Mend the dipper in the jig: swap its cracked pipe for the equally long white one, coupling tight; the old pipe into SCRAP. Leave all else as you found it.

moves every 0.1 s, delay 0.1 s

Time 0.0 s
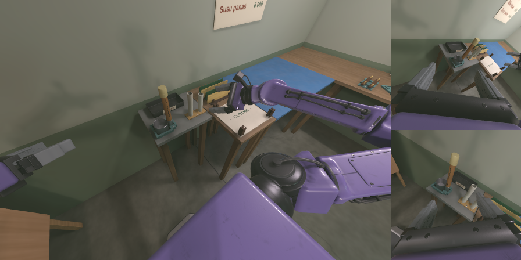C551 R519590366425548546528460587094e614553277 L407576298518544588596474493094e385561167 E461551

hold
B504500496
B513500485
B526499470
R499502503 L498502504 B539498454
L498503506 B550497442
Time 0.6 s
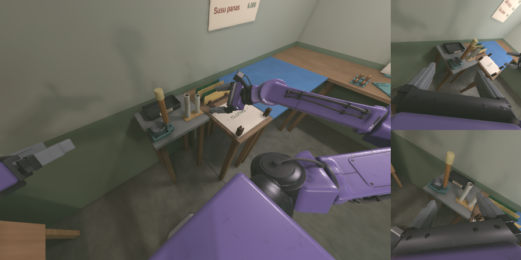C551 R519590366425548546528459587094e613553278 L407575298518544588596474493094e386561165 E461551

R500502504 L499502505 B559497433
R501501502 B565496427
B568495422
L501500502 B568495421
B566495426
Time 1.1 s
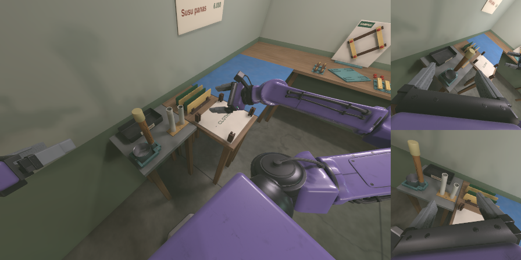C551 R520590366425548546528459587094e615553277 L408576298518544588596473493094e389561161 E461551

B560496433
B552497442
B541498455
L502498496 B528499468
R501498497 B514499483
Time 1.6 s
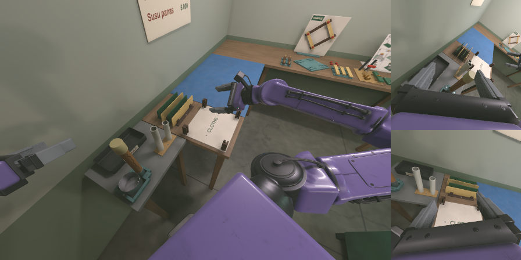C551 R520590365425548546528460587094e614553275 L408576298519544588596473493094e385560166 E461551

R500498497 L501498495
hold
hold
hold
hold
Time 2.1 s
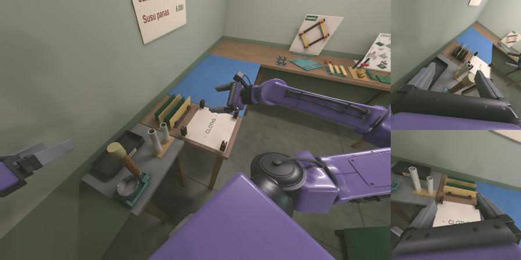C551 R519590366425548546528459587094e613553277 L407575298518544588596474493094e384561167 E461551

hold
hold
hold
hold
hold
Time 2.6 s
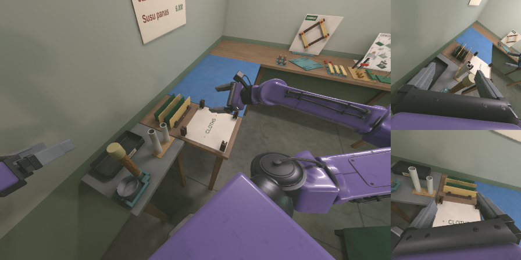C551 R519590366425548546528460587094e614553277 L407576298518544588596474493094e384561167 E461551

E504500
E523500
E555500
E589500
E613500
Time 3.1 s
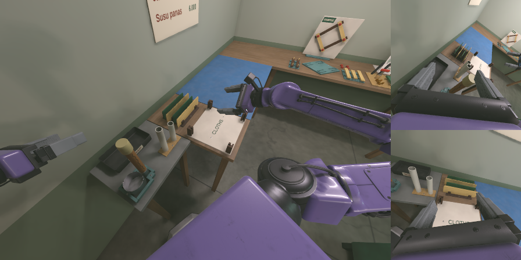C551 R534590363431548554537460584094e618553264 L415576308528544585595474482094e378561180 E467551

E619501
E606501
E574500
hold
hold
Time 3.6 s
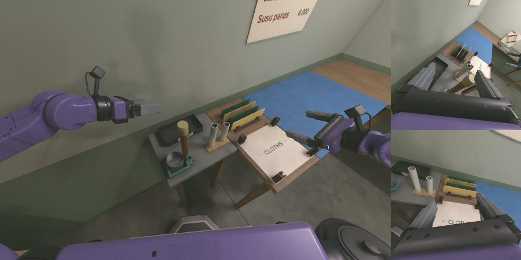C551 R595590328467548581574460554094e618553201 L465576340567544560573474437094e369561248 E497551

hold
hold
hold
hold
R501509501502500502476 L502499499500503502476
R501519502503501505500 L504498498501506505500
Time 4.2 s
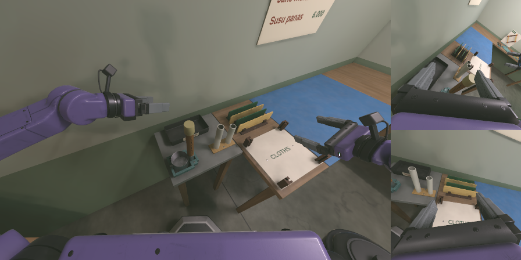C551 R598590325470548582576460551094e617553196 L469576341569544558571474435093e369561253 E499551

R498534505506501510500 L508497496501511509500
R492544509507501512500 L511496495502515512500
R481549514507500513500 L513496494502518514500
R471549518506499512500 L513496494502519515500
R461545519504499511500 L513497494502519516500
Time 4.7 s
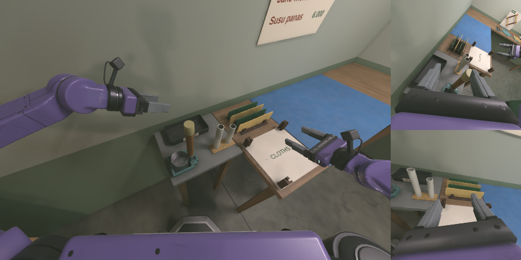C551 R593607329464535586582468547070e623568201 L472574339571555544559486421070e372555258 E499551

R455542519503500510500 L512498494502519516500
R451539517501501508500 L512498493503519515500
R449537515500502507500 L511499494503519515500
R448536512498503505500 L511500494503518515500
R447536509497504504500 L511502494502518515500
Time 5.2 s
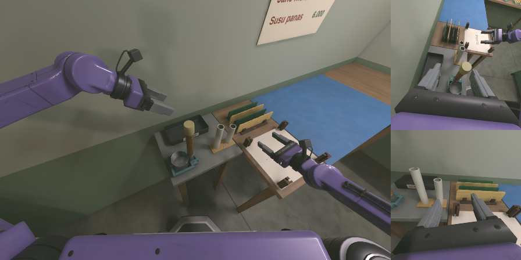C551 R576622336461528588585476546070e630577214 L477574337568568529540500408070e377549265 E499551

R446536505495505503500 L511503494502518515500
R445536501494506502500 L511504495502519515500
R445534496493507501500 L511504495502519516500
R445532491493508501500 L510505495502519516500
R444527486493509501500e481518581 L510505495502518516500
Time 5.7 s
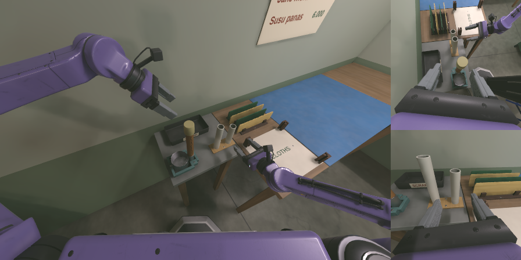C551 R554636337466533588590482541070e634580243 L482575334557581514513508401070e385542272 E499551

R444522481494509501500 L510506496503518515500
R443516477494510502500 L510507496503518515500
R443510474495510503500 L510508496503519515500
R443502472496510504500 L509508496502519515500
R444494471497509505500 L509509497502519515500
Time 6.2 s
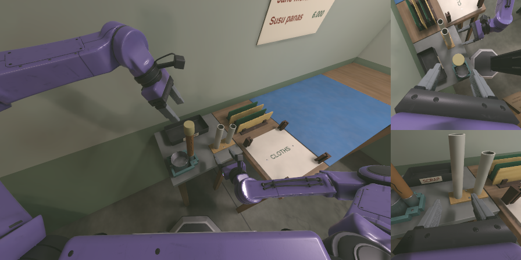C551 R530644329477539589595487530070e622589276 L486578333540591504484512402070e396535279 E499551

R446485472499509507500e438531549 L509509497502518516500
R447477475502508508500e435528542 L510510497503518516500
R450468480506507508500e434521536 L510511497503518516500
R453460486509506508500 L510512497503519515500
R459453494513504507500 L509513498502519515500
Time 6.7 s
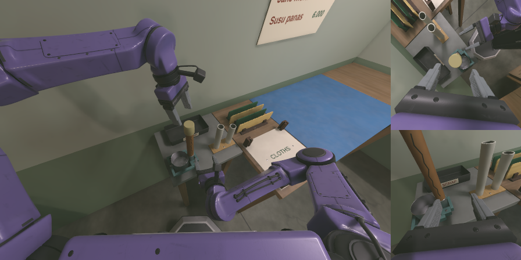C551 R508636319483535592598496519070e597601296 L490582332519598500457508410070e409530284 E499551

R465451501515502506500 L509513498502518514500
R474457505515501504500 L507511499502514512500
R482467505512500503500 L506508499502511509500
R490480503508500501500 L503505500501506506500
hold
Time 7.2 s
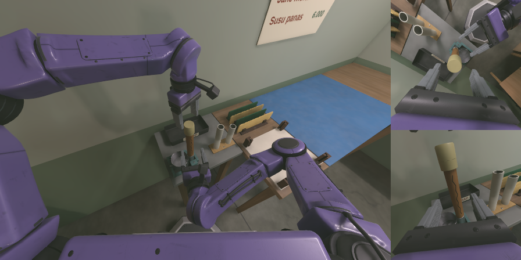C551 R496619319484516597599500516070e578599305 L493587331501600500437501422070e420527286 E499551

L500501500500501501500
R500499501
hold
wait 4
L501509500
L501519501
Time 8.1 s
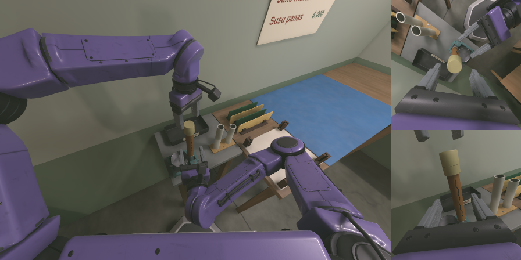C551 R495617319484514598599500516070e577598305 L493587331500600500436500423070e422526287 E499551

L502531501
L501535501
L501534501
L500527500
L500517500
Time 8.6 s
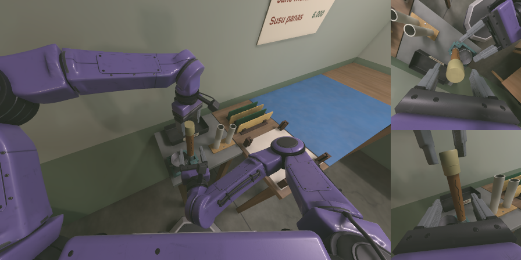C551 R495617319484514598599500516070e577598305 L494599332500600500436500423070e422531291 E499551

L500508500
hold
hold
hold
L500500500500500500460
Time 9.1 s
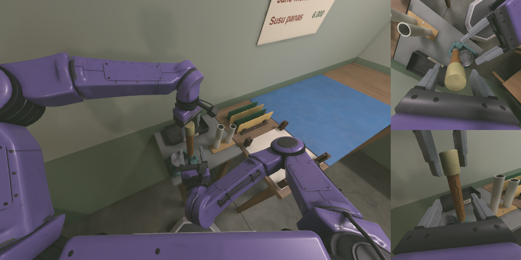C551 R495617319484514598599500516070e577598305 L494602332500600500436500423070e422532291 E499551

L500500499500500500460
L500500499500500500460
L500500499500500500490
L500500500500496500490
L500500500500477500490e502497497
L500500500500455500500
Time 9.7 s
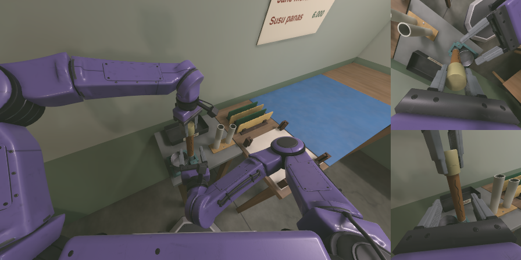C551 R495617319484514598599500516070e577598305 L494602332500600500437500423041e422532291 E499551

L500500500500438499500
L500500500500431499500
L500500499500429499500
L500500499500429500500e505492495
L501500499500429500500
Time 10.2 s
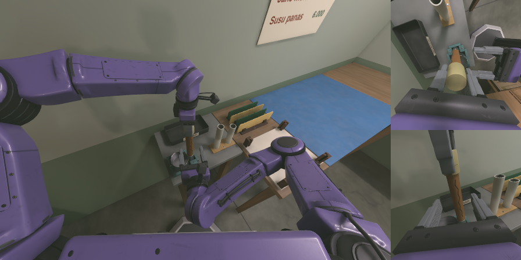C551 R495617319484514598599500516070e577598305 L493602332500600500510500400041e423530290 E499551

L501500499500429500500
L500500499500428500500
L500500500500428500500
L500500500499428499500e506491494
L500500500499429499500
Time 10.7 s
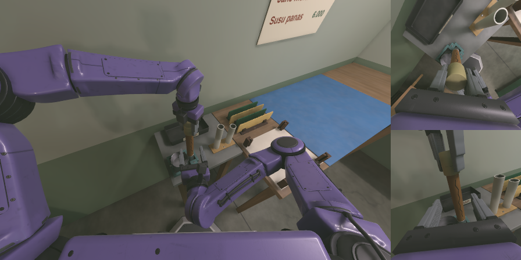C551 R495617319484514598599500516070e577598305 L494602332500600501590500456041e425527288 E499551

L500500499499429500500
L501500499500429500500
L501500499500429500500
L500500499500429500500e510490491
L500500500500429499500
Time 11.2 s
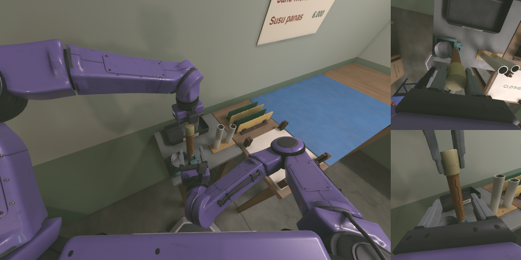C551 R495617319484514598599500516070e577598305 L494602332500600501584500554041e428523285 E499551

L500500500499429499500
L500500500499428500500
L500500500499428500500e515489489
L500500499499429500500
L500500499499433500500
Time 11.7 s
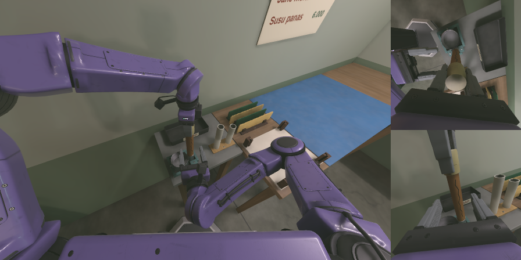C551 R495617319484514598599500516070e577598305 L494602332500600501498499600041e433519281 E499551

L500500499499452500500
L500500499499473500500
hold
hold
hold
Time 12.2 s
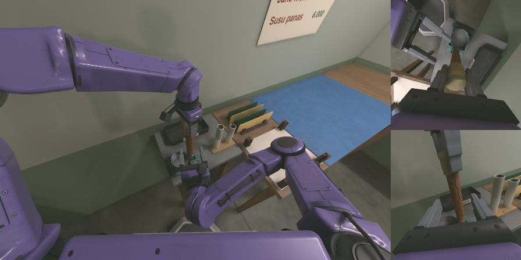C551 R495617319484514598599500516070e577598305 L493602332500600501440499580041e437516278 E499551

hold
L501500499499500500513
hold
hold
hold
L500499500500512500500
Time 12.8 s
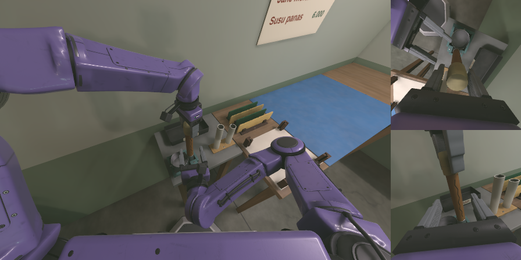C551 R495617319484514598599500516070e577598305 L494602332500600500439500580054e437516278 E499551

L500499500500534500500
L500500500500554500500
L499500500500566500500
L499500500500569500500e486510510
L499500500500570500500
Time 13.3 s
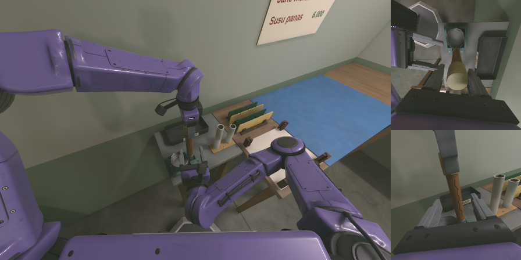C551 R495617319484514598599500516070e577598305 L494602331500600500493500600054e432519282 E499551

L500500500500570500500
L501500500500570500500
L500500500500570500500
L500500500500570500500e492508507
L500500500500570500500
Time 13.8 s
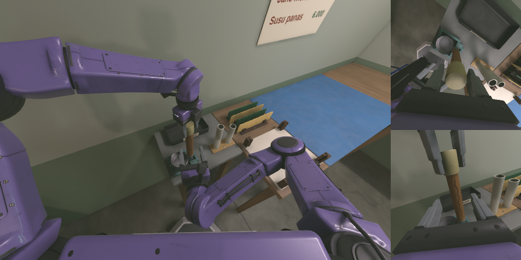C551 R495617319484514598599500516070e577598305 L494602332500600500574500567054e428523285 E499551

L500500500500570500500
L500500500500571500500
L500500500500570500500
L500500500500570500500
L500500500500570500500e496506504
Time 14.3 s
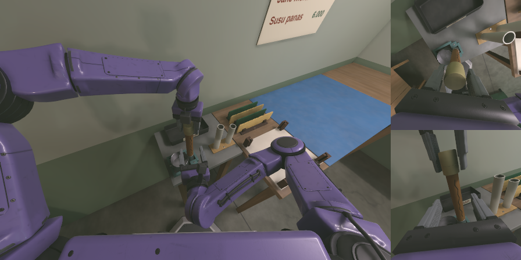C551 R495617319484514598599500516070e577598305 L494602332500600500596500473054e425527288 E499551

L500500500500571500500
L500500500500571500500
L500500500500570500500
L500500500500570500500
L500500500500570500500
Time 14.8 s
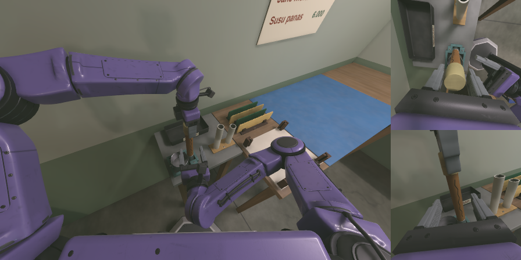C551 R495617319484514598599500516070e577598305 L494602332500600500528500404054e423529290 E499551

L500500499500570500500
L500500500500570500500e498504502
L500500500500570500500
L500500500500571500500
L500500500500571500500
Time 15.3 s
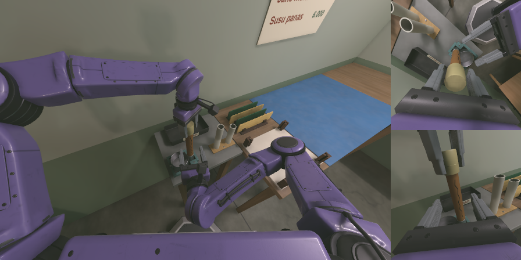C551 R495617319484514598599500516070e577598305 L494602332500600501427501431054e421532291 E499551

L500500500500559500500
L500500500499537500500
hold
L500500500500504501500
hold
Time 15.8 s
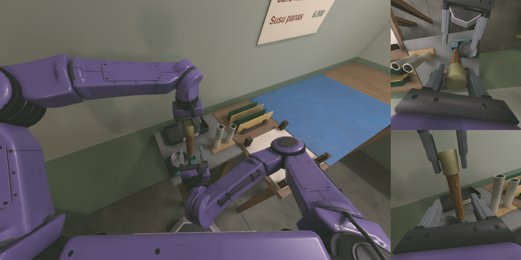C551 R495617319484514598599500516070e577598305 L494602332501600500401500488054e421533292 E499551

hold
L500499500500500500460
L500499500500500500460
L500500500500500500460
hold
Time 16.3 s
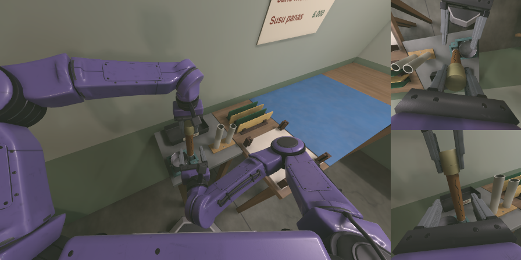C551 R495617319484514598599500516070e577598305 L493602332500600500401500488041e421533292 E499551

L500499499500496500500
L500499499500477500500
L500499500500456500500
L500499500500439500500e503494497
L500499500500432500500
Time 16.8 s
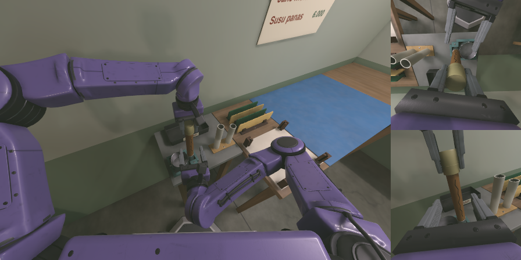C551 R495617319484514598599500516070e577598305 L493602332500600500405500468041e421533292 E499551

L500499499500430500500
L500499499500429500500
L500499499500430500500
L500499499500430500500e504493496
L500499499500430500500
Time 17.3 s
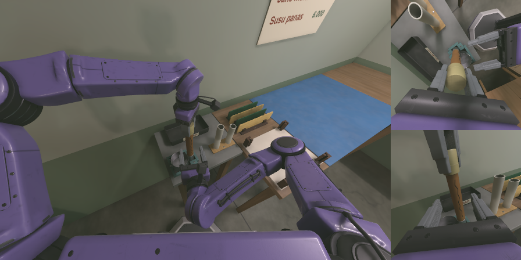C551 R495617319484514598599500516070e577598305 L494602332500600500474500403041e422531290 E499551

L500499499500429500500
L500499499499429500500
L500500499499429499500e505493495
L500500499499429499500
L500500499500430500500
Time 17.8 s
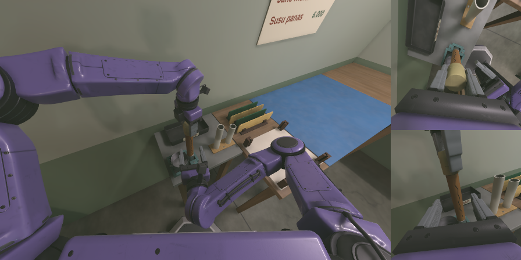C551 R495617319484514598599500516070e577598305 L494602332500600500568500427041e424528289 E499551

L500500499500430500500
L500500499499430500500
L500500499499429499500e507491493
L500500499500429499500
L500499499500429500500
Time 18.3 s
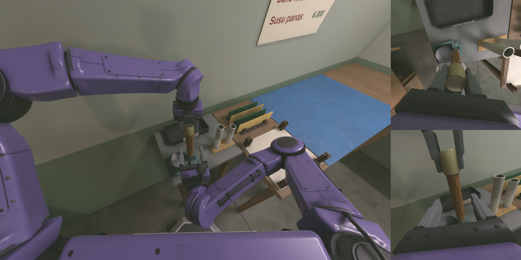C551 R495617319484514598599500516070e577598305 L494602332500600500598500518041e426525286 E499551

L500499499500430500500
L500499499500430500500
L500499500500430500500
L500499500500430500500e513489489
L500499500500429500500
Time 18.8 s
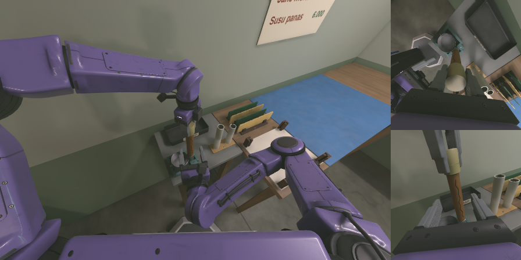C551 R495617319484514598599500516070e577598305 L494602331500600500537500593041e430521283 E499551

L500499500500429500500
L500499500500433500500
L500499500500452500500
hold
L500499499500491500500
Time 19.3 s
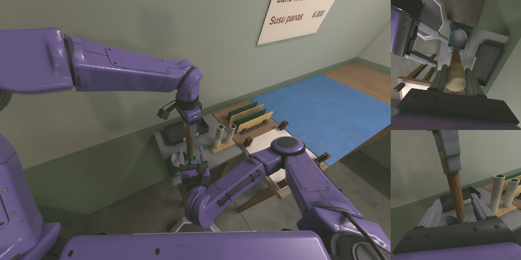C551 R495617319484514598599500516070e577598305 L494602332500600500446500584041e435517279 E499551

hold
hold
hold
L500499500500500500513
hold
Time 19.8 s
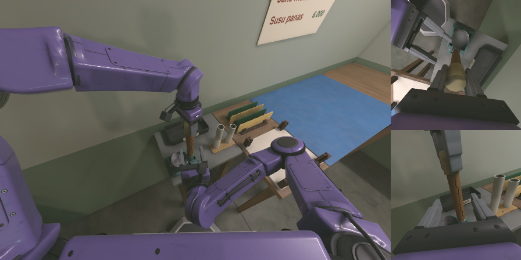C551 R495617319484514598599500516070e577598305 L494602331500600500439500579042e436517278 E499551

hold
hold
L500501500500512500500
L500500500500534500500
L500500500500555500500e489508509
L500500500500567500500
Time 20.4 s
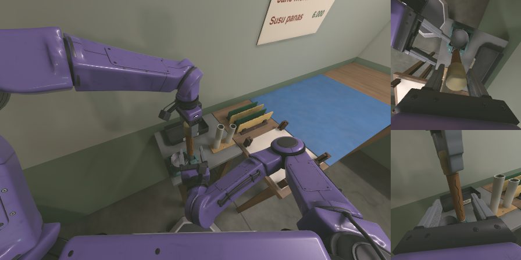C551 R495617319484514598599500516070e577598305 L493602332500600500456500590054e434518280 E499551

L500500500500570500500
L500500500500571500500
L500500500500571500500
L500500500500571500500e491509508
L500500500500571500500
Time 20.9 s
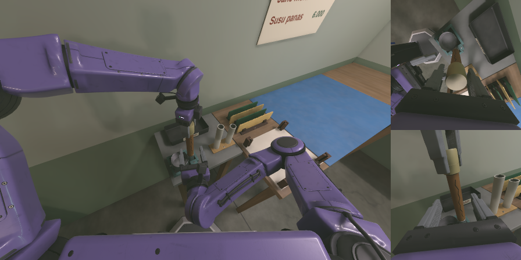C551 R495617319484514598599500516070e577598305 L494602332500600500543500590054e429522284 E499551

L500500500500571500500
L500500499500571500500
L500500500500571500500
L500500500500571500500
L500500500500571500500e495506505
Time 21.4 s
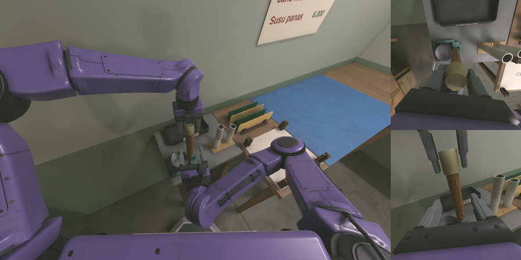C551 R495617319484514598599500516070e577598305 L494602331500600500599500511054e426525287 E499551

L500500500500571500500
L500500500500571500500
L500500500500571500500
L500500500500571500500
L500500500500571500500
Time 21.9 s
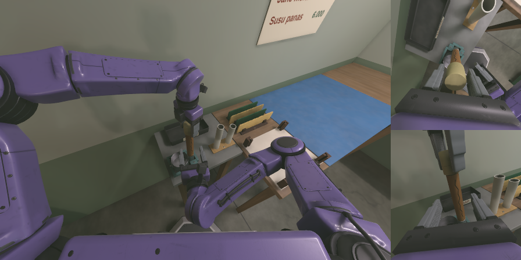C551 R495617319484514598599500516070e577598305 L494602332500600500561500421054e424529289 E499551

L500500500500571500500
L500499499500571500500e497504502
L500500499500571500500
L500500500500571500500
L500500500500571500500
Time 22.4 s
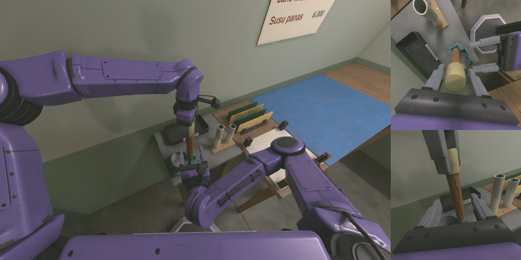C551 R495617319484514598599500516070e577598305 L494602332500600500465500406054e422531291 E499551

L500500500500571500500
L500500500499571500500
L500500500499559500500
L500500500500537500500
L500500500
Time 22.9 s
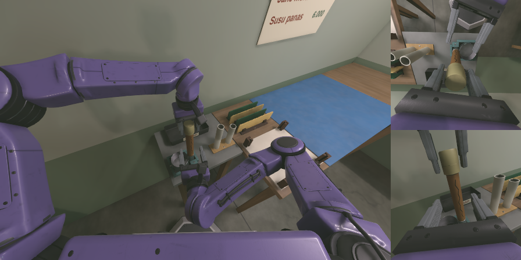C551 R495617319484514598599500516070e577598305 L494602332500600500402500478054e421533292 E499551

hold
hold
hold
L500500500500500500460
L500500500500500500460
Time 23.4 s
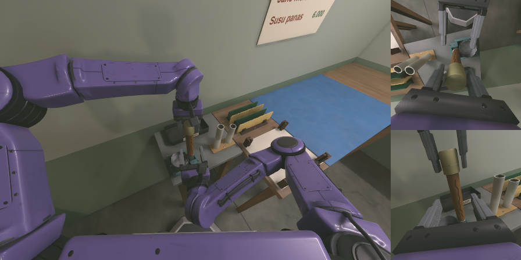C551 R495617319484514598599500516070e577598305 L494602332500600500400500492048e420534292 E499551

L500500500500500500460
hold
L500500500500488500500
L500500500500466500500e503495497
L500500500500446500500
L500500500500434500500
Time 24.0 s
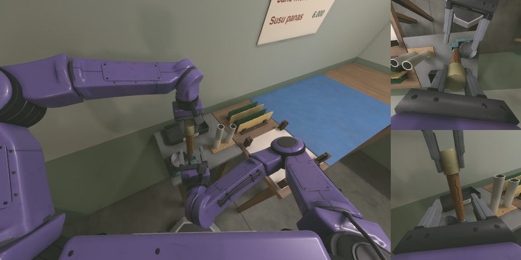C551 R495617319484514598599500516070e577598305 L494602332500600500404500473041e421533292 E499551

L500500499500430500500
L500500500500429500500
L500500499500429500500
L500500499499429500500
L500500499500429500500e504493496
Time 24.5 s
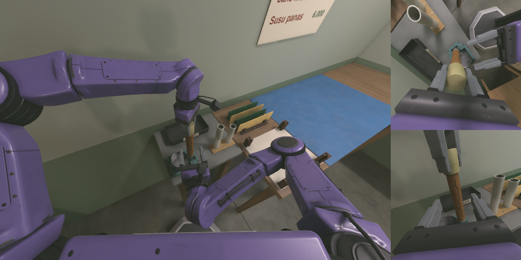C551 R495617319484514598599500516070e577598305 L494601332500600500470500405041e422531291 E499551

L500500499499429500500
L500500499500429500500
L500500499500429500500
L500500499500429500500e505492494
L499500499499429499500
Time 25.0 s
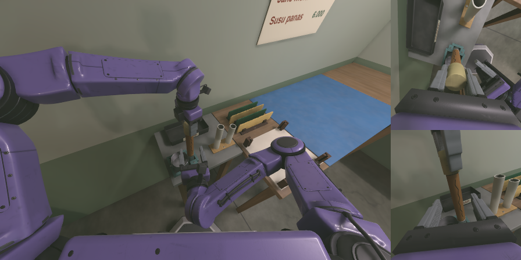C551 R495617319484514598599500516070e577598305 L494602332500600501573501431041e424528289 E499551

L499500499500429499500
L500500499500429499500
L500500499500429500500
L500500499500429500500e508491493
L500500500500429499500
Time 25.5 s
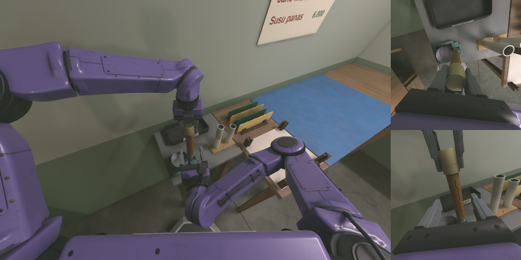C551 R495617319484514598599500516070e577598305 L494601332500600501599500516041e426526287 E499551

L500500500500429499500
L500500500500429499500
L500500500500429500500e511489491
L500500500500429500500
L500500499500429500500
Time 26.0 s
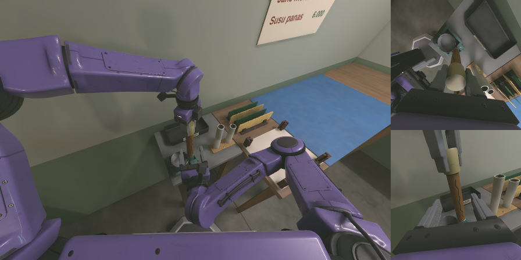C551 R495617319484514598599500516070e577598305 L494602332500600500529500596041e430521283 E499551

L500500499500429500500
L500500500500429500500e515489487
L500500500500441500500
L500500500500463500500
L500500500500483500500
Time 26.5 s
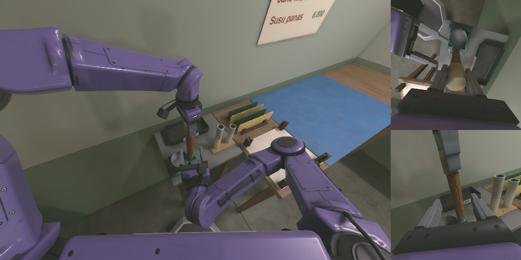C551 R495617319484514598599500516070e577598305 L494601332500600500443500582041e435517279 E499551

hold
hold
hold
L500500500500500500513
hold
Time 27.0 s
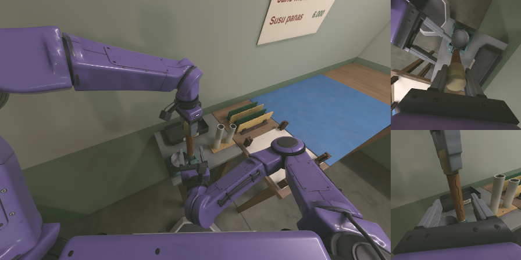C551 R495617319484514598599500516070e577598305 L494601332500600500440500580041e435517279 E499551

hold
hold
L500500500500504500500
L500500499500523500500
L500499499500545500500
L500499500500563500500
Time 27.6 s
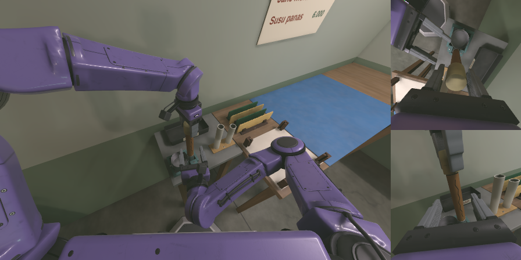C551 R495617319484514598599500516070e577598305 L494601332500600500445500583054e435517279 E499551

L500500500500570500500
L500500500500572500500
L500500500500572500500e490509509
L500500500500572500500
L500500500500572500500
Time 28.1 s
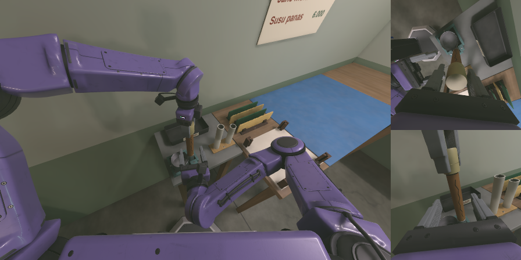C551 R495617319484514598599500516070e577598305 L494601331500600500536500593054e429522283 E499551

L500500500500572500500
L500500500500571500500
L500500500500572500500
L500500500500572500500e494507505
L500500500500572500500
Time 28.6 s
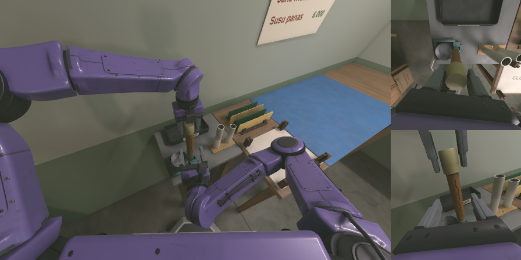C551 R495617319484514598599500516070e577598305 L494601332500600500600500507054e425526287 E499551

L500500500500572500500
L501500500500572499500
L500500500500572499500
L500500500500571500500
L500500500500571500500e497504503
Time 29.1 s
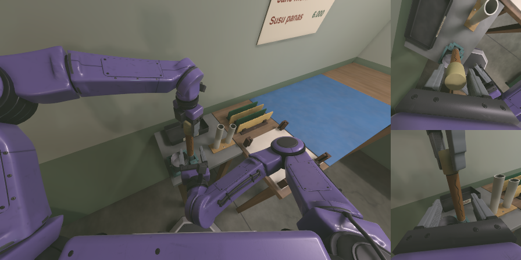C551 R495617319484514598599500516070e577598305 L494601332500600500566500425054e423529289 E499551

L500500500500572500500
L500500499500572500500
L500500499500572500500
L500500500500572500500
L500500500500572500500
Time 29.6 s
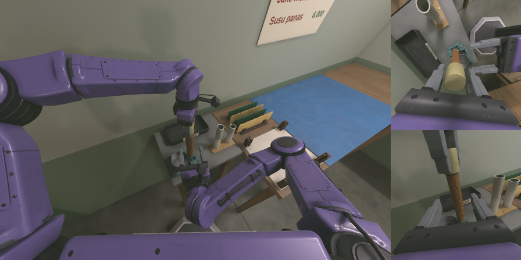C551 R495617319484514598599500516070e577598305 L493602332500600500470500405054e422531291 E499551

L500500500500572500500
L500500500500572500500
L500499500500568500500
L500500500500549500500
L500500500500527500500
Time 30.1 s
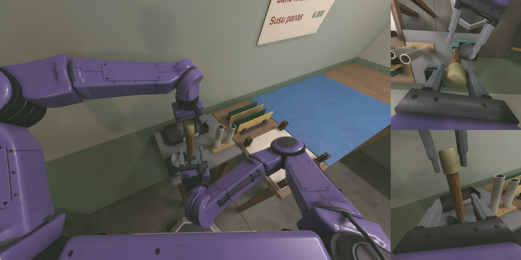C551 R495617319484514598599500516070e577598305 L494601332500600500403500477054e420534292 E499551

hold
hold
hold
hold
L500500500500499500460
L500500500500500500460
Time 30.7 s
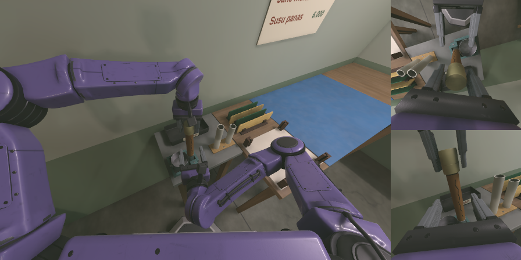C551 R495617319484514598599500516070e577598305 L494601332500600500400500500054e420534292 E499551

L500500500500500500460
L500500499500500500490
L500500499500487500490e503496498
L500500500500466500490
L500500500500445500500
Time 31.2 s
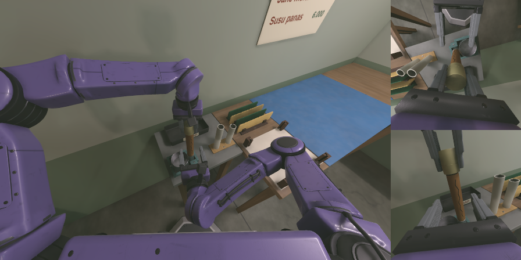C551 R495617319484514598599500516070e577598305 L494601332500600500400500498040e420534292 E499551

L500500500500433500500
L500500499500429500500
L500500499499428500500
L500500499499428500500e504494496
L500500499499428500500
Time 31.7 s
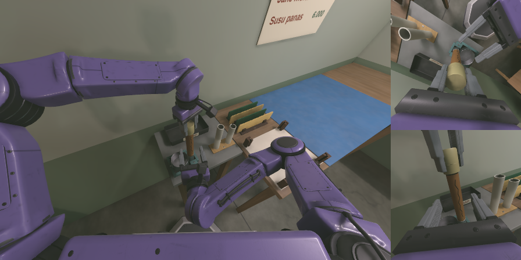C551 R495617319484514598599500516070e577598305 L494601332500600500438501421040e421532291 E499551

L500500499500428500500
L500500499500428500500
L500500499499428500500
L500500499499428500500
L500500499499428500500e505493495
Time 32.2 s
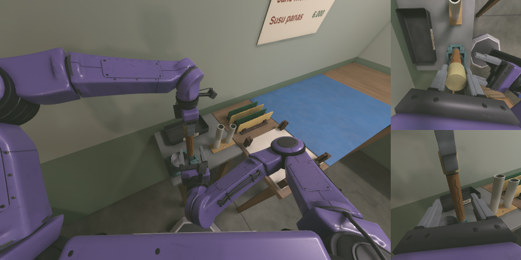C551 R495617319484514598599500516070e577598305 L494601332500600501536501407040e423529290 E499551

L500500499500428499500
L500500499500428499500
L500500499500427499500
L500500499499428499500
L500500499499428499500e507491493
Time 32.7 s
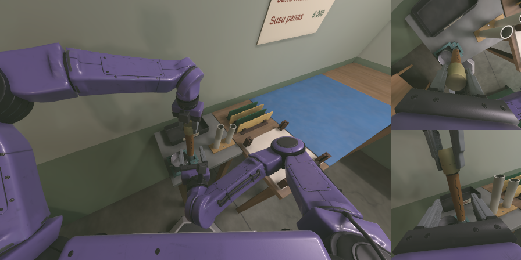C551 R495617319484514598599500516070e577598305 L494601332500600501600500493040e425526287 E499551

L500500499500428499500
L500500499500428500500
L500500499500428500500
L500500500500428500500
L500500500500428499500
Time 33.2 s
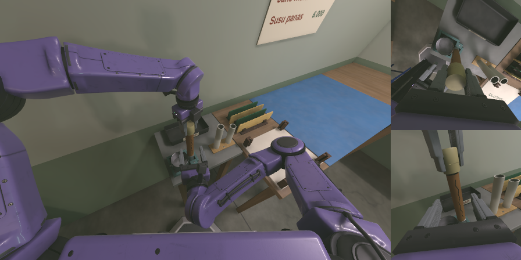C551 R495617319484514598599500516070e577598305 L494601332500600500566500575040e428523285 E499551

L500500500500428500500e512489490
L500500500500428500500
L500500500500427500500
L500500500500440500500
L500500500500462500500
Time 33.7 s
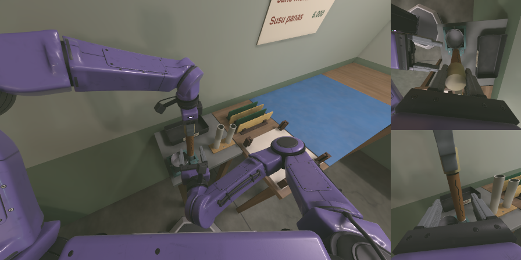C551 R495617319484514598599500516070e577598305 L494601332500600500469500595040e433519281 E499551

hold
L500500500500495500500
hold
hold
L500500500500500500514
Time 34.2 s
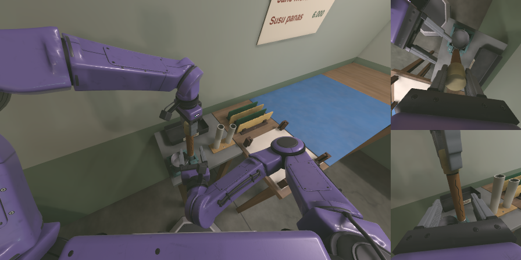C551 R495617319484514598599500516070e577598305 L494601332500600500439500579040e434517279 E499551

hold
hold
hold
L500500500500504500500
L500500500500522500500
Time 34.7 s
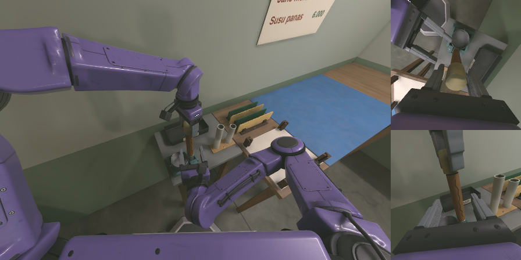C551 R495617319484514598599500516070e577598305 L494601332500600500439500579054e434517279 E499551

L500500500500543500500
L500500500500560500500
L500500500500567500500e489509509
L500500500500568500500
L500499500500569500500
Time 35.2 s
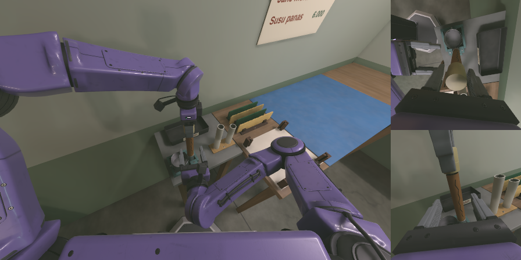C551 R495617319484514598599500516070e577598305 L494601332500600500502500600054e431520282 E499551

L500500500500568500500
L500500500500569500500
L500500500500568500500
L500500500500569500500e493507506
L500500500500569500500
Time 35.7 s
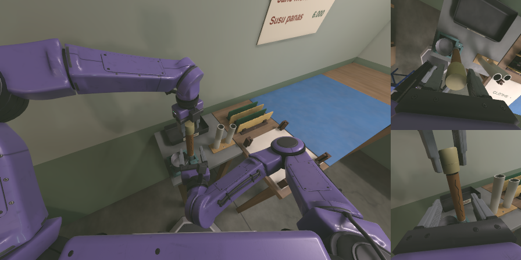C551 R495617319484514598599500516070e577598305 L494601332500600500584500554054e427524286 E499551

L500500500500569500500
L500500500500569500500
L500500500500568500500
L500500500500568499500
L500500500500568499500e495505503
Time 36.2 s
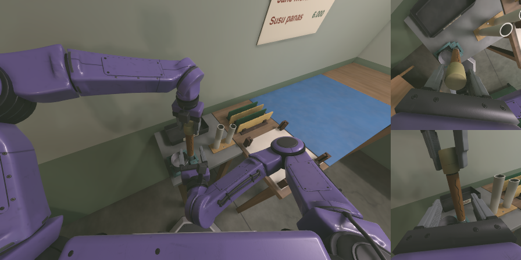C551 R495617319484514598599500516070e577598305 L494601332500600500592500460054e424528288 E499551

L500500500500569499500
L500500499500569500500
L500500499500569500500
L500500500500569500500
L500500500500569500500
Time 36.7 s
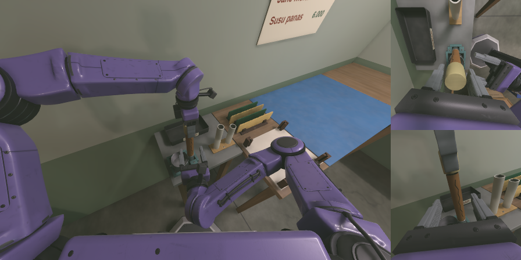C551 R495617319484514598599500516070e577598305 L494601332500600500517500401054e422530290 E499551

L500500500500568500500
L500499500500568500500
L500500500500568500500
L500500500500569500500e499502501
L500500500500569500500
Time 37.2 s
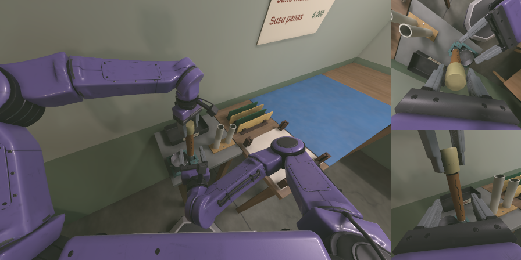C551 R495617319484514598599500516070e577598305 L494601332500600500428500431054e421532292 E499551

L500500500500569500500
L500500500500565500500
L500500500500547500500
hold
L500500499500509500500
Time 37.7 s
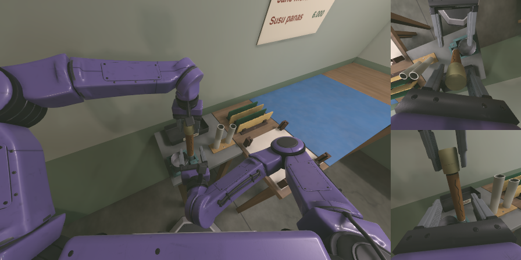C551 R495617319484514598599500516070e577598305 L494601332500600500401500511054e420534292 E499551

hold
hold
hold
L500500500500500500460
L500500500500500500460
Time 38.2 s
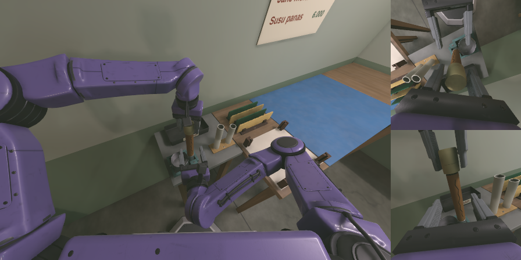C551 R495617319484514598599500516070e577598305 L494601331500600500401500515053e420534292 E499551

L500500500500500500460
hold
L500500500500488500500
L500500500500467500500
L500500500500446500500
L500500500500435500500
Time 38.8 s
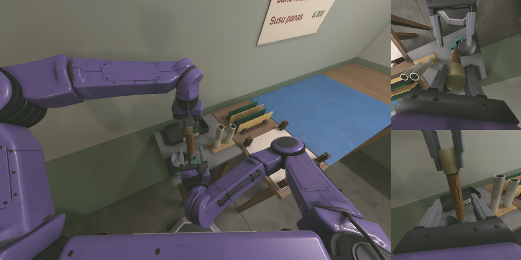C551 R495617319484514598599500516070e577598305 L494601331500600500400500503041e420534292 E499551

L500500500500431500500e504494496
L500500500500430500500
L500500500500430500500
L500500500500430500500
L499500500500431500500
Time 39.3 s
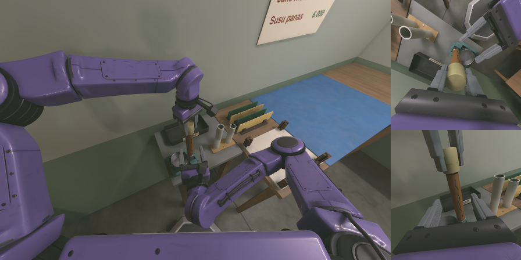C551 R495617319484514598599500516070e577598305 L494601332500600500440500420041e421532291 E499551

L499500499500431500500
L500500499500431500500
L500500499500430500500e504493496
L500500499499430500500
L500500499499430499500
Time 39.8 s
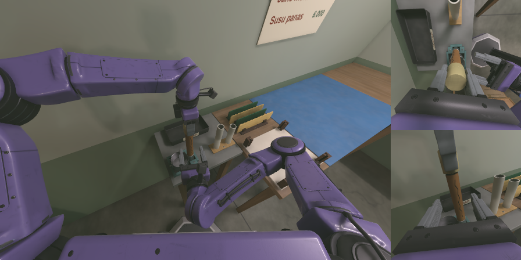C551 R495617319484514598599500516070e577598305 L494601332500600501534501406041e423530290 E499551

L500500499499430499500
L500500499499430499500e505492495
L500500499499430500500
L500500498500430500500
L500500499500431500500
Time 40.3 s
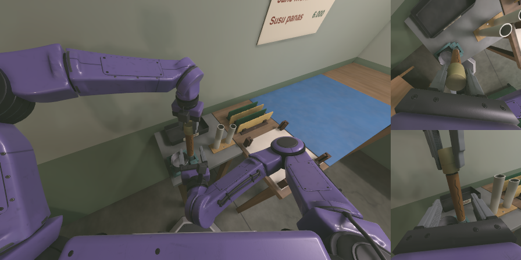C551 R495617319484514598599500516070e577598305 L494601332500600500598500478041e425527288 E499551

L500500499500431500500
L500500499500431499500
L500500499500430499500e508491492
L500500499500430499500
L500500500500430500500
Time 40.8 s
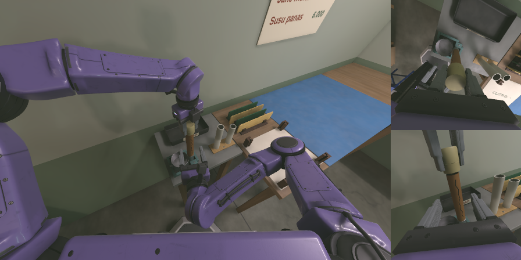C551 R495617319484514598599500516070e577598305 L494601332500600500572500570041e427524285 E499551

L500500500500430500500
L500500500500430500500
L500500500500430500500e513489489
L500500500500431500500
L500498500500443500500
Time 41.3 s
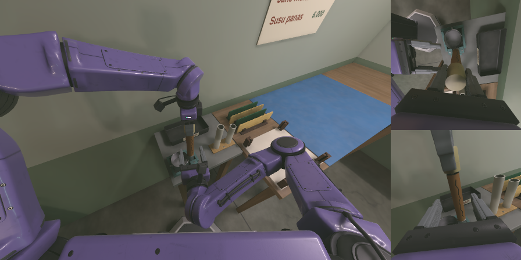C551 R495617319484514598599500516070e577598305 L494601331500600500480500598041e431520282 E499551

L500494500500464500500
L500491500
L500489500
L500491500
hold
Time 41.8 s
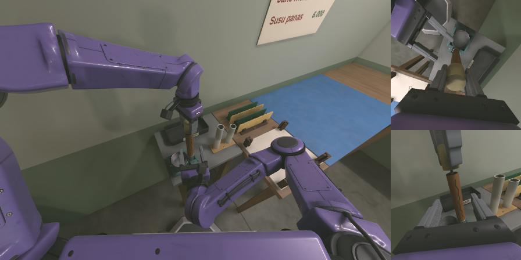C551 R495617319484514598599500516070e577598305 L494598331500600500434500575041e434517278 E499551

L500498500500500500500
hold
hold
L498490499
R500500500 L495482498501503500500
R499503506 L486481496504508499500
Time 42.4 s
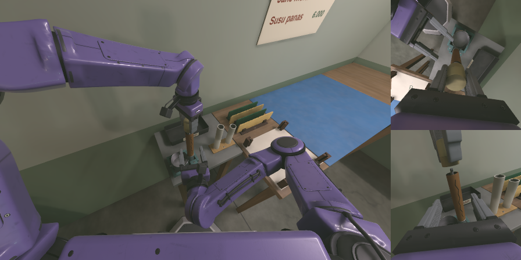C551 R495617319484514598599500516070e577598305 L493597331500600500434500575041e434516278 E499551

R498506513 L475487493506514499500
R497509520 L467494491508518499500
R496510524 L463498490509520499500
R496509526 L463500489509521499500
R497508525 L464500489509521499500
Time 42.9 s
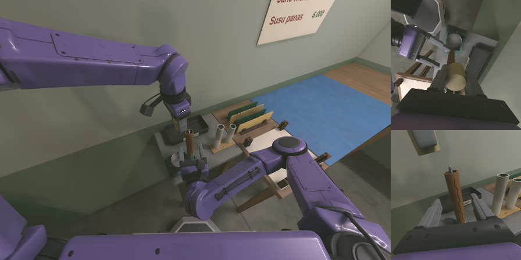C551 R494620325484514598599500516070e579598305 L484592329502600508449494586041e423514271 E499551

R498506522 L464499488509521499500e451509477
R498504518 L464499489510520499500e445519480
R498502512 L464499489510521499500e440529483
L464499489509521500500e439537484
L464499490509520500500e442542482
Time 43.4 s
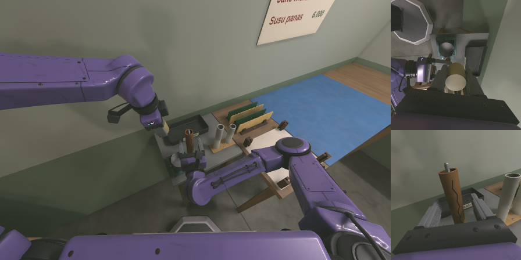C551 R493622334484514598599500516070e580598305 L469592324509597521476482595041e401519261 E499551

L466499490509519500500e448544480
L472500491507516500500e459540481
L479500493505512500500e471532485
L488500496503507500500
hold
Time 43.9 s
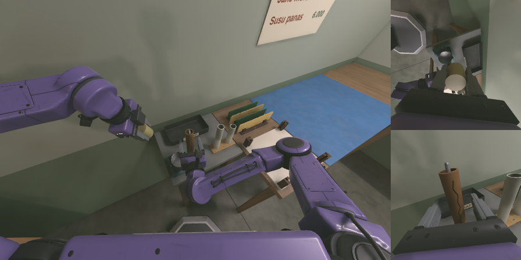C551 R493622334484514598599500516070e581598305 L456591320517594529502470595041e379537253 E499551

hold
hold
hold
hold
R500500500500500500460
R500500500500500500460
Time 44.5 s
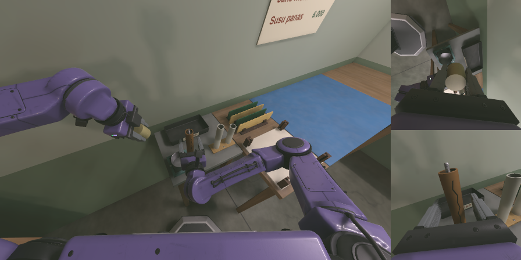C551 R493622334484514598599500516070e581598305 L455591320517594530504469595041e379537252 E499551

R500500500500500500460
R500500500500500500463
hold
hold
R500494500 L500500500500502501500
R500483500 L500500500501505502500e498503502
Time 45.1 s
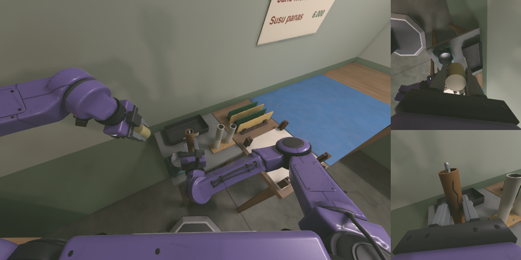C551 R493622334484514598599500516032e581598305 L455591320517594530504469595041e379537253 E499551

R500466500 L500500500502510503500
R500450500 L500500499503515504500e495511505
R500438500 L500499499504518506500e495512506
R500431499 L500500499504520507500e495514508
R500429499 L500500500504521507500
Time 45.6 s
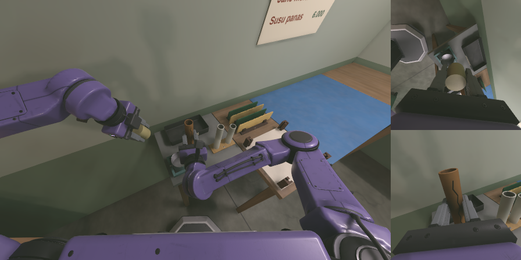C551 R493605334484514598599500516032e581591306 L455591320517594530522467592041e378540254 E499551

R500428499 L500500500504522507500e496510506
R500428500e498468504 L500499500504522506500
R500428500e496469503 L500499500504522506500
R499437503499501502500 L500500500504522507500
R497451510495504505500 L500500500504522507500
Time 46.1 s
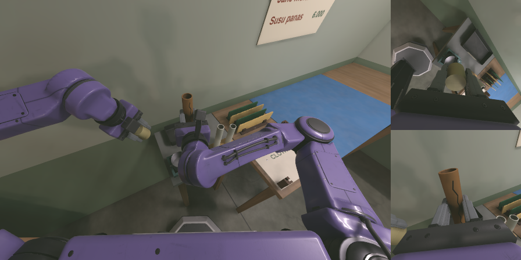C551 R493576334484515598599500516032e581578308 L455591320517594530552466578041e376544256 E499551

R496473518491507509500 L500500500504521507500
R494494524487509512500 L500500500504521507500
R493511527485510513500 L500500500504521507500
R493519528484510514500 L500500500504521507500
R494523527483511514500 L500500500503519506500
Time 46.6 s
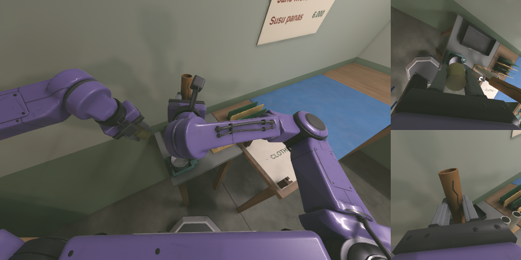C551 R491569342491528596599515504032e575574310 L455591320517594530577468556041e376544256 E499551

R495525526483511514500 L500499500503515505500
R496527524483511513500 L500499500502510503500
R496528524483510513500 L500500500501506501500
R496529523483510513500
R497531522483510513500
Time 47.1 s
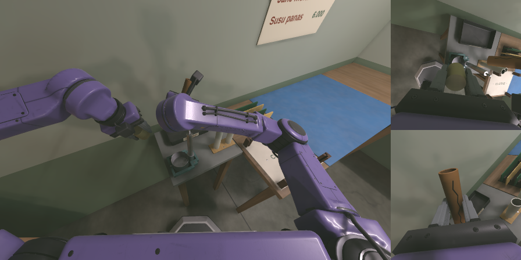C551 R489581354499552585592533481032e567585310 L455591320517594530587471540041e376544256 E499551

R497532521482511512500e483526496
R498534521482511512500e483526495
R498535520482510512500
R499537519482510512500
R500537518482510512500
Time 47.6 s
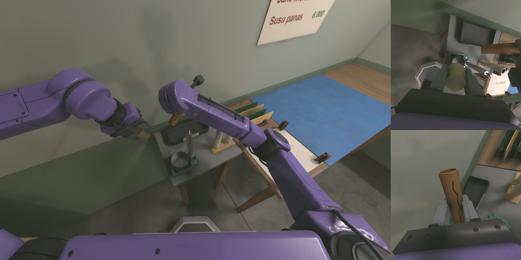C551 R488595363500572569581540458032e560595308 L455592320517594530587471540041e376544256 E499551

R500539517482510512500
R501540516482510512500
R501542515481510511500
R502543515481510511500
R503544514481510511500e493510495
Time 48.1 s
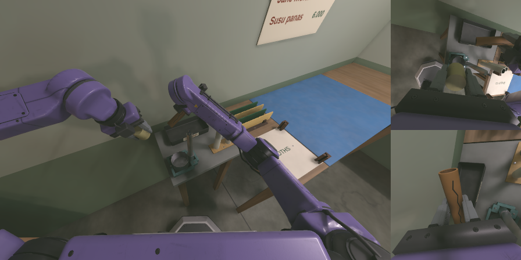C551 R488610369496587549568539438032e555601306 L455592320517594530587471540041e376544256 E499551

R503546513481509511500e496506497
R504546513481509511500e499502499
R505547513481509511500e499499500
R505547512482509511500e498497501
R505543510484509510500e499495502
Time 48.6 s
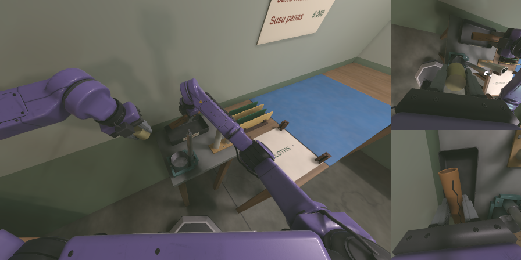C551 R489629375487596525554528420032e552603305 L455591320517594530587471540041e376544256 E499551

R504535507487507508500e498495502
R503523505491505506500e498495502
hold
R501503501
hold
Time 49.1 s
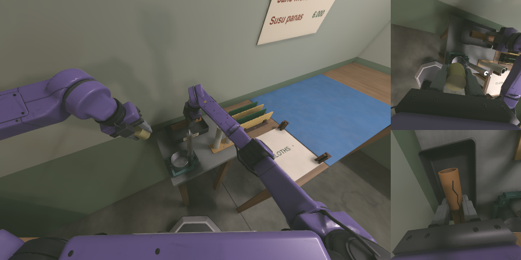C551 R490641377479597511545519413032e551601305 L455591320517594530587471540041e376544256 E499551

hold
Re503497502
Re509490505
Re514481509
R500499500e515476510
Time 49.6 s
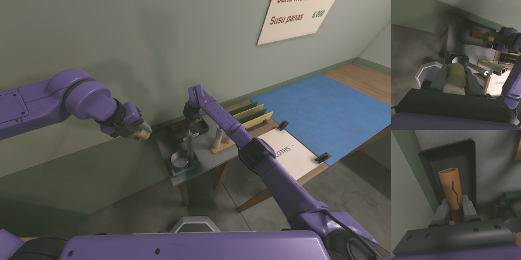C551 R490642377479597511545519413032e553601306 L455591320518594530587471540041e376544256 E499551

Re515473509
Re512473508
Re510472507
Re508470506
Re504468506
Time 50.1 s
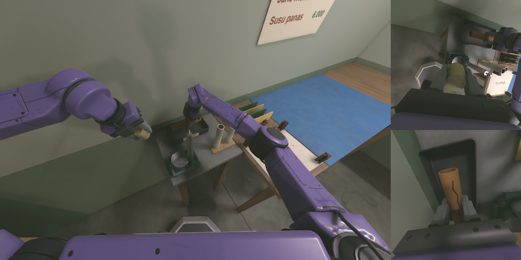C551 R490641377479597511545519413032e558590309 L455591320517594530587471540041e376544256 E499551

Re503468504
Re500469503
Re497469501 Le500502501
Re493468500 Le500501501
Re491469499
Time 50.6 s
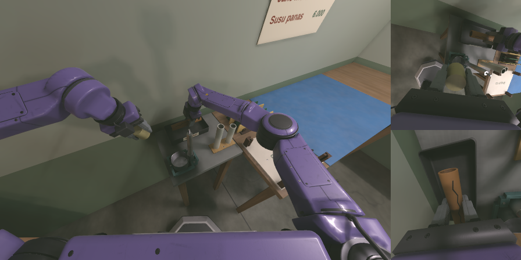C551 R490641377479597511545519413032e559577311 L455591320517594530587471540041e376544256 E499551

hold
hold
hold
R501500500
hold
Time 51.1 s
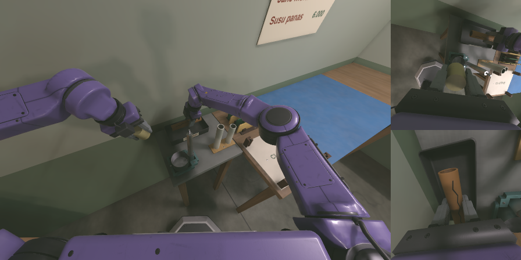C551 R490641377479597511544519413032e557570310 L455591320517594530587471540041e376544256 E499551

hold
R499508501
R498517502
R497530504499500500500
R497536506
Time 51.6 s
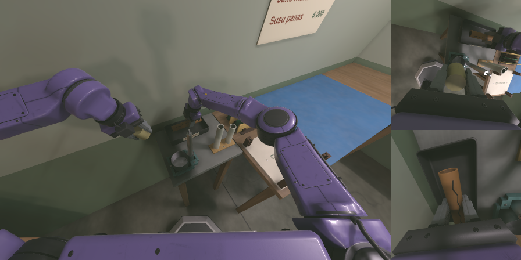C551 R490644378479597511544519413032e556571311 L455591320517594530587471540041e376544256 E499551

R497536505
R498531504
R500525502
R500519500
R501513500
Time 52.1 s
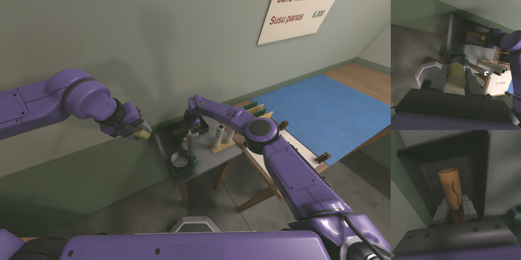C551 R489658379479597510545518412032e549581310 L455591320517594530587471540041e376544256 E499551

R500506500
hold
hold
hold
R500499499500500500514
hold
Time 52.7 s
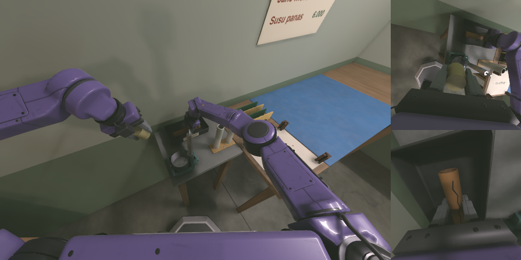C551 R489660379479597510544519412038e549583309 L455591320517594530587471540041e376544256 E499551

R500500500
hold
R500495499
R501484498
R503468496500499500500
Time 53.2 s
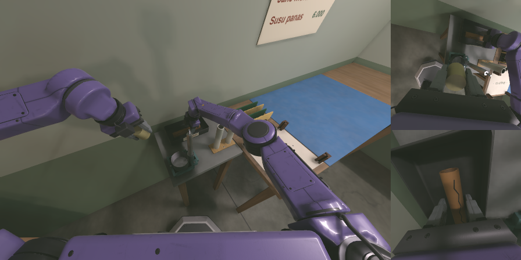C551 R489660379479597510544519412046e549583309 L455591320517594530587471540041e376544256 E499551

R505453494501498500500
R509443491502494499500
R514440488503489496500
R519442485504484494500
R522446484505480493500
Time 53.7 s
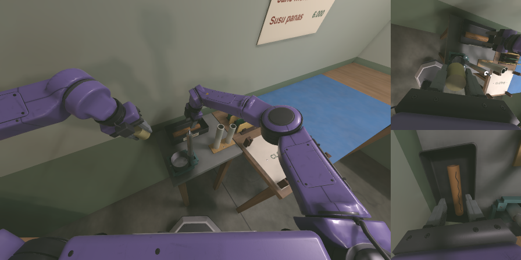C551 R493637376481597512554520418046e561566310 L455591320518594530587471540041e376544256 E499551

R523450483505479493500
R524454483505478492500
R524458483505478492500
R524462483506478492500
R523466483506478493500e523470485
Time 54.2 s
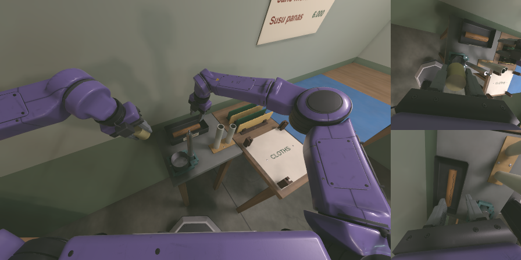C551 R502620370487598515575520437046e570554307 L455591320518594530587471540041e376544256 E499551

R523470484506478493500e523473484
R523474484505478493500
R524478483505478493500
R523482483506478493500
R523486484506478493500
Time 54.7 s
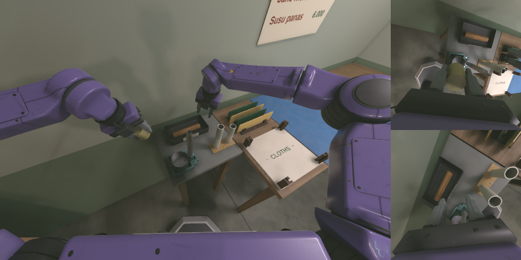C551 R511608363490598520592516466046e580543301 L455591320518594530587471540041e376544256 E499551

R523490484506478493500
R523494484506478493500
R523498484506478494500
R522503484506479494500 L500499500500500501500
R522506484506479495500
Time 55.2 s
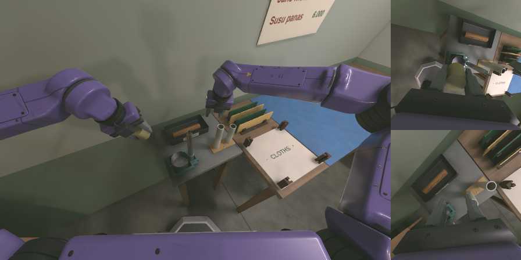C551 R521605356492596527600509498046e591539294 L455591320518594530587471540041e376544256 E499551

R522510484506479494500
R520511485506481495500
R515511488504485496500
R509508492503490498500
R505505496
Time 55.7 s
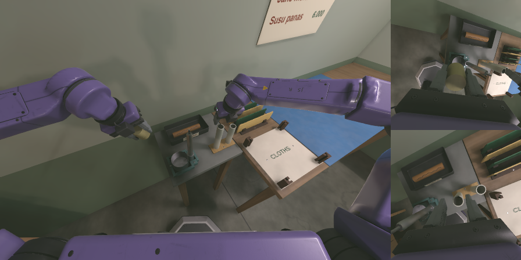C551 R529609350490594532597501526046e603541287 L454591320517594530587472540041e376544256 E499551

hold
hold
hold
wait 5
R499509501500499499512
R498519503
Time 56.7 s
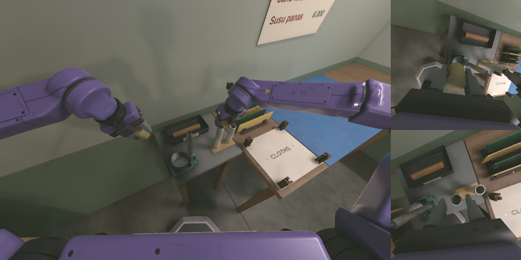C551 R529610350490594533596501528055e604541287 L455591320517594530587472540041e376544256 E499551

R498529504
R498531505
R499530504
R499525503
R499516501
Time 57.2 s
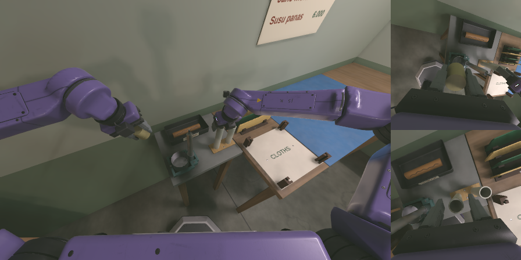C551 R529621351491594533596500528058e602544290 L455591320517594530587472540041e376544256 E499551

hold
hold
R500500500
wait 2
R500500500500500500460
R500500500500500500460
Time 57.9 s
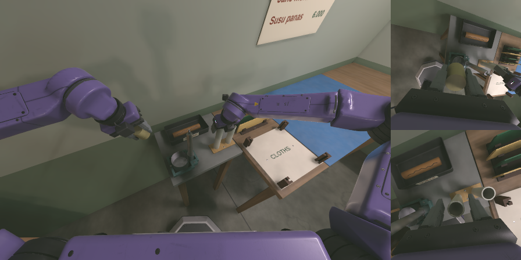C551 R528624352491594533596500528058e601546292 L455591320517594530587472540041e376544256 E499551

R500500500500500500460
R500500500500500500490
R500494500500500500490
R500484500500500500490
R500467500
R500451500
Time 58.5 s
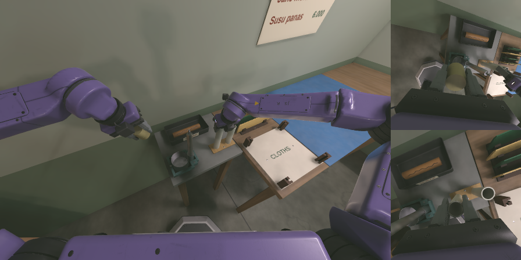C551 R528623352490594533596500528032e602545291 L454591320517594530587472540041e376544256 E499551

R498439499 L500500499
R495432497500499500500
R491431496500497499500
R487431493500496498500
R483433492501495498500
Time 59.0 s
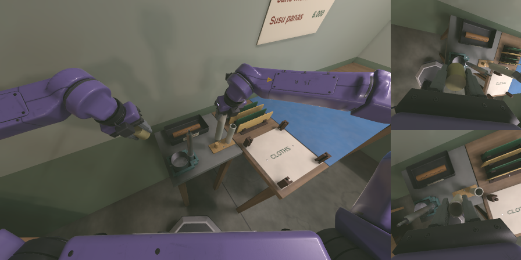C551 R527599351490594533596500529032e601537286 L455591320517594530587472540041e376544256 E499551

R480434490501495498500
R476436488501494498500
R472437486500493499500
R466442483500492499500
R459448480500491500500
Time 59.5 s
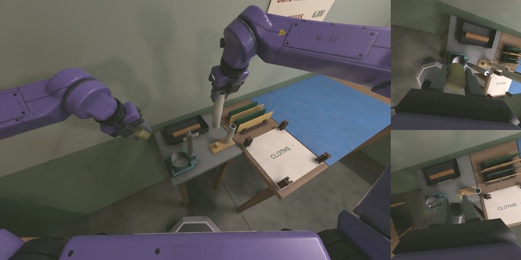C551 R519572347490594533593497537032e594527282 L455591320517594530587472540041e376544256 E499551

R451461476500490501500
R445478474499489502500
R448493475499490503500
R457504479499492503500
R472507486
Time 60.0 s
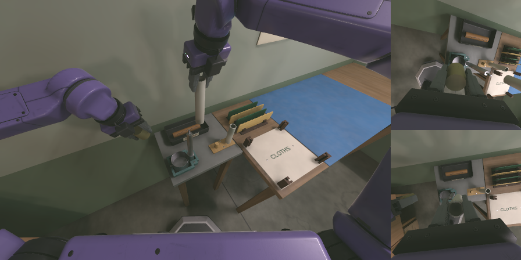C551 R500557337485594530587498549032e581520282 L455591320517594530587472540041e376544256 E499551

R486506492
R495503497500499501500
hold
hold
hold
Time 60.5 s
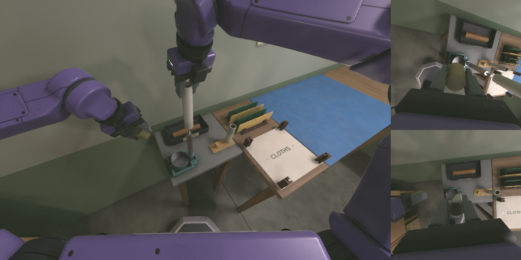C551 R492559334482594529585500553032e578521284 L455591320517594530587472540041e376544256 E499551

hold
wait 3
R500507499
R499516499
R499524499
R500527499
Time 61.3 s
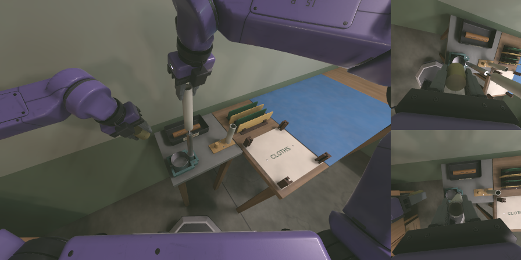C551 R492562334482594529585500553032e578521284 L455591320517594530587472540041e376544256 E499551

R500525500
R501521500
R500516500
R500513499499500500500
R500509499
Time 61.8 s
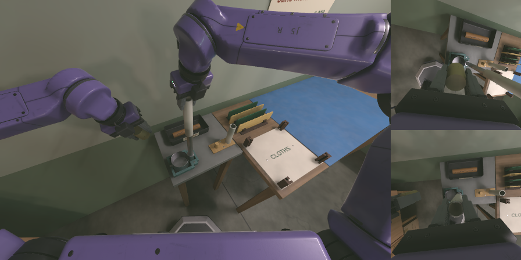C551 R492571334482594529585500553032e580524286 L455591320517594530587472540041e376544256 E499551

hold
hold
hold
hold
R500510500
R500521500
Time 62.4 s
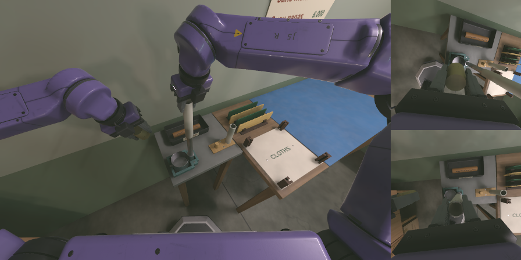C551 R492573333482594529585500553032e580525287 L455591320517594530587472540041e376544256 E499551

R500536500
R500546500
R500552499e502513511
R500555499
R500554499
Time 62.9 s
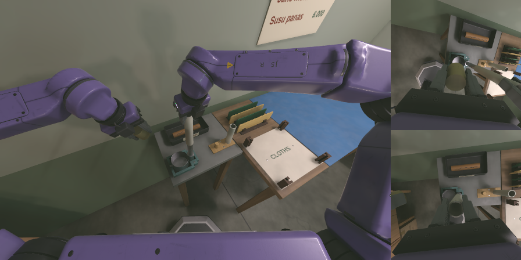C551 R492589334482594529585500553032e581529291 L455591320517594530587472540041e376544256 E499551

R500552499
R500544499
R500535499
R500526499
R500519499
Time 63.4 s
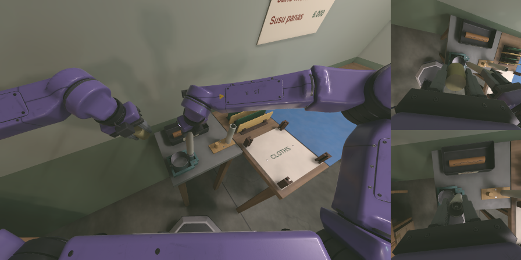C551 R492608333482594529585500553032e580535295 L455591320517594530587472540041e376544256 E499551

R500511500
R500505500
hold
hold
hold
R500503500500500500524
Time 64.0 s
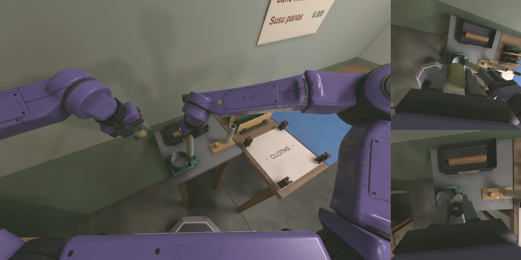C551 R492612334482594529585500553032e580536297 L455591320517594530587472540041e376544256 E499551

hold
hold
hold
R501494499
R501485498
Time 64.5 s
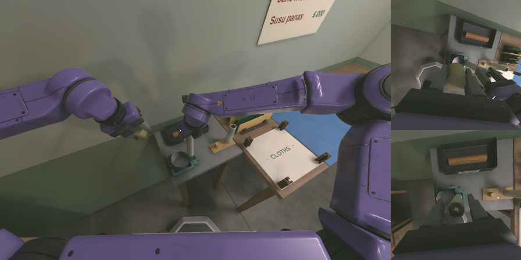C551 R492612333482594529585500553056e580536297 L455591320517594530587472540041e376544256 E499551

R503470497
R504455495
R514449492499502502500
R529454488498505506500
R545466486497508509500 L506498501499500500500
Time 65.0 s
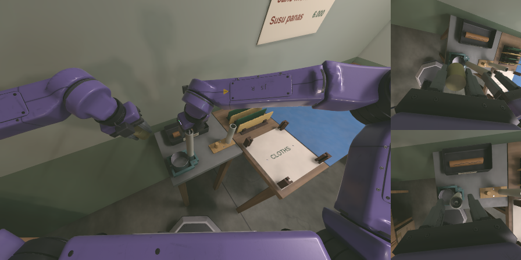C551 R494600332481594529585501553056e583532293 L455591320517594530587472540041e376544256 E499551

R556477487496511511500 L515495504497500502500
R562484490496512511500 L529491509494500504500
R564490493496513511500 L543487513491500506500
R565494497496513511500 L553483517488500507500
R564499501496513511500 L560481518487500507500
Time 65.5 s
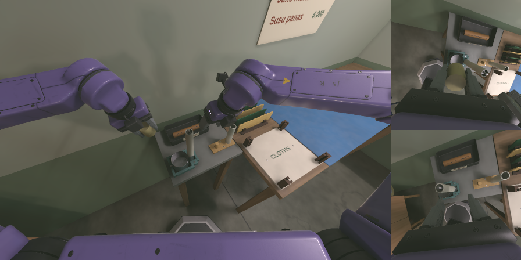C551 R515589328472592528590515540056e608537280 L462589322513596524588477542041e384536263 E499551

R557501503497512510500 L561481518487500507500
R545503504497509507500 L561481517487500507500
R530503504498506504500 L554483515489500506500
L543486512491500504500
L528491508494500502500
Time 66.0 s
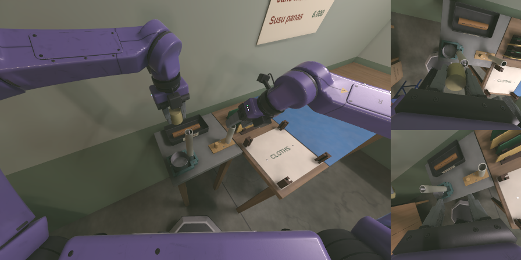C551 R536589329464589529592529525056e624550265 L485581330502600505590496544041e413524281 E499551

R500500500500501500500 L514495504497500501500
hold
R500500499
hold
hold
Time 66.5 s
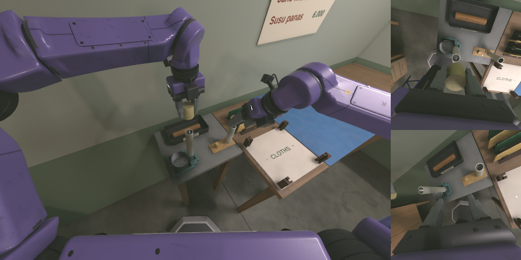C551 R538589329464589530593529524056e625552264 L493579332500600500590500544041e424523284 E499551

hold
hold
hold
L499499500
hold
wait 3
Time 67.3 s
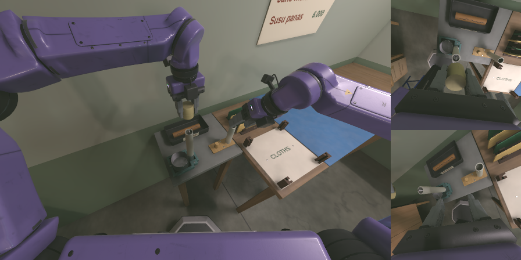C551 R538589329464589530593529524056e625552264 L493579332500600500590500544041e424523284 E499551

L500500500
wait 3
L500510500
L500521501
L500536501
L500543502
L500543501
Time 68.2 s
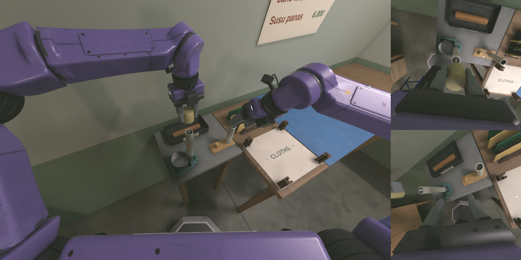C551 R538589329464589530593529524056e625552264 L493586332500600500590500544041e423525286 E499551

L500536500
L500525499
L500517499
L500512500
L500510500
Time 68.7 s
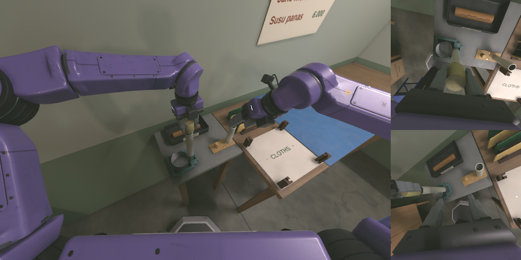C551 R538589329464589530593529524056e625552264 L493599332500600500590500544041e422530290 E499551

hold
hold
hold
hold
L500501500500522500500e501499500
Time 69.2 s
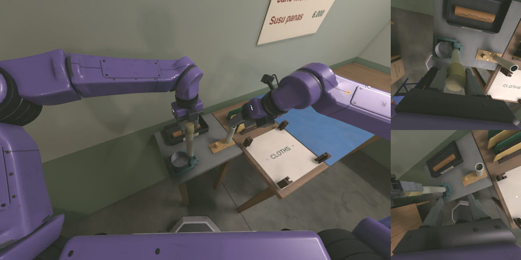C551 R538589329464589530593529524056e625552264 L493601332500600500590500544041e422531291 E499551

L500501500500544500500
L500501500500562500500
L499501500500568500500
L499501500500569500500
L499501500500570500500
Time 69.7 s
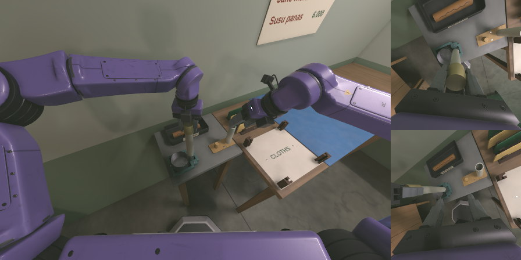C551 R538590329464589530593529524056e625552264 L493601332500600500598500479041e421532291 E499551

L499501500500570500500
L499501500500570500500
L499501500500570500500
L499501501500569500500
L499501501500569500500
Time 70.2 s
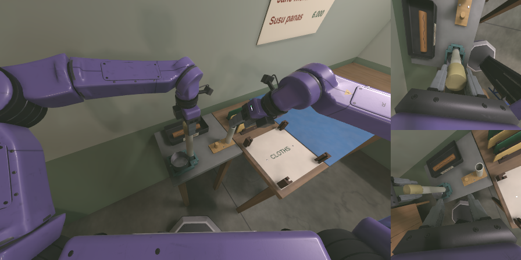C551 R538590329464589530593529524056e625552264 L493601332500600500535500406041e420534292 E499551

L499501501500569500500
L499501501501570500500
L499501501501570500500
L499501500501570500500e500500500
L499501500500569500500
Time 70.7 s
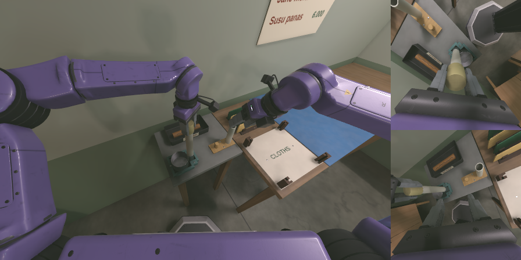C551 R538590329464589530593529524056e625552264 L493601332500600500441500419041e419535293 E499551

L499501500500569500500
L499501501500569500500
L499501501500570500500
L500501501501566500500
L500501500501548500500
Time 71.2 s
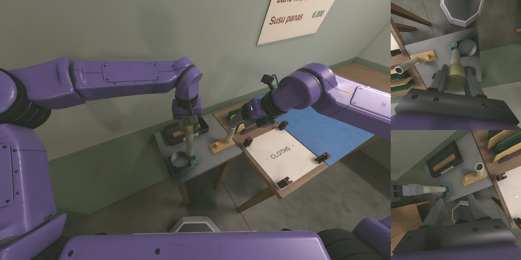C551 R538590329464589530593529524056e625552264 L493601332500600499400500505041e419536293 E499551

hold
hold
L500501501500502500500
hold
hold
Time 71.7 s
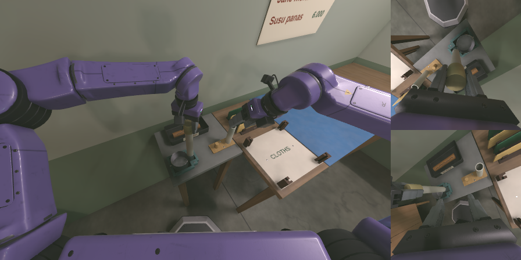C551 R538590329464589530593529524056e625552264 L493601332500600500407500537041e419536294 E499551

hold
L500501501500500500513
hold
hold
hold
L501499499501487500500
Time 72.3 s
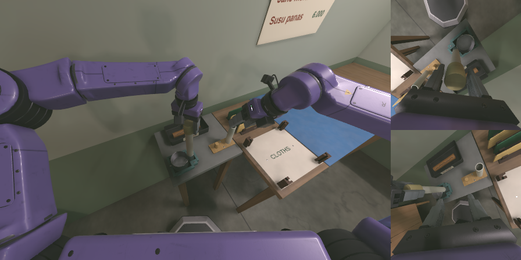C551 R538590329464589530593529524056e625552264 L493601332500600499407500537054e419536294 E499551

L500499499501466500500
L500500499500446500500
L500500500500434500500
L500500500500430500500e502496498
L500500500500430500500
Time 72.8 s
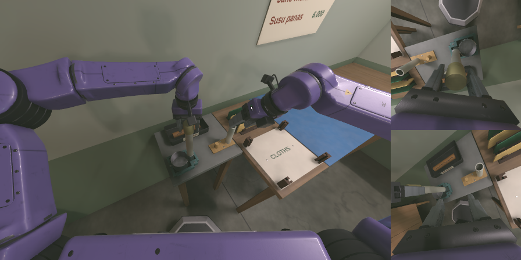C551 R538590329464589530593529524056e625552264 L493601332500600500401500490054e419536294 E499551

L500500500500430500500
L500500500500430500500
L500500500500429500500
L500500500500429500500
L500500500500429500500
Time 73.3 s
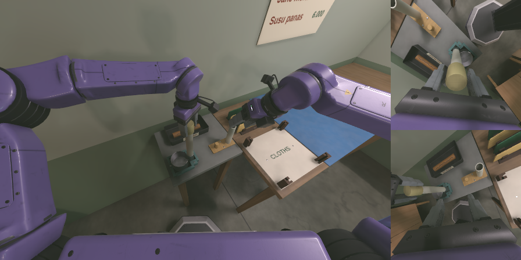C551 R538590329464589530593529524056e625552264 L493601332500600500456500410054e420535293 E499551

L500500500500430500500e502495497
L500500500500430500500
L500500500501430500500
L500500499500430500500
L500500499500430500500
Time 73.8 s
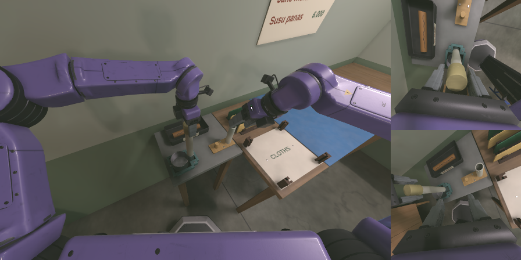C551 R538590329464589530593529524056e625552264 L493601332500600500552500415054e421533292 E499551

L500499500500430500500
L500500500500429500500
L500500500500429500500
L500500500500429500500e504493496
L499500500500430501500
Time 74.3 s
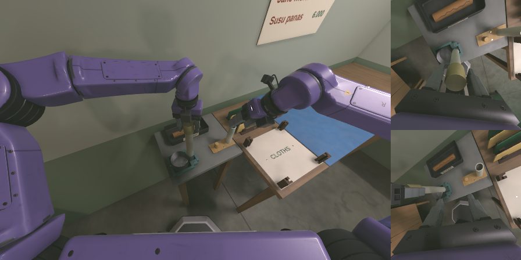C551 R538590329464589530593529524056e625552264 L493601332500600500600500499054e421532291 E499551

L499500500500430501500
L500500500500430500500
L500500500500429500500
L500500500500429500500
L500499500500430500500
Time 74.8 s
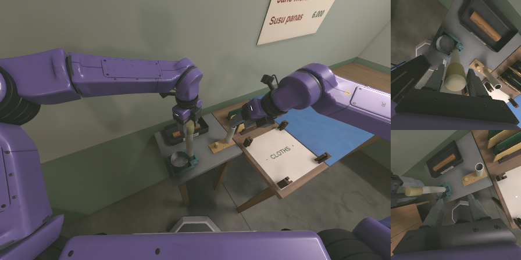C551 R538590329464589530593529524056e625552264 L493601332500600500546500589054e423529289 E499551

L500499500500430500500
L500500499500430500500
L500500500500442500500e506492494
L500500500500463500500
hold
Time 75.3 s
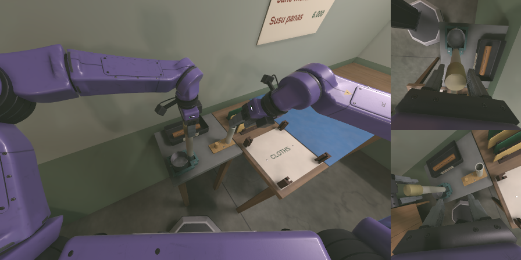C551 R538590329464589530593529524056e625552264 L493601332500600500460500592054e424527288 E499551

hold
hold
L499500500500500500500
hold
L499500499500500500460
L500500500500500500460
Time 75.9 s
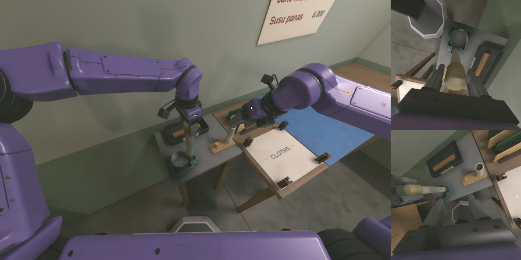C551 R538590329464589530593529524056e625552264 L493601332500600500447500585054e425526287 E499551

L500500500500500500460
L500500500500500500490
L500500500500504500490
L500500500500522500490
L500500500500544500500
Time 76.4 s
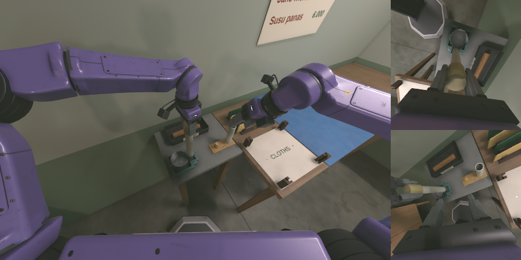C551 R538590329464589530593529524056e625552264 L493601332500600500448500585041e425526287 E499551

L500500500500561500500
L500500500500568500500
L500500500500570500500
L500500500500570500500
L500500500500570500500
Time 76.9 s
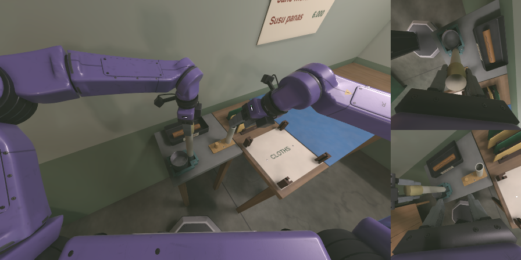C551 R538590329464589530593529524056e625552264 L493601332500600500522500598041e423529289 E499551

L500500500500570500500
L500500500500570500500
L500500500500570500500
L500500500500570500500
L500500500500570500500
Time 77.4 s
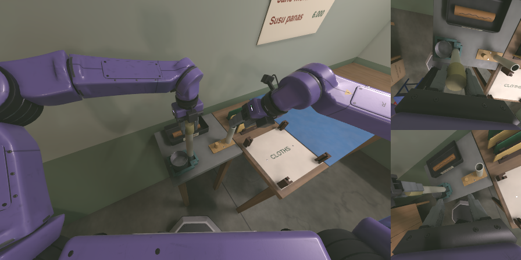C551 R538590329464589530593529524056e625552264 L493601332500600500594500534041e422532291 E499551

L500500500500570500500
L500500500500571500500e499502501
L500500500501571500500
L500500500501571500500
L500500500500570500500
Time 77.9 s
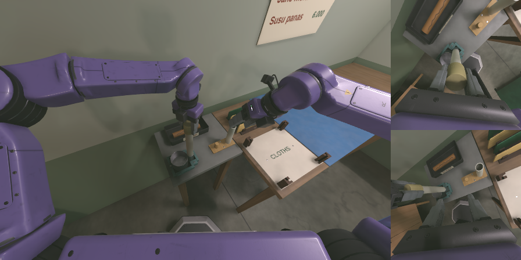C551 R538590329464589530593529524056e625552264 L493601332500600500572500431041e421533292 E499551

L500500501500570500500
L499500501500570500500
L499500500500570499500
L500500500501570499500
L500500500501570500500
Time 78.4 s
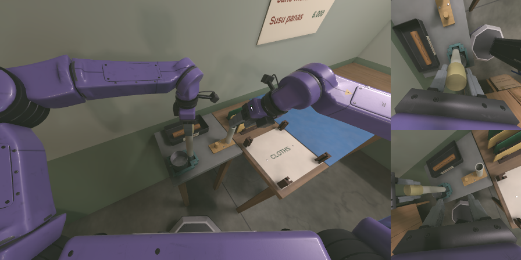C551 R538590329464589530593529524056e625552264 L493601332500600499491499400041e420535293 E499551

L500500500500570500500
L500500501500570500500
L500500501500570500500
L500500500500570500500
L500500500500571499500
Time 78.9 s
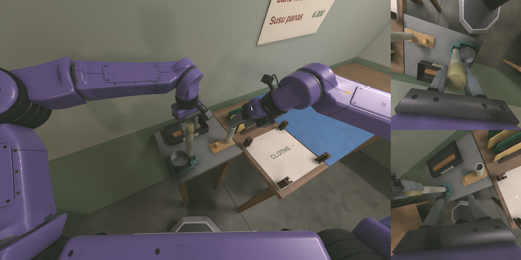C551 R538590329464589530593529524056e625552264 L493602332500600500411500454041e419536294 E499551

L500500500500567499500
L500500500500548500500
L500500500500526500500
hold
L500500500
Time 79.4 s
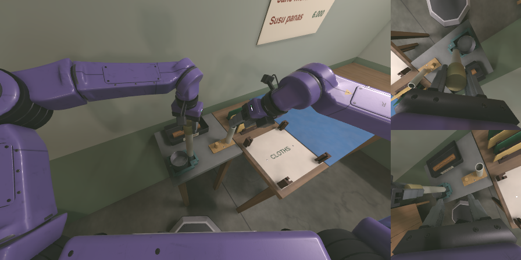C551 R538590329464589530593529524056e625552264 L493602332500600500406500533041e419537294 E499551

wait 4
L501500500
hold
hold
hold
L500500500500500499513
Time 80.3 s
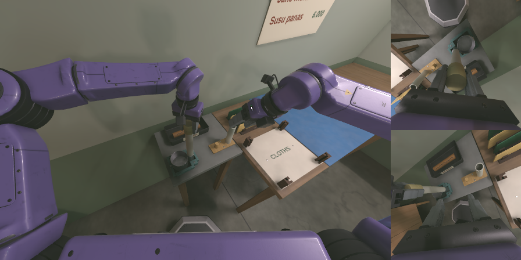C551 R538590329464589530593529524056e625552264 L493602332500600500406500534041e420537294 E499551

hold
hold
hold
L500500499500497500500e502496498
L500500499500478500500
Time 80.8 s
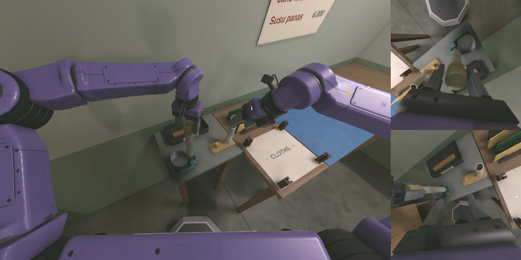C551 R538590329464589530593529524056e625552264 L493602332500600500406500534054e419537294 E499551

L500500500500456500500
L500500500500439500500
L500500500500432500500
L500500500500430500500
L500500500500430500500
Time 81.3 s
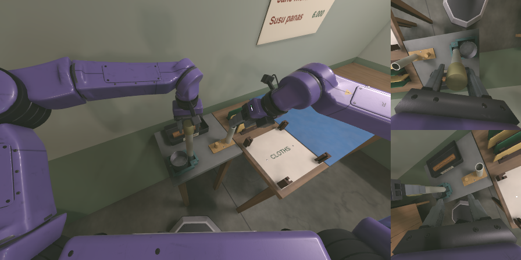C551 R538589329464589530593529524056e625552264 L493602332500600500403500478054e420536293 E499551

L500500500500430500500
L500500500500430500500
L500500500500430500500
L500500500500430500500
L500499500500430500500
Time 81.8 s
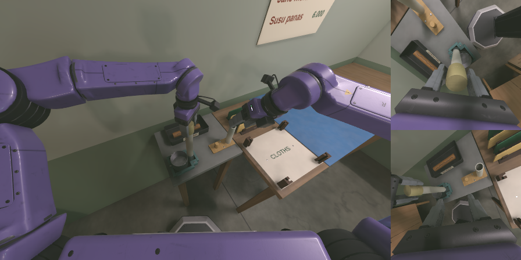C551 R538589329464589530593529524056e625552264 L493602332500600500476500403054e420535293 E499551

L500499500500430500500e502494497
L500499500500430500500
L500500500500430500500
L500500499500430500500
L500500499500430500500
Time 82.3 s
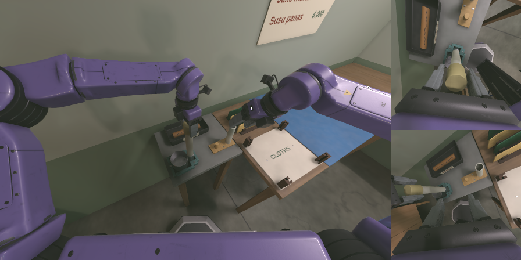C551 R538590329464589530593529524056e625552264 L493602332500600500561500421054e421534292 E499551

L500500500500430500500
L500500500500430500500
L500500500500430500500
L500500500500430500500e504493495
L499500500500430500500
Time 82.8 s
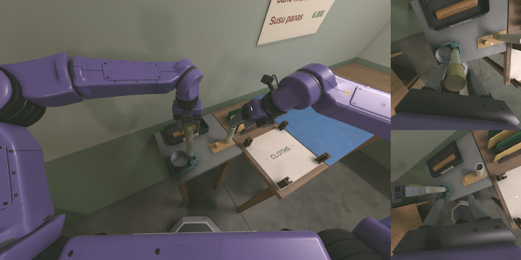C551 R538590329464589530593529524056e625552264 L494602332500600500598500519054e421532291 E499551

L499500500500430500500
L500499500500430500500
L500500499499430500500
L500500500499430500500
L500500500500430500500
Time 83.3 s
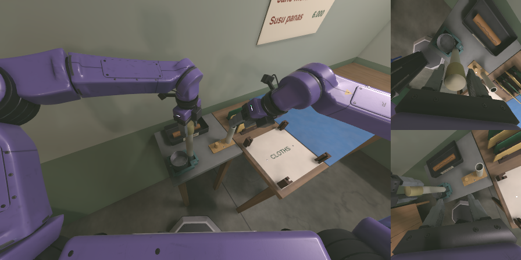C551 R538589329464589530593529524056e625552264 L493602332500600500546500589054e423530290 E499551

L500500500500430500500
L500500499500433500500
L500500499500452500500
L500500500500474500500
L499500500500491500500
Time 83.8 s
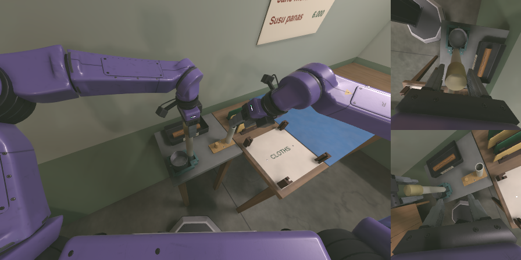C551 R538589329464589530593529524056e625552264 L493602332500600500454500589054e424527288 E499551

hold
hold
L500499500
L500499500500500500460
L500500500500500500460
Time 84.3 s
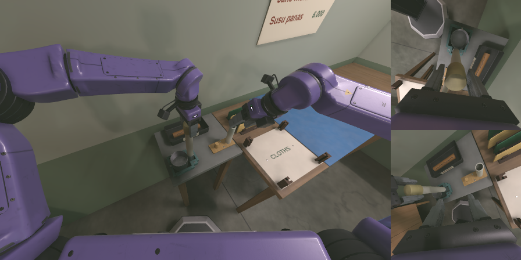C551 R538589329464589530593529524056e625552264 L493602332500600500447500585054e424527288 E499551

L500500500500500500460
L500500500500500500490
L500500500500512500490
L500500500500534500490
L500500500500554500500
L500500500500566500500e498504503
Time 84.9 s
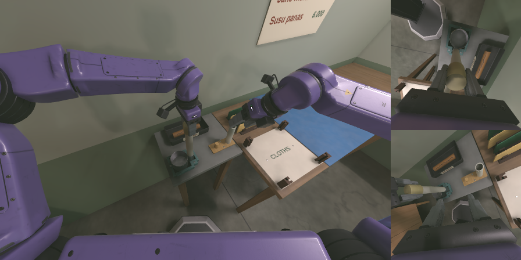C551 R538589329464589530593529524056e625552264 L493602332500600500465500594040e424528289 E499551

L500500500500569500500
L500500500500570500500
L500500500500570500500
L500500500500570500500
L500500500500571500500
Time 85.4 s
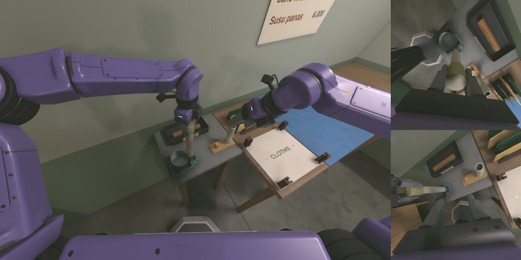C551 R538589329464589530593529524056e625552264 L493602332500600500550500586040e423530290 E499551

L500500500501571500500
L500501500501571500500
L500501500501570500500
L500501501500570500500
L500501501500570500500
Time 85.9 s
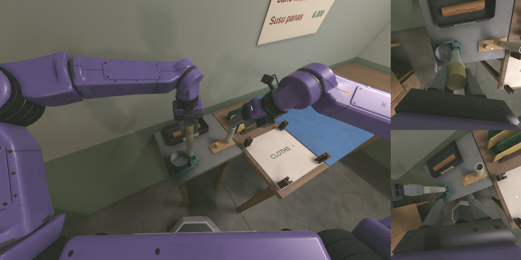C551 R538589329464589530593529524056e625552264 L493602332500600500600500503040e421532292 E499551

L500501501500571500500
L500501501500571499500
L500501500500571499500
L500501500500570499500e499501500
L500501500500570499500
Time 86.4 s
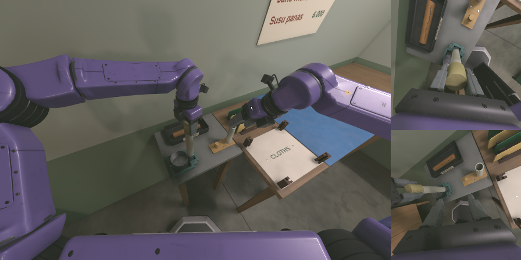C551 R538589329464589530593529524056e625552264 L493602332500600500556500417040e421534293 E499551

L501501500500570500500
L501501500500571500500
L501501500500571500500
L500501500500571499500
L500501500500570499500
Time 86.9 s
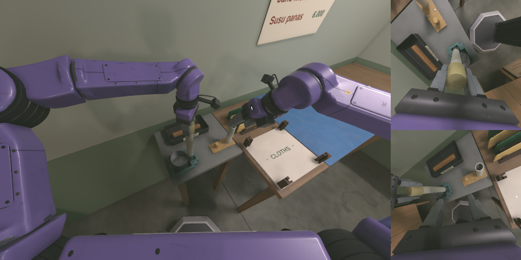C551 R538589329464589530593529524056e625552264 L493602332499600500460500408040e420535293 E499551

L500501500500570499500
L500501501500570500500
L500501500500570500500
L500501500500570500500
L500501500500559500500
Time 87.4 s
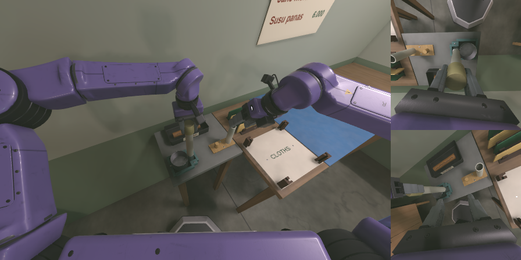C551 R538589329464589530593529524056e625552264 L493602332500600500400500494040e419536294 E499551

L500501500500537500500
L500501500500517500500
hold
hold
hold
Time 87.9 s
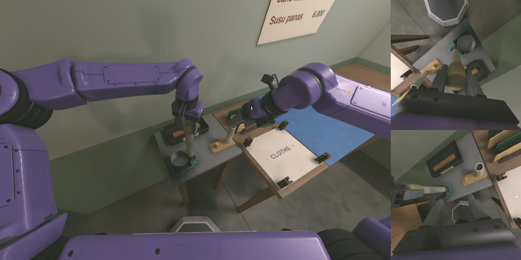C551 R538589329464589530593529524056e625552264 L493602332500600500407500537040e419537294 E499551

L500500500500499500514
hold
hold
L500500500500500500500
L500500500500497500500
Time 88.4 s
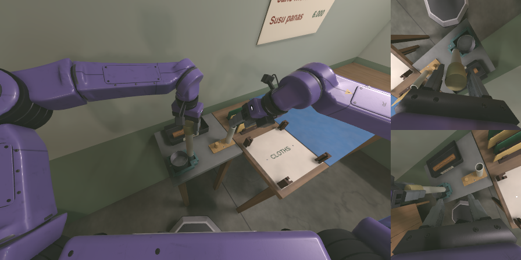C551 R538589329464589530593529524056e625552264 L493602332500600500407500536054e419537294 E499551

L500500500500478500500
L500500500500456500500
L500500500500438500500e501496498
L500500500500432500500
L500500500500430500500
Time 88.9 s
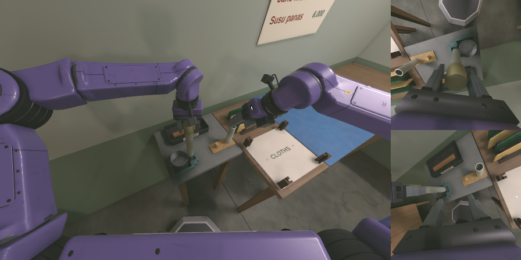C551 R538589329464589530593529524056e625552264 L493602332500600500401500489054e419536294 E499551

L500500500500430500500
L500500500500429500500
L500500500500429500500
L500500500500430500500
L500500499500430500500
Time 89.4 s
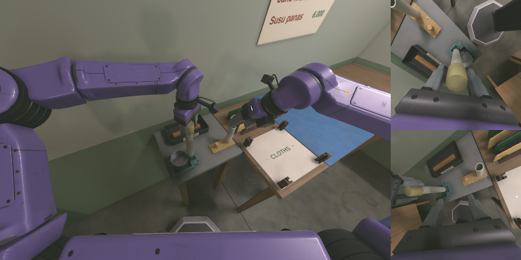C551 R538589329464589530593529524056e625552264 L493602332500600500456500410054e420535293 E499551

L500500499500430500500
L500500499500430500500e501495497
L500500500500430500500
L500499500501430500500
L500499500500429500500
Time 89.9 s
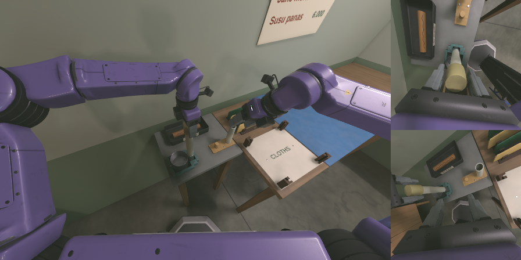C551 R538590329464589530593529524056e625552264 L493602332500600500552500415054e420534293 E499551

L500500500500429500500
L500500500500429500500
L500500500500430501500
L500500500500430501500
L500500500500430500500e504493496
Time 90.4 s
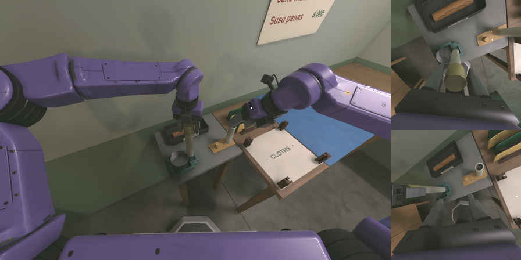C551 R538590329464589530593529524056e625552264 L494602332500600500600500499054e421533292 E499551

L499500500500430500500
L499500500500430500500
L500500500500430500500
L500500500500429500500
L500500500500429500500
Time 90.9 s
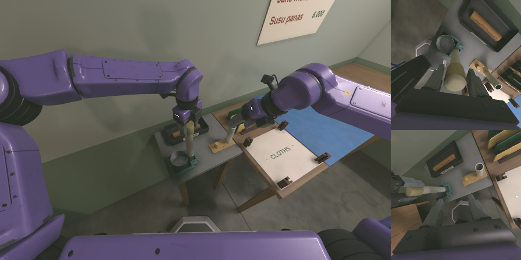C551 R538590329464589530593529524056e625552264 L493602332500600500555500584054e422531290 E499551

L500500499500429500500
L500500500500430500500
L500499499500434500500
L500499500500452500500
hold
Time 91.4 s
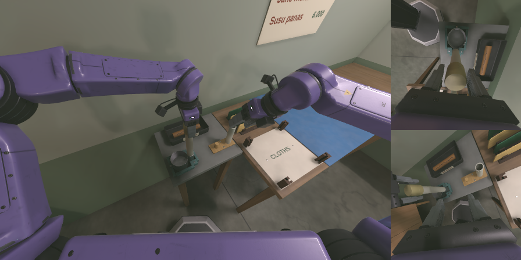C551 R538590329464589530593529524056e625552264 L493602332500600500460500592054e424528289 E499551

hold
hold
hold
L500500500500500500460
L500500500500500500460
L500500500500500500460
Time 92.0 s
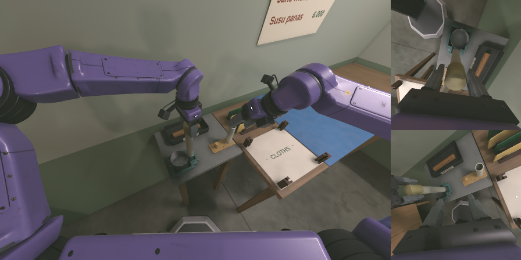C551 R538590329464589530593529524056e625552264 L493602332500600500447500585049e424528289 E499551

L499500500500500500490
L499500500500504500490
L499500500500522500490
L500500500500544500500
L500500500500561500500
L500500500500568500500e498504503
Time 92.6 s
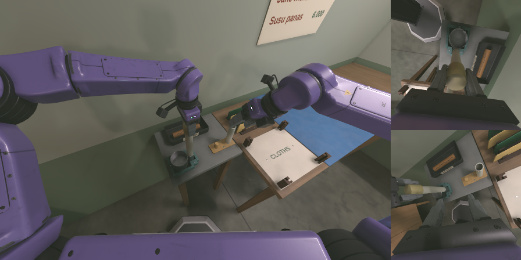C551 R538590329464589530593529524056e625552264 L493602332500600500465500594041e423528289 E499551

L500500500500570500500
L500501500500571500500
L499501500500571500500
L499501500501570500500
L499501500501570500500
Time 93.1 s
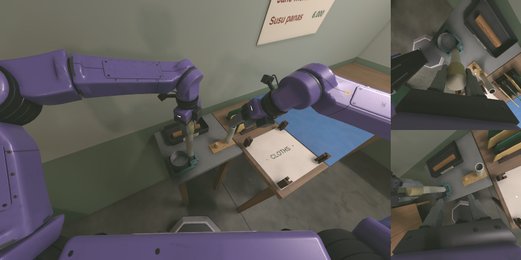C551 R538590329464589530593529524056e625552264 L493602332500600499559500581041e422531291 E499551

L500501500501570500500
L500501501500571500500
L500501501500571500500
L500501501500571500500
L500501500501570500500
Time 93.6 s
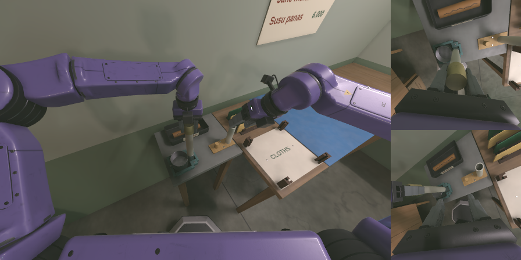C551 R538590329464589530593529524056e625552264 L493602332500600499600500493041e421533292 E499551

L500501500501570500500
L500501500500570500500
L500501501500571500500
L500501501500571500500
L500501501500571499500
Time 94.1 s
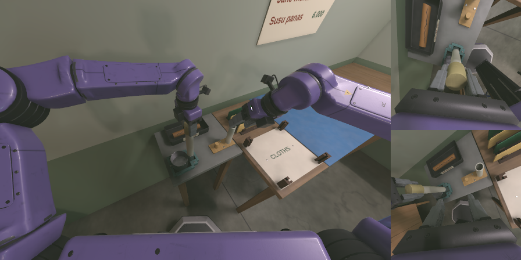C551 R538590329464589530593529524056e625552264 L493602332500600500548500412041e420535293 E499551

L500501501500570499500e499500500
L500501500500570499500
L500501500500570499500
L501501500501571500500
L501501500500571500500
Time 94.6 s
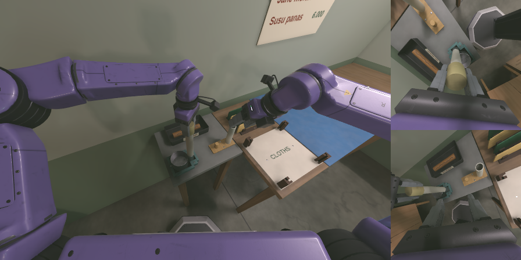C551 R538590329464589530593529524056e625552264 L493602332500600500451500413041e420535293 E499551

L501501500500571500500
L500501501500570499500
L500501501500570499500
L500501500500567499500
L500501500500548500500
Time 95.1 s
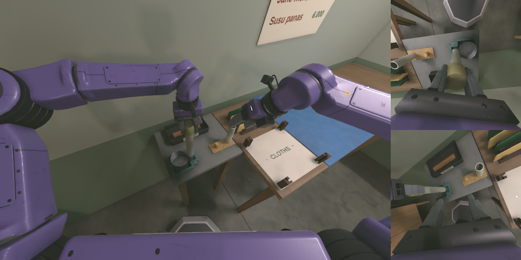C551 R538590329464589530593529524056e625552264 L493602332500600500400500504041e420537294 E499551

L500501500500527500500
hold
hold
hold
hold
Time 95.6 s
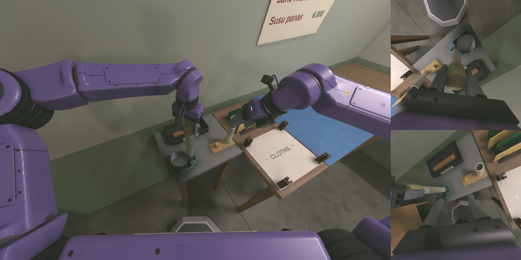C551 R538590329464589530593529524056e625552264 L493602332500600500407500537041e419537294 E499551

L500500500500499500513
hold
L500500500
hold
L500500500500488500500
L500500500500467500500
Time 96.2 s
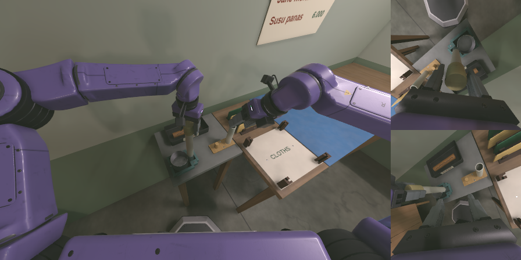C551 R538590329464589530593529524056e625552264 L493603332500600500407500536054e419537294 E499551

L500500500500446500500
L500500500500434500500
L500500500501430500500
L500500500501430500500e501496497
L500500500500430500500
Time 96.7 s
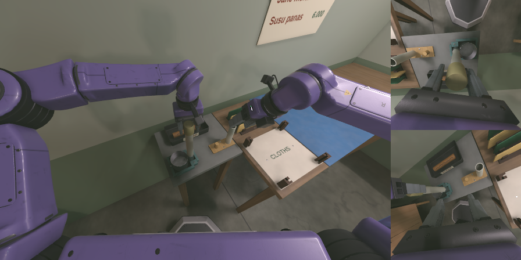C551 R538590329464589530593529524056e625552264 L493603332500600500405500469054e420537294 E499551

L500499499500430500500
L500499500500429500500
L500500500500429500500
L500500500500429500500
L500500500500430500500
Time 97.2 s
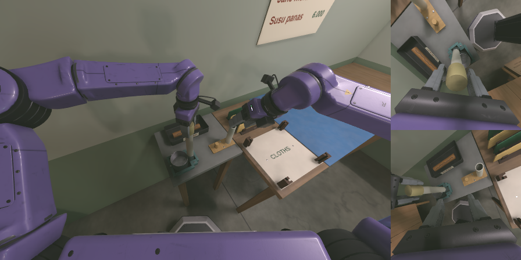C551 R538590329464589530593529524056e625552264 L493602332500600500475500403054e420535293 E499551

L500500500501430500500
L500500500501430500500e501495497
L500500499500430500500
L499500499500430500500
L499500500500429500500
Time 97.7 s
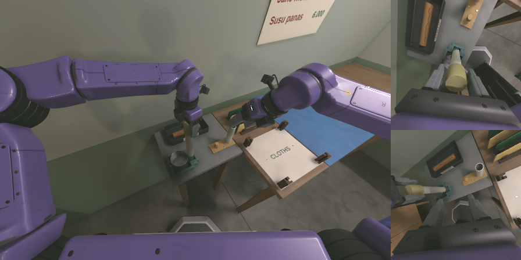C551 R538590329464589530593529524056e625552264 L493602332500600500575500434054e421534292 E499551

L500500500500429500500
L500500500500429500500
L500500500500430500500e504494496
L500500500500430500500
L500500500500430500500
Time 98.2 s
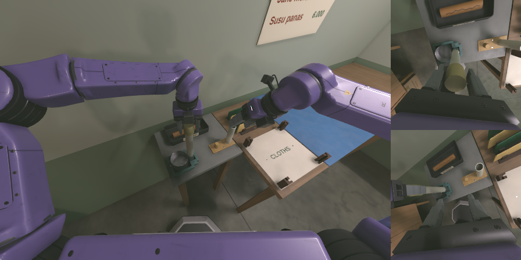C551 R538590329464589530593529524056e625552264 L493602332500600500598500519054e421533292 E499551

L500499500500430500500
L500500500500429500500
L500500500500429500500
L500500499500429500500
L500500499500430500500
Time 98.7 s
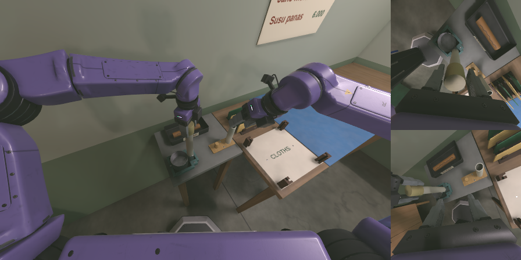C551 R538589329464589530593529524056e625552264 L493602332500600500526500597054e423530290 E499551

L500500500500430500500
L500500500500442500500
L500500500499463500500
hold
hold
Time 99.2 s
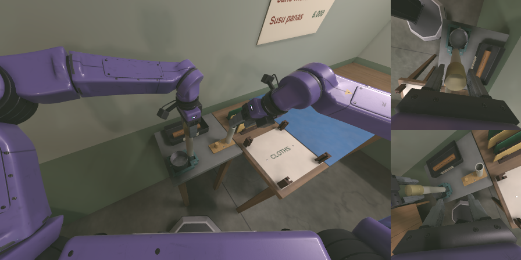C551 R538589329464589530593529524056e625552264 L493602332500600500450500587054e424528289 E499551

hold
hold
L500499500500500500460
L500499500500500500460
L500499500500500500460
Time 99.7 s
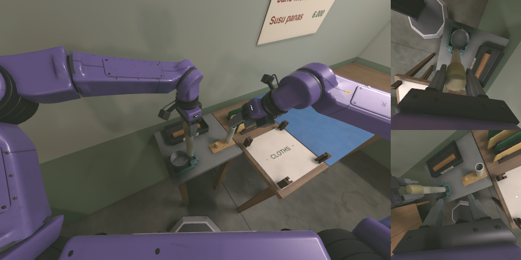C551 R538589329464589530593529524056e625552264 L493602332500600500447500585041e424528289 E499551

L499499500500500500490
L499500500501512500490
L500500500501533500490e499500500
L500500500500554500500
L500500500500566500500
L499500500500570500500
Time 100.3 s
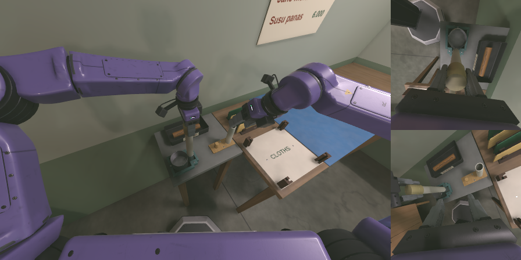C551 R538589329464589530593529524056e625552264 L493602332500600500473500596041e424529289 E499551

L499500500500571500500
L499500500500571500500
L500500500500570500500
L500500500501570500500
L500500500501570500500
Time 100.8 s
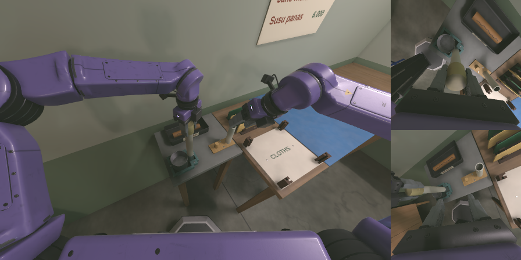C551 R538589329464589530593529524056e625552264 L493602332500600499567501575041e422531291 E499551

L500500500501571499500
L500500501500571499500
L500500501500571500500
L500500501500571500500
L500500500500570500500e499501500
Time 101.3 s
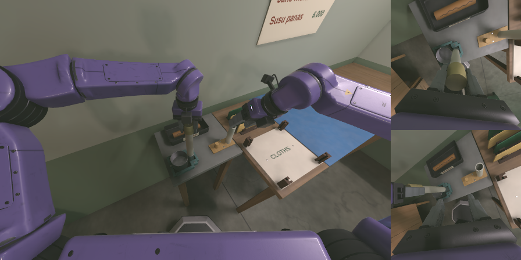C551 R538589329464589530593529524056e625552264 L493602332500600499599500483041e421534292 E499551

L500500500500570499500
L500500500500570499500
L500500500500571499500
L500500500500571500500
L500500500500571500500
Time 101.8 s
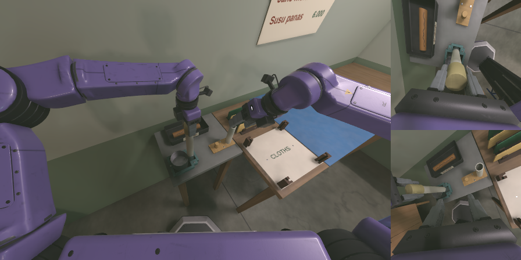C551 R538589329464589530593529524056e625552264 L493602332500600500539500408041e421535293 E499551

L500500500500571500500
L500500500500570500500
L500500500500570500500
L500500500500570500500
L500500500500571499500
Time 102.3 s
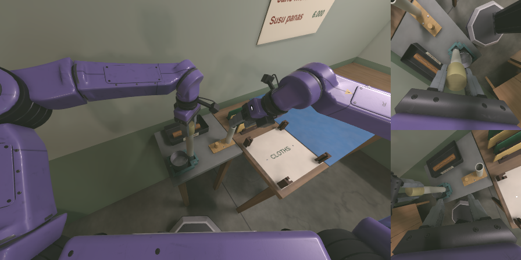C551 R538589329464589530593529524056e625552264 L493602332500600500443500418041e420536294 E499551

L500500500500571500500
L500500500500571500500
L500500501501571500500
L500500500500561500500
L499500500500540500500
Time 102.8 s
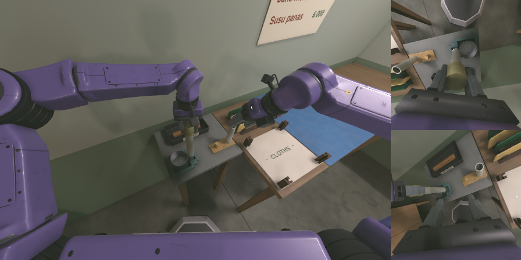C551 R538589329464589530593529524056e625552264 L493602332500600500400500503041e419537294 E499551

hold
hold
hold
hold
L499500501500503500530
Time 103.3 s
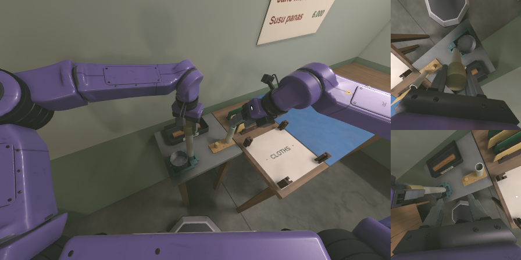C551 R538589329464589530593529524056e625552264 L493602332500600500406500535040e419537294 E499551

hold
hold
hold
L501494499
L501483499
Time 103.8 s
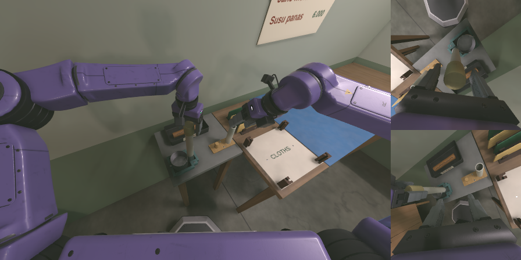C551 R538589329464589530593529524056e625552264 L493602332500600500407500537070e419537294 E499551

L498468498501498499500e498484489
L492455495503495498500
L484453489505491495500
L476462483508486493500
L471474480510483491500
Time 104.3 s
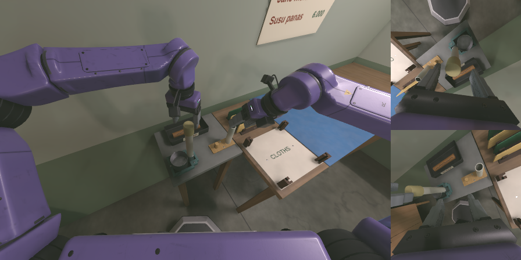C551 R538590329464589530593530524056e625552264 L490588330503600504405502531070e416532289 E499551

L468483480511481490500
L467485480511481489500
L468486479511481489500
L471487481510483491500
L476490484508487493500
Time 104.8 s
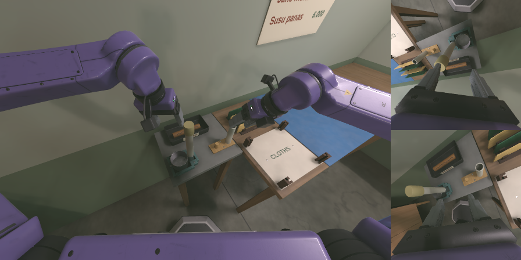C551 R538590329464589530593530524056e625552264 L478581322515596522401514506070e396533276 E499551

L484493490505491496500
L492496495
hold
L500500500500499500500
hold
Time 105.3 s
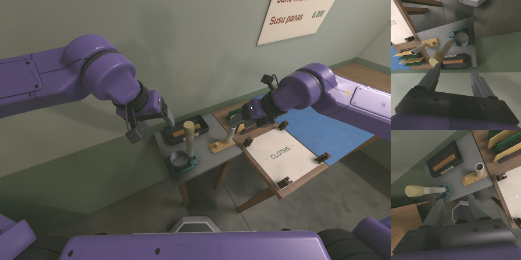C551 R538590329464589530593529524056e625552264 L472578318517594530402518497070e387536268 E499551

hold
hold
hold
hold
hold
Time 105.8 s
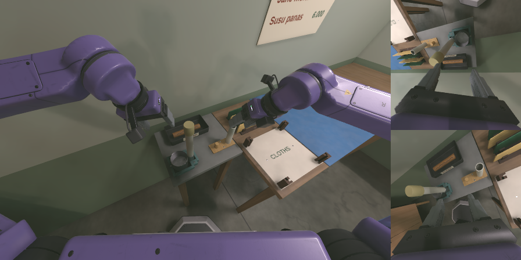C551 R538590329464589530593529524056e625552264 L472579318517594530402519497070e387536268 E499551

hold
hold
hold
hold
hold
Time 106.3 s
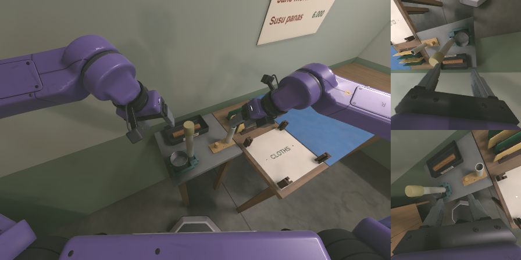C551 R538590329464589530593529524056e625552264 L472579318517594530402518497070e387536268 E499551

done
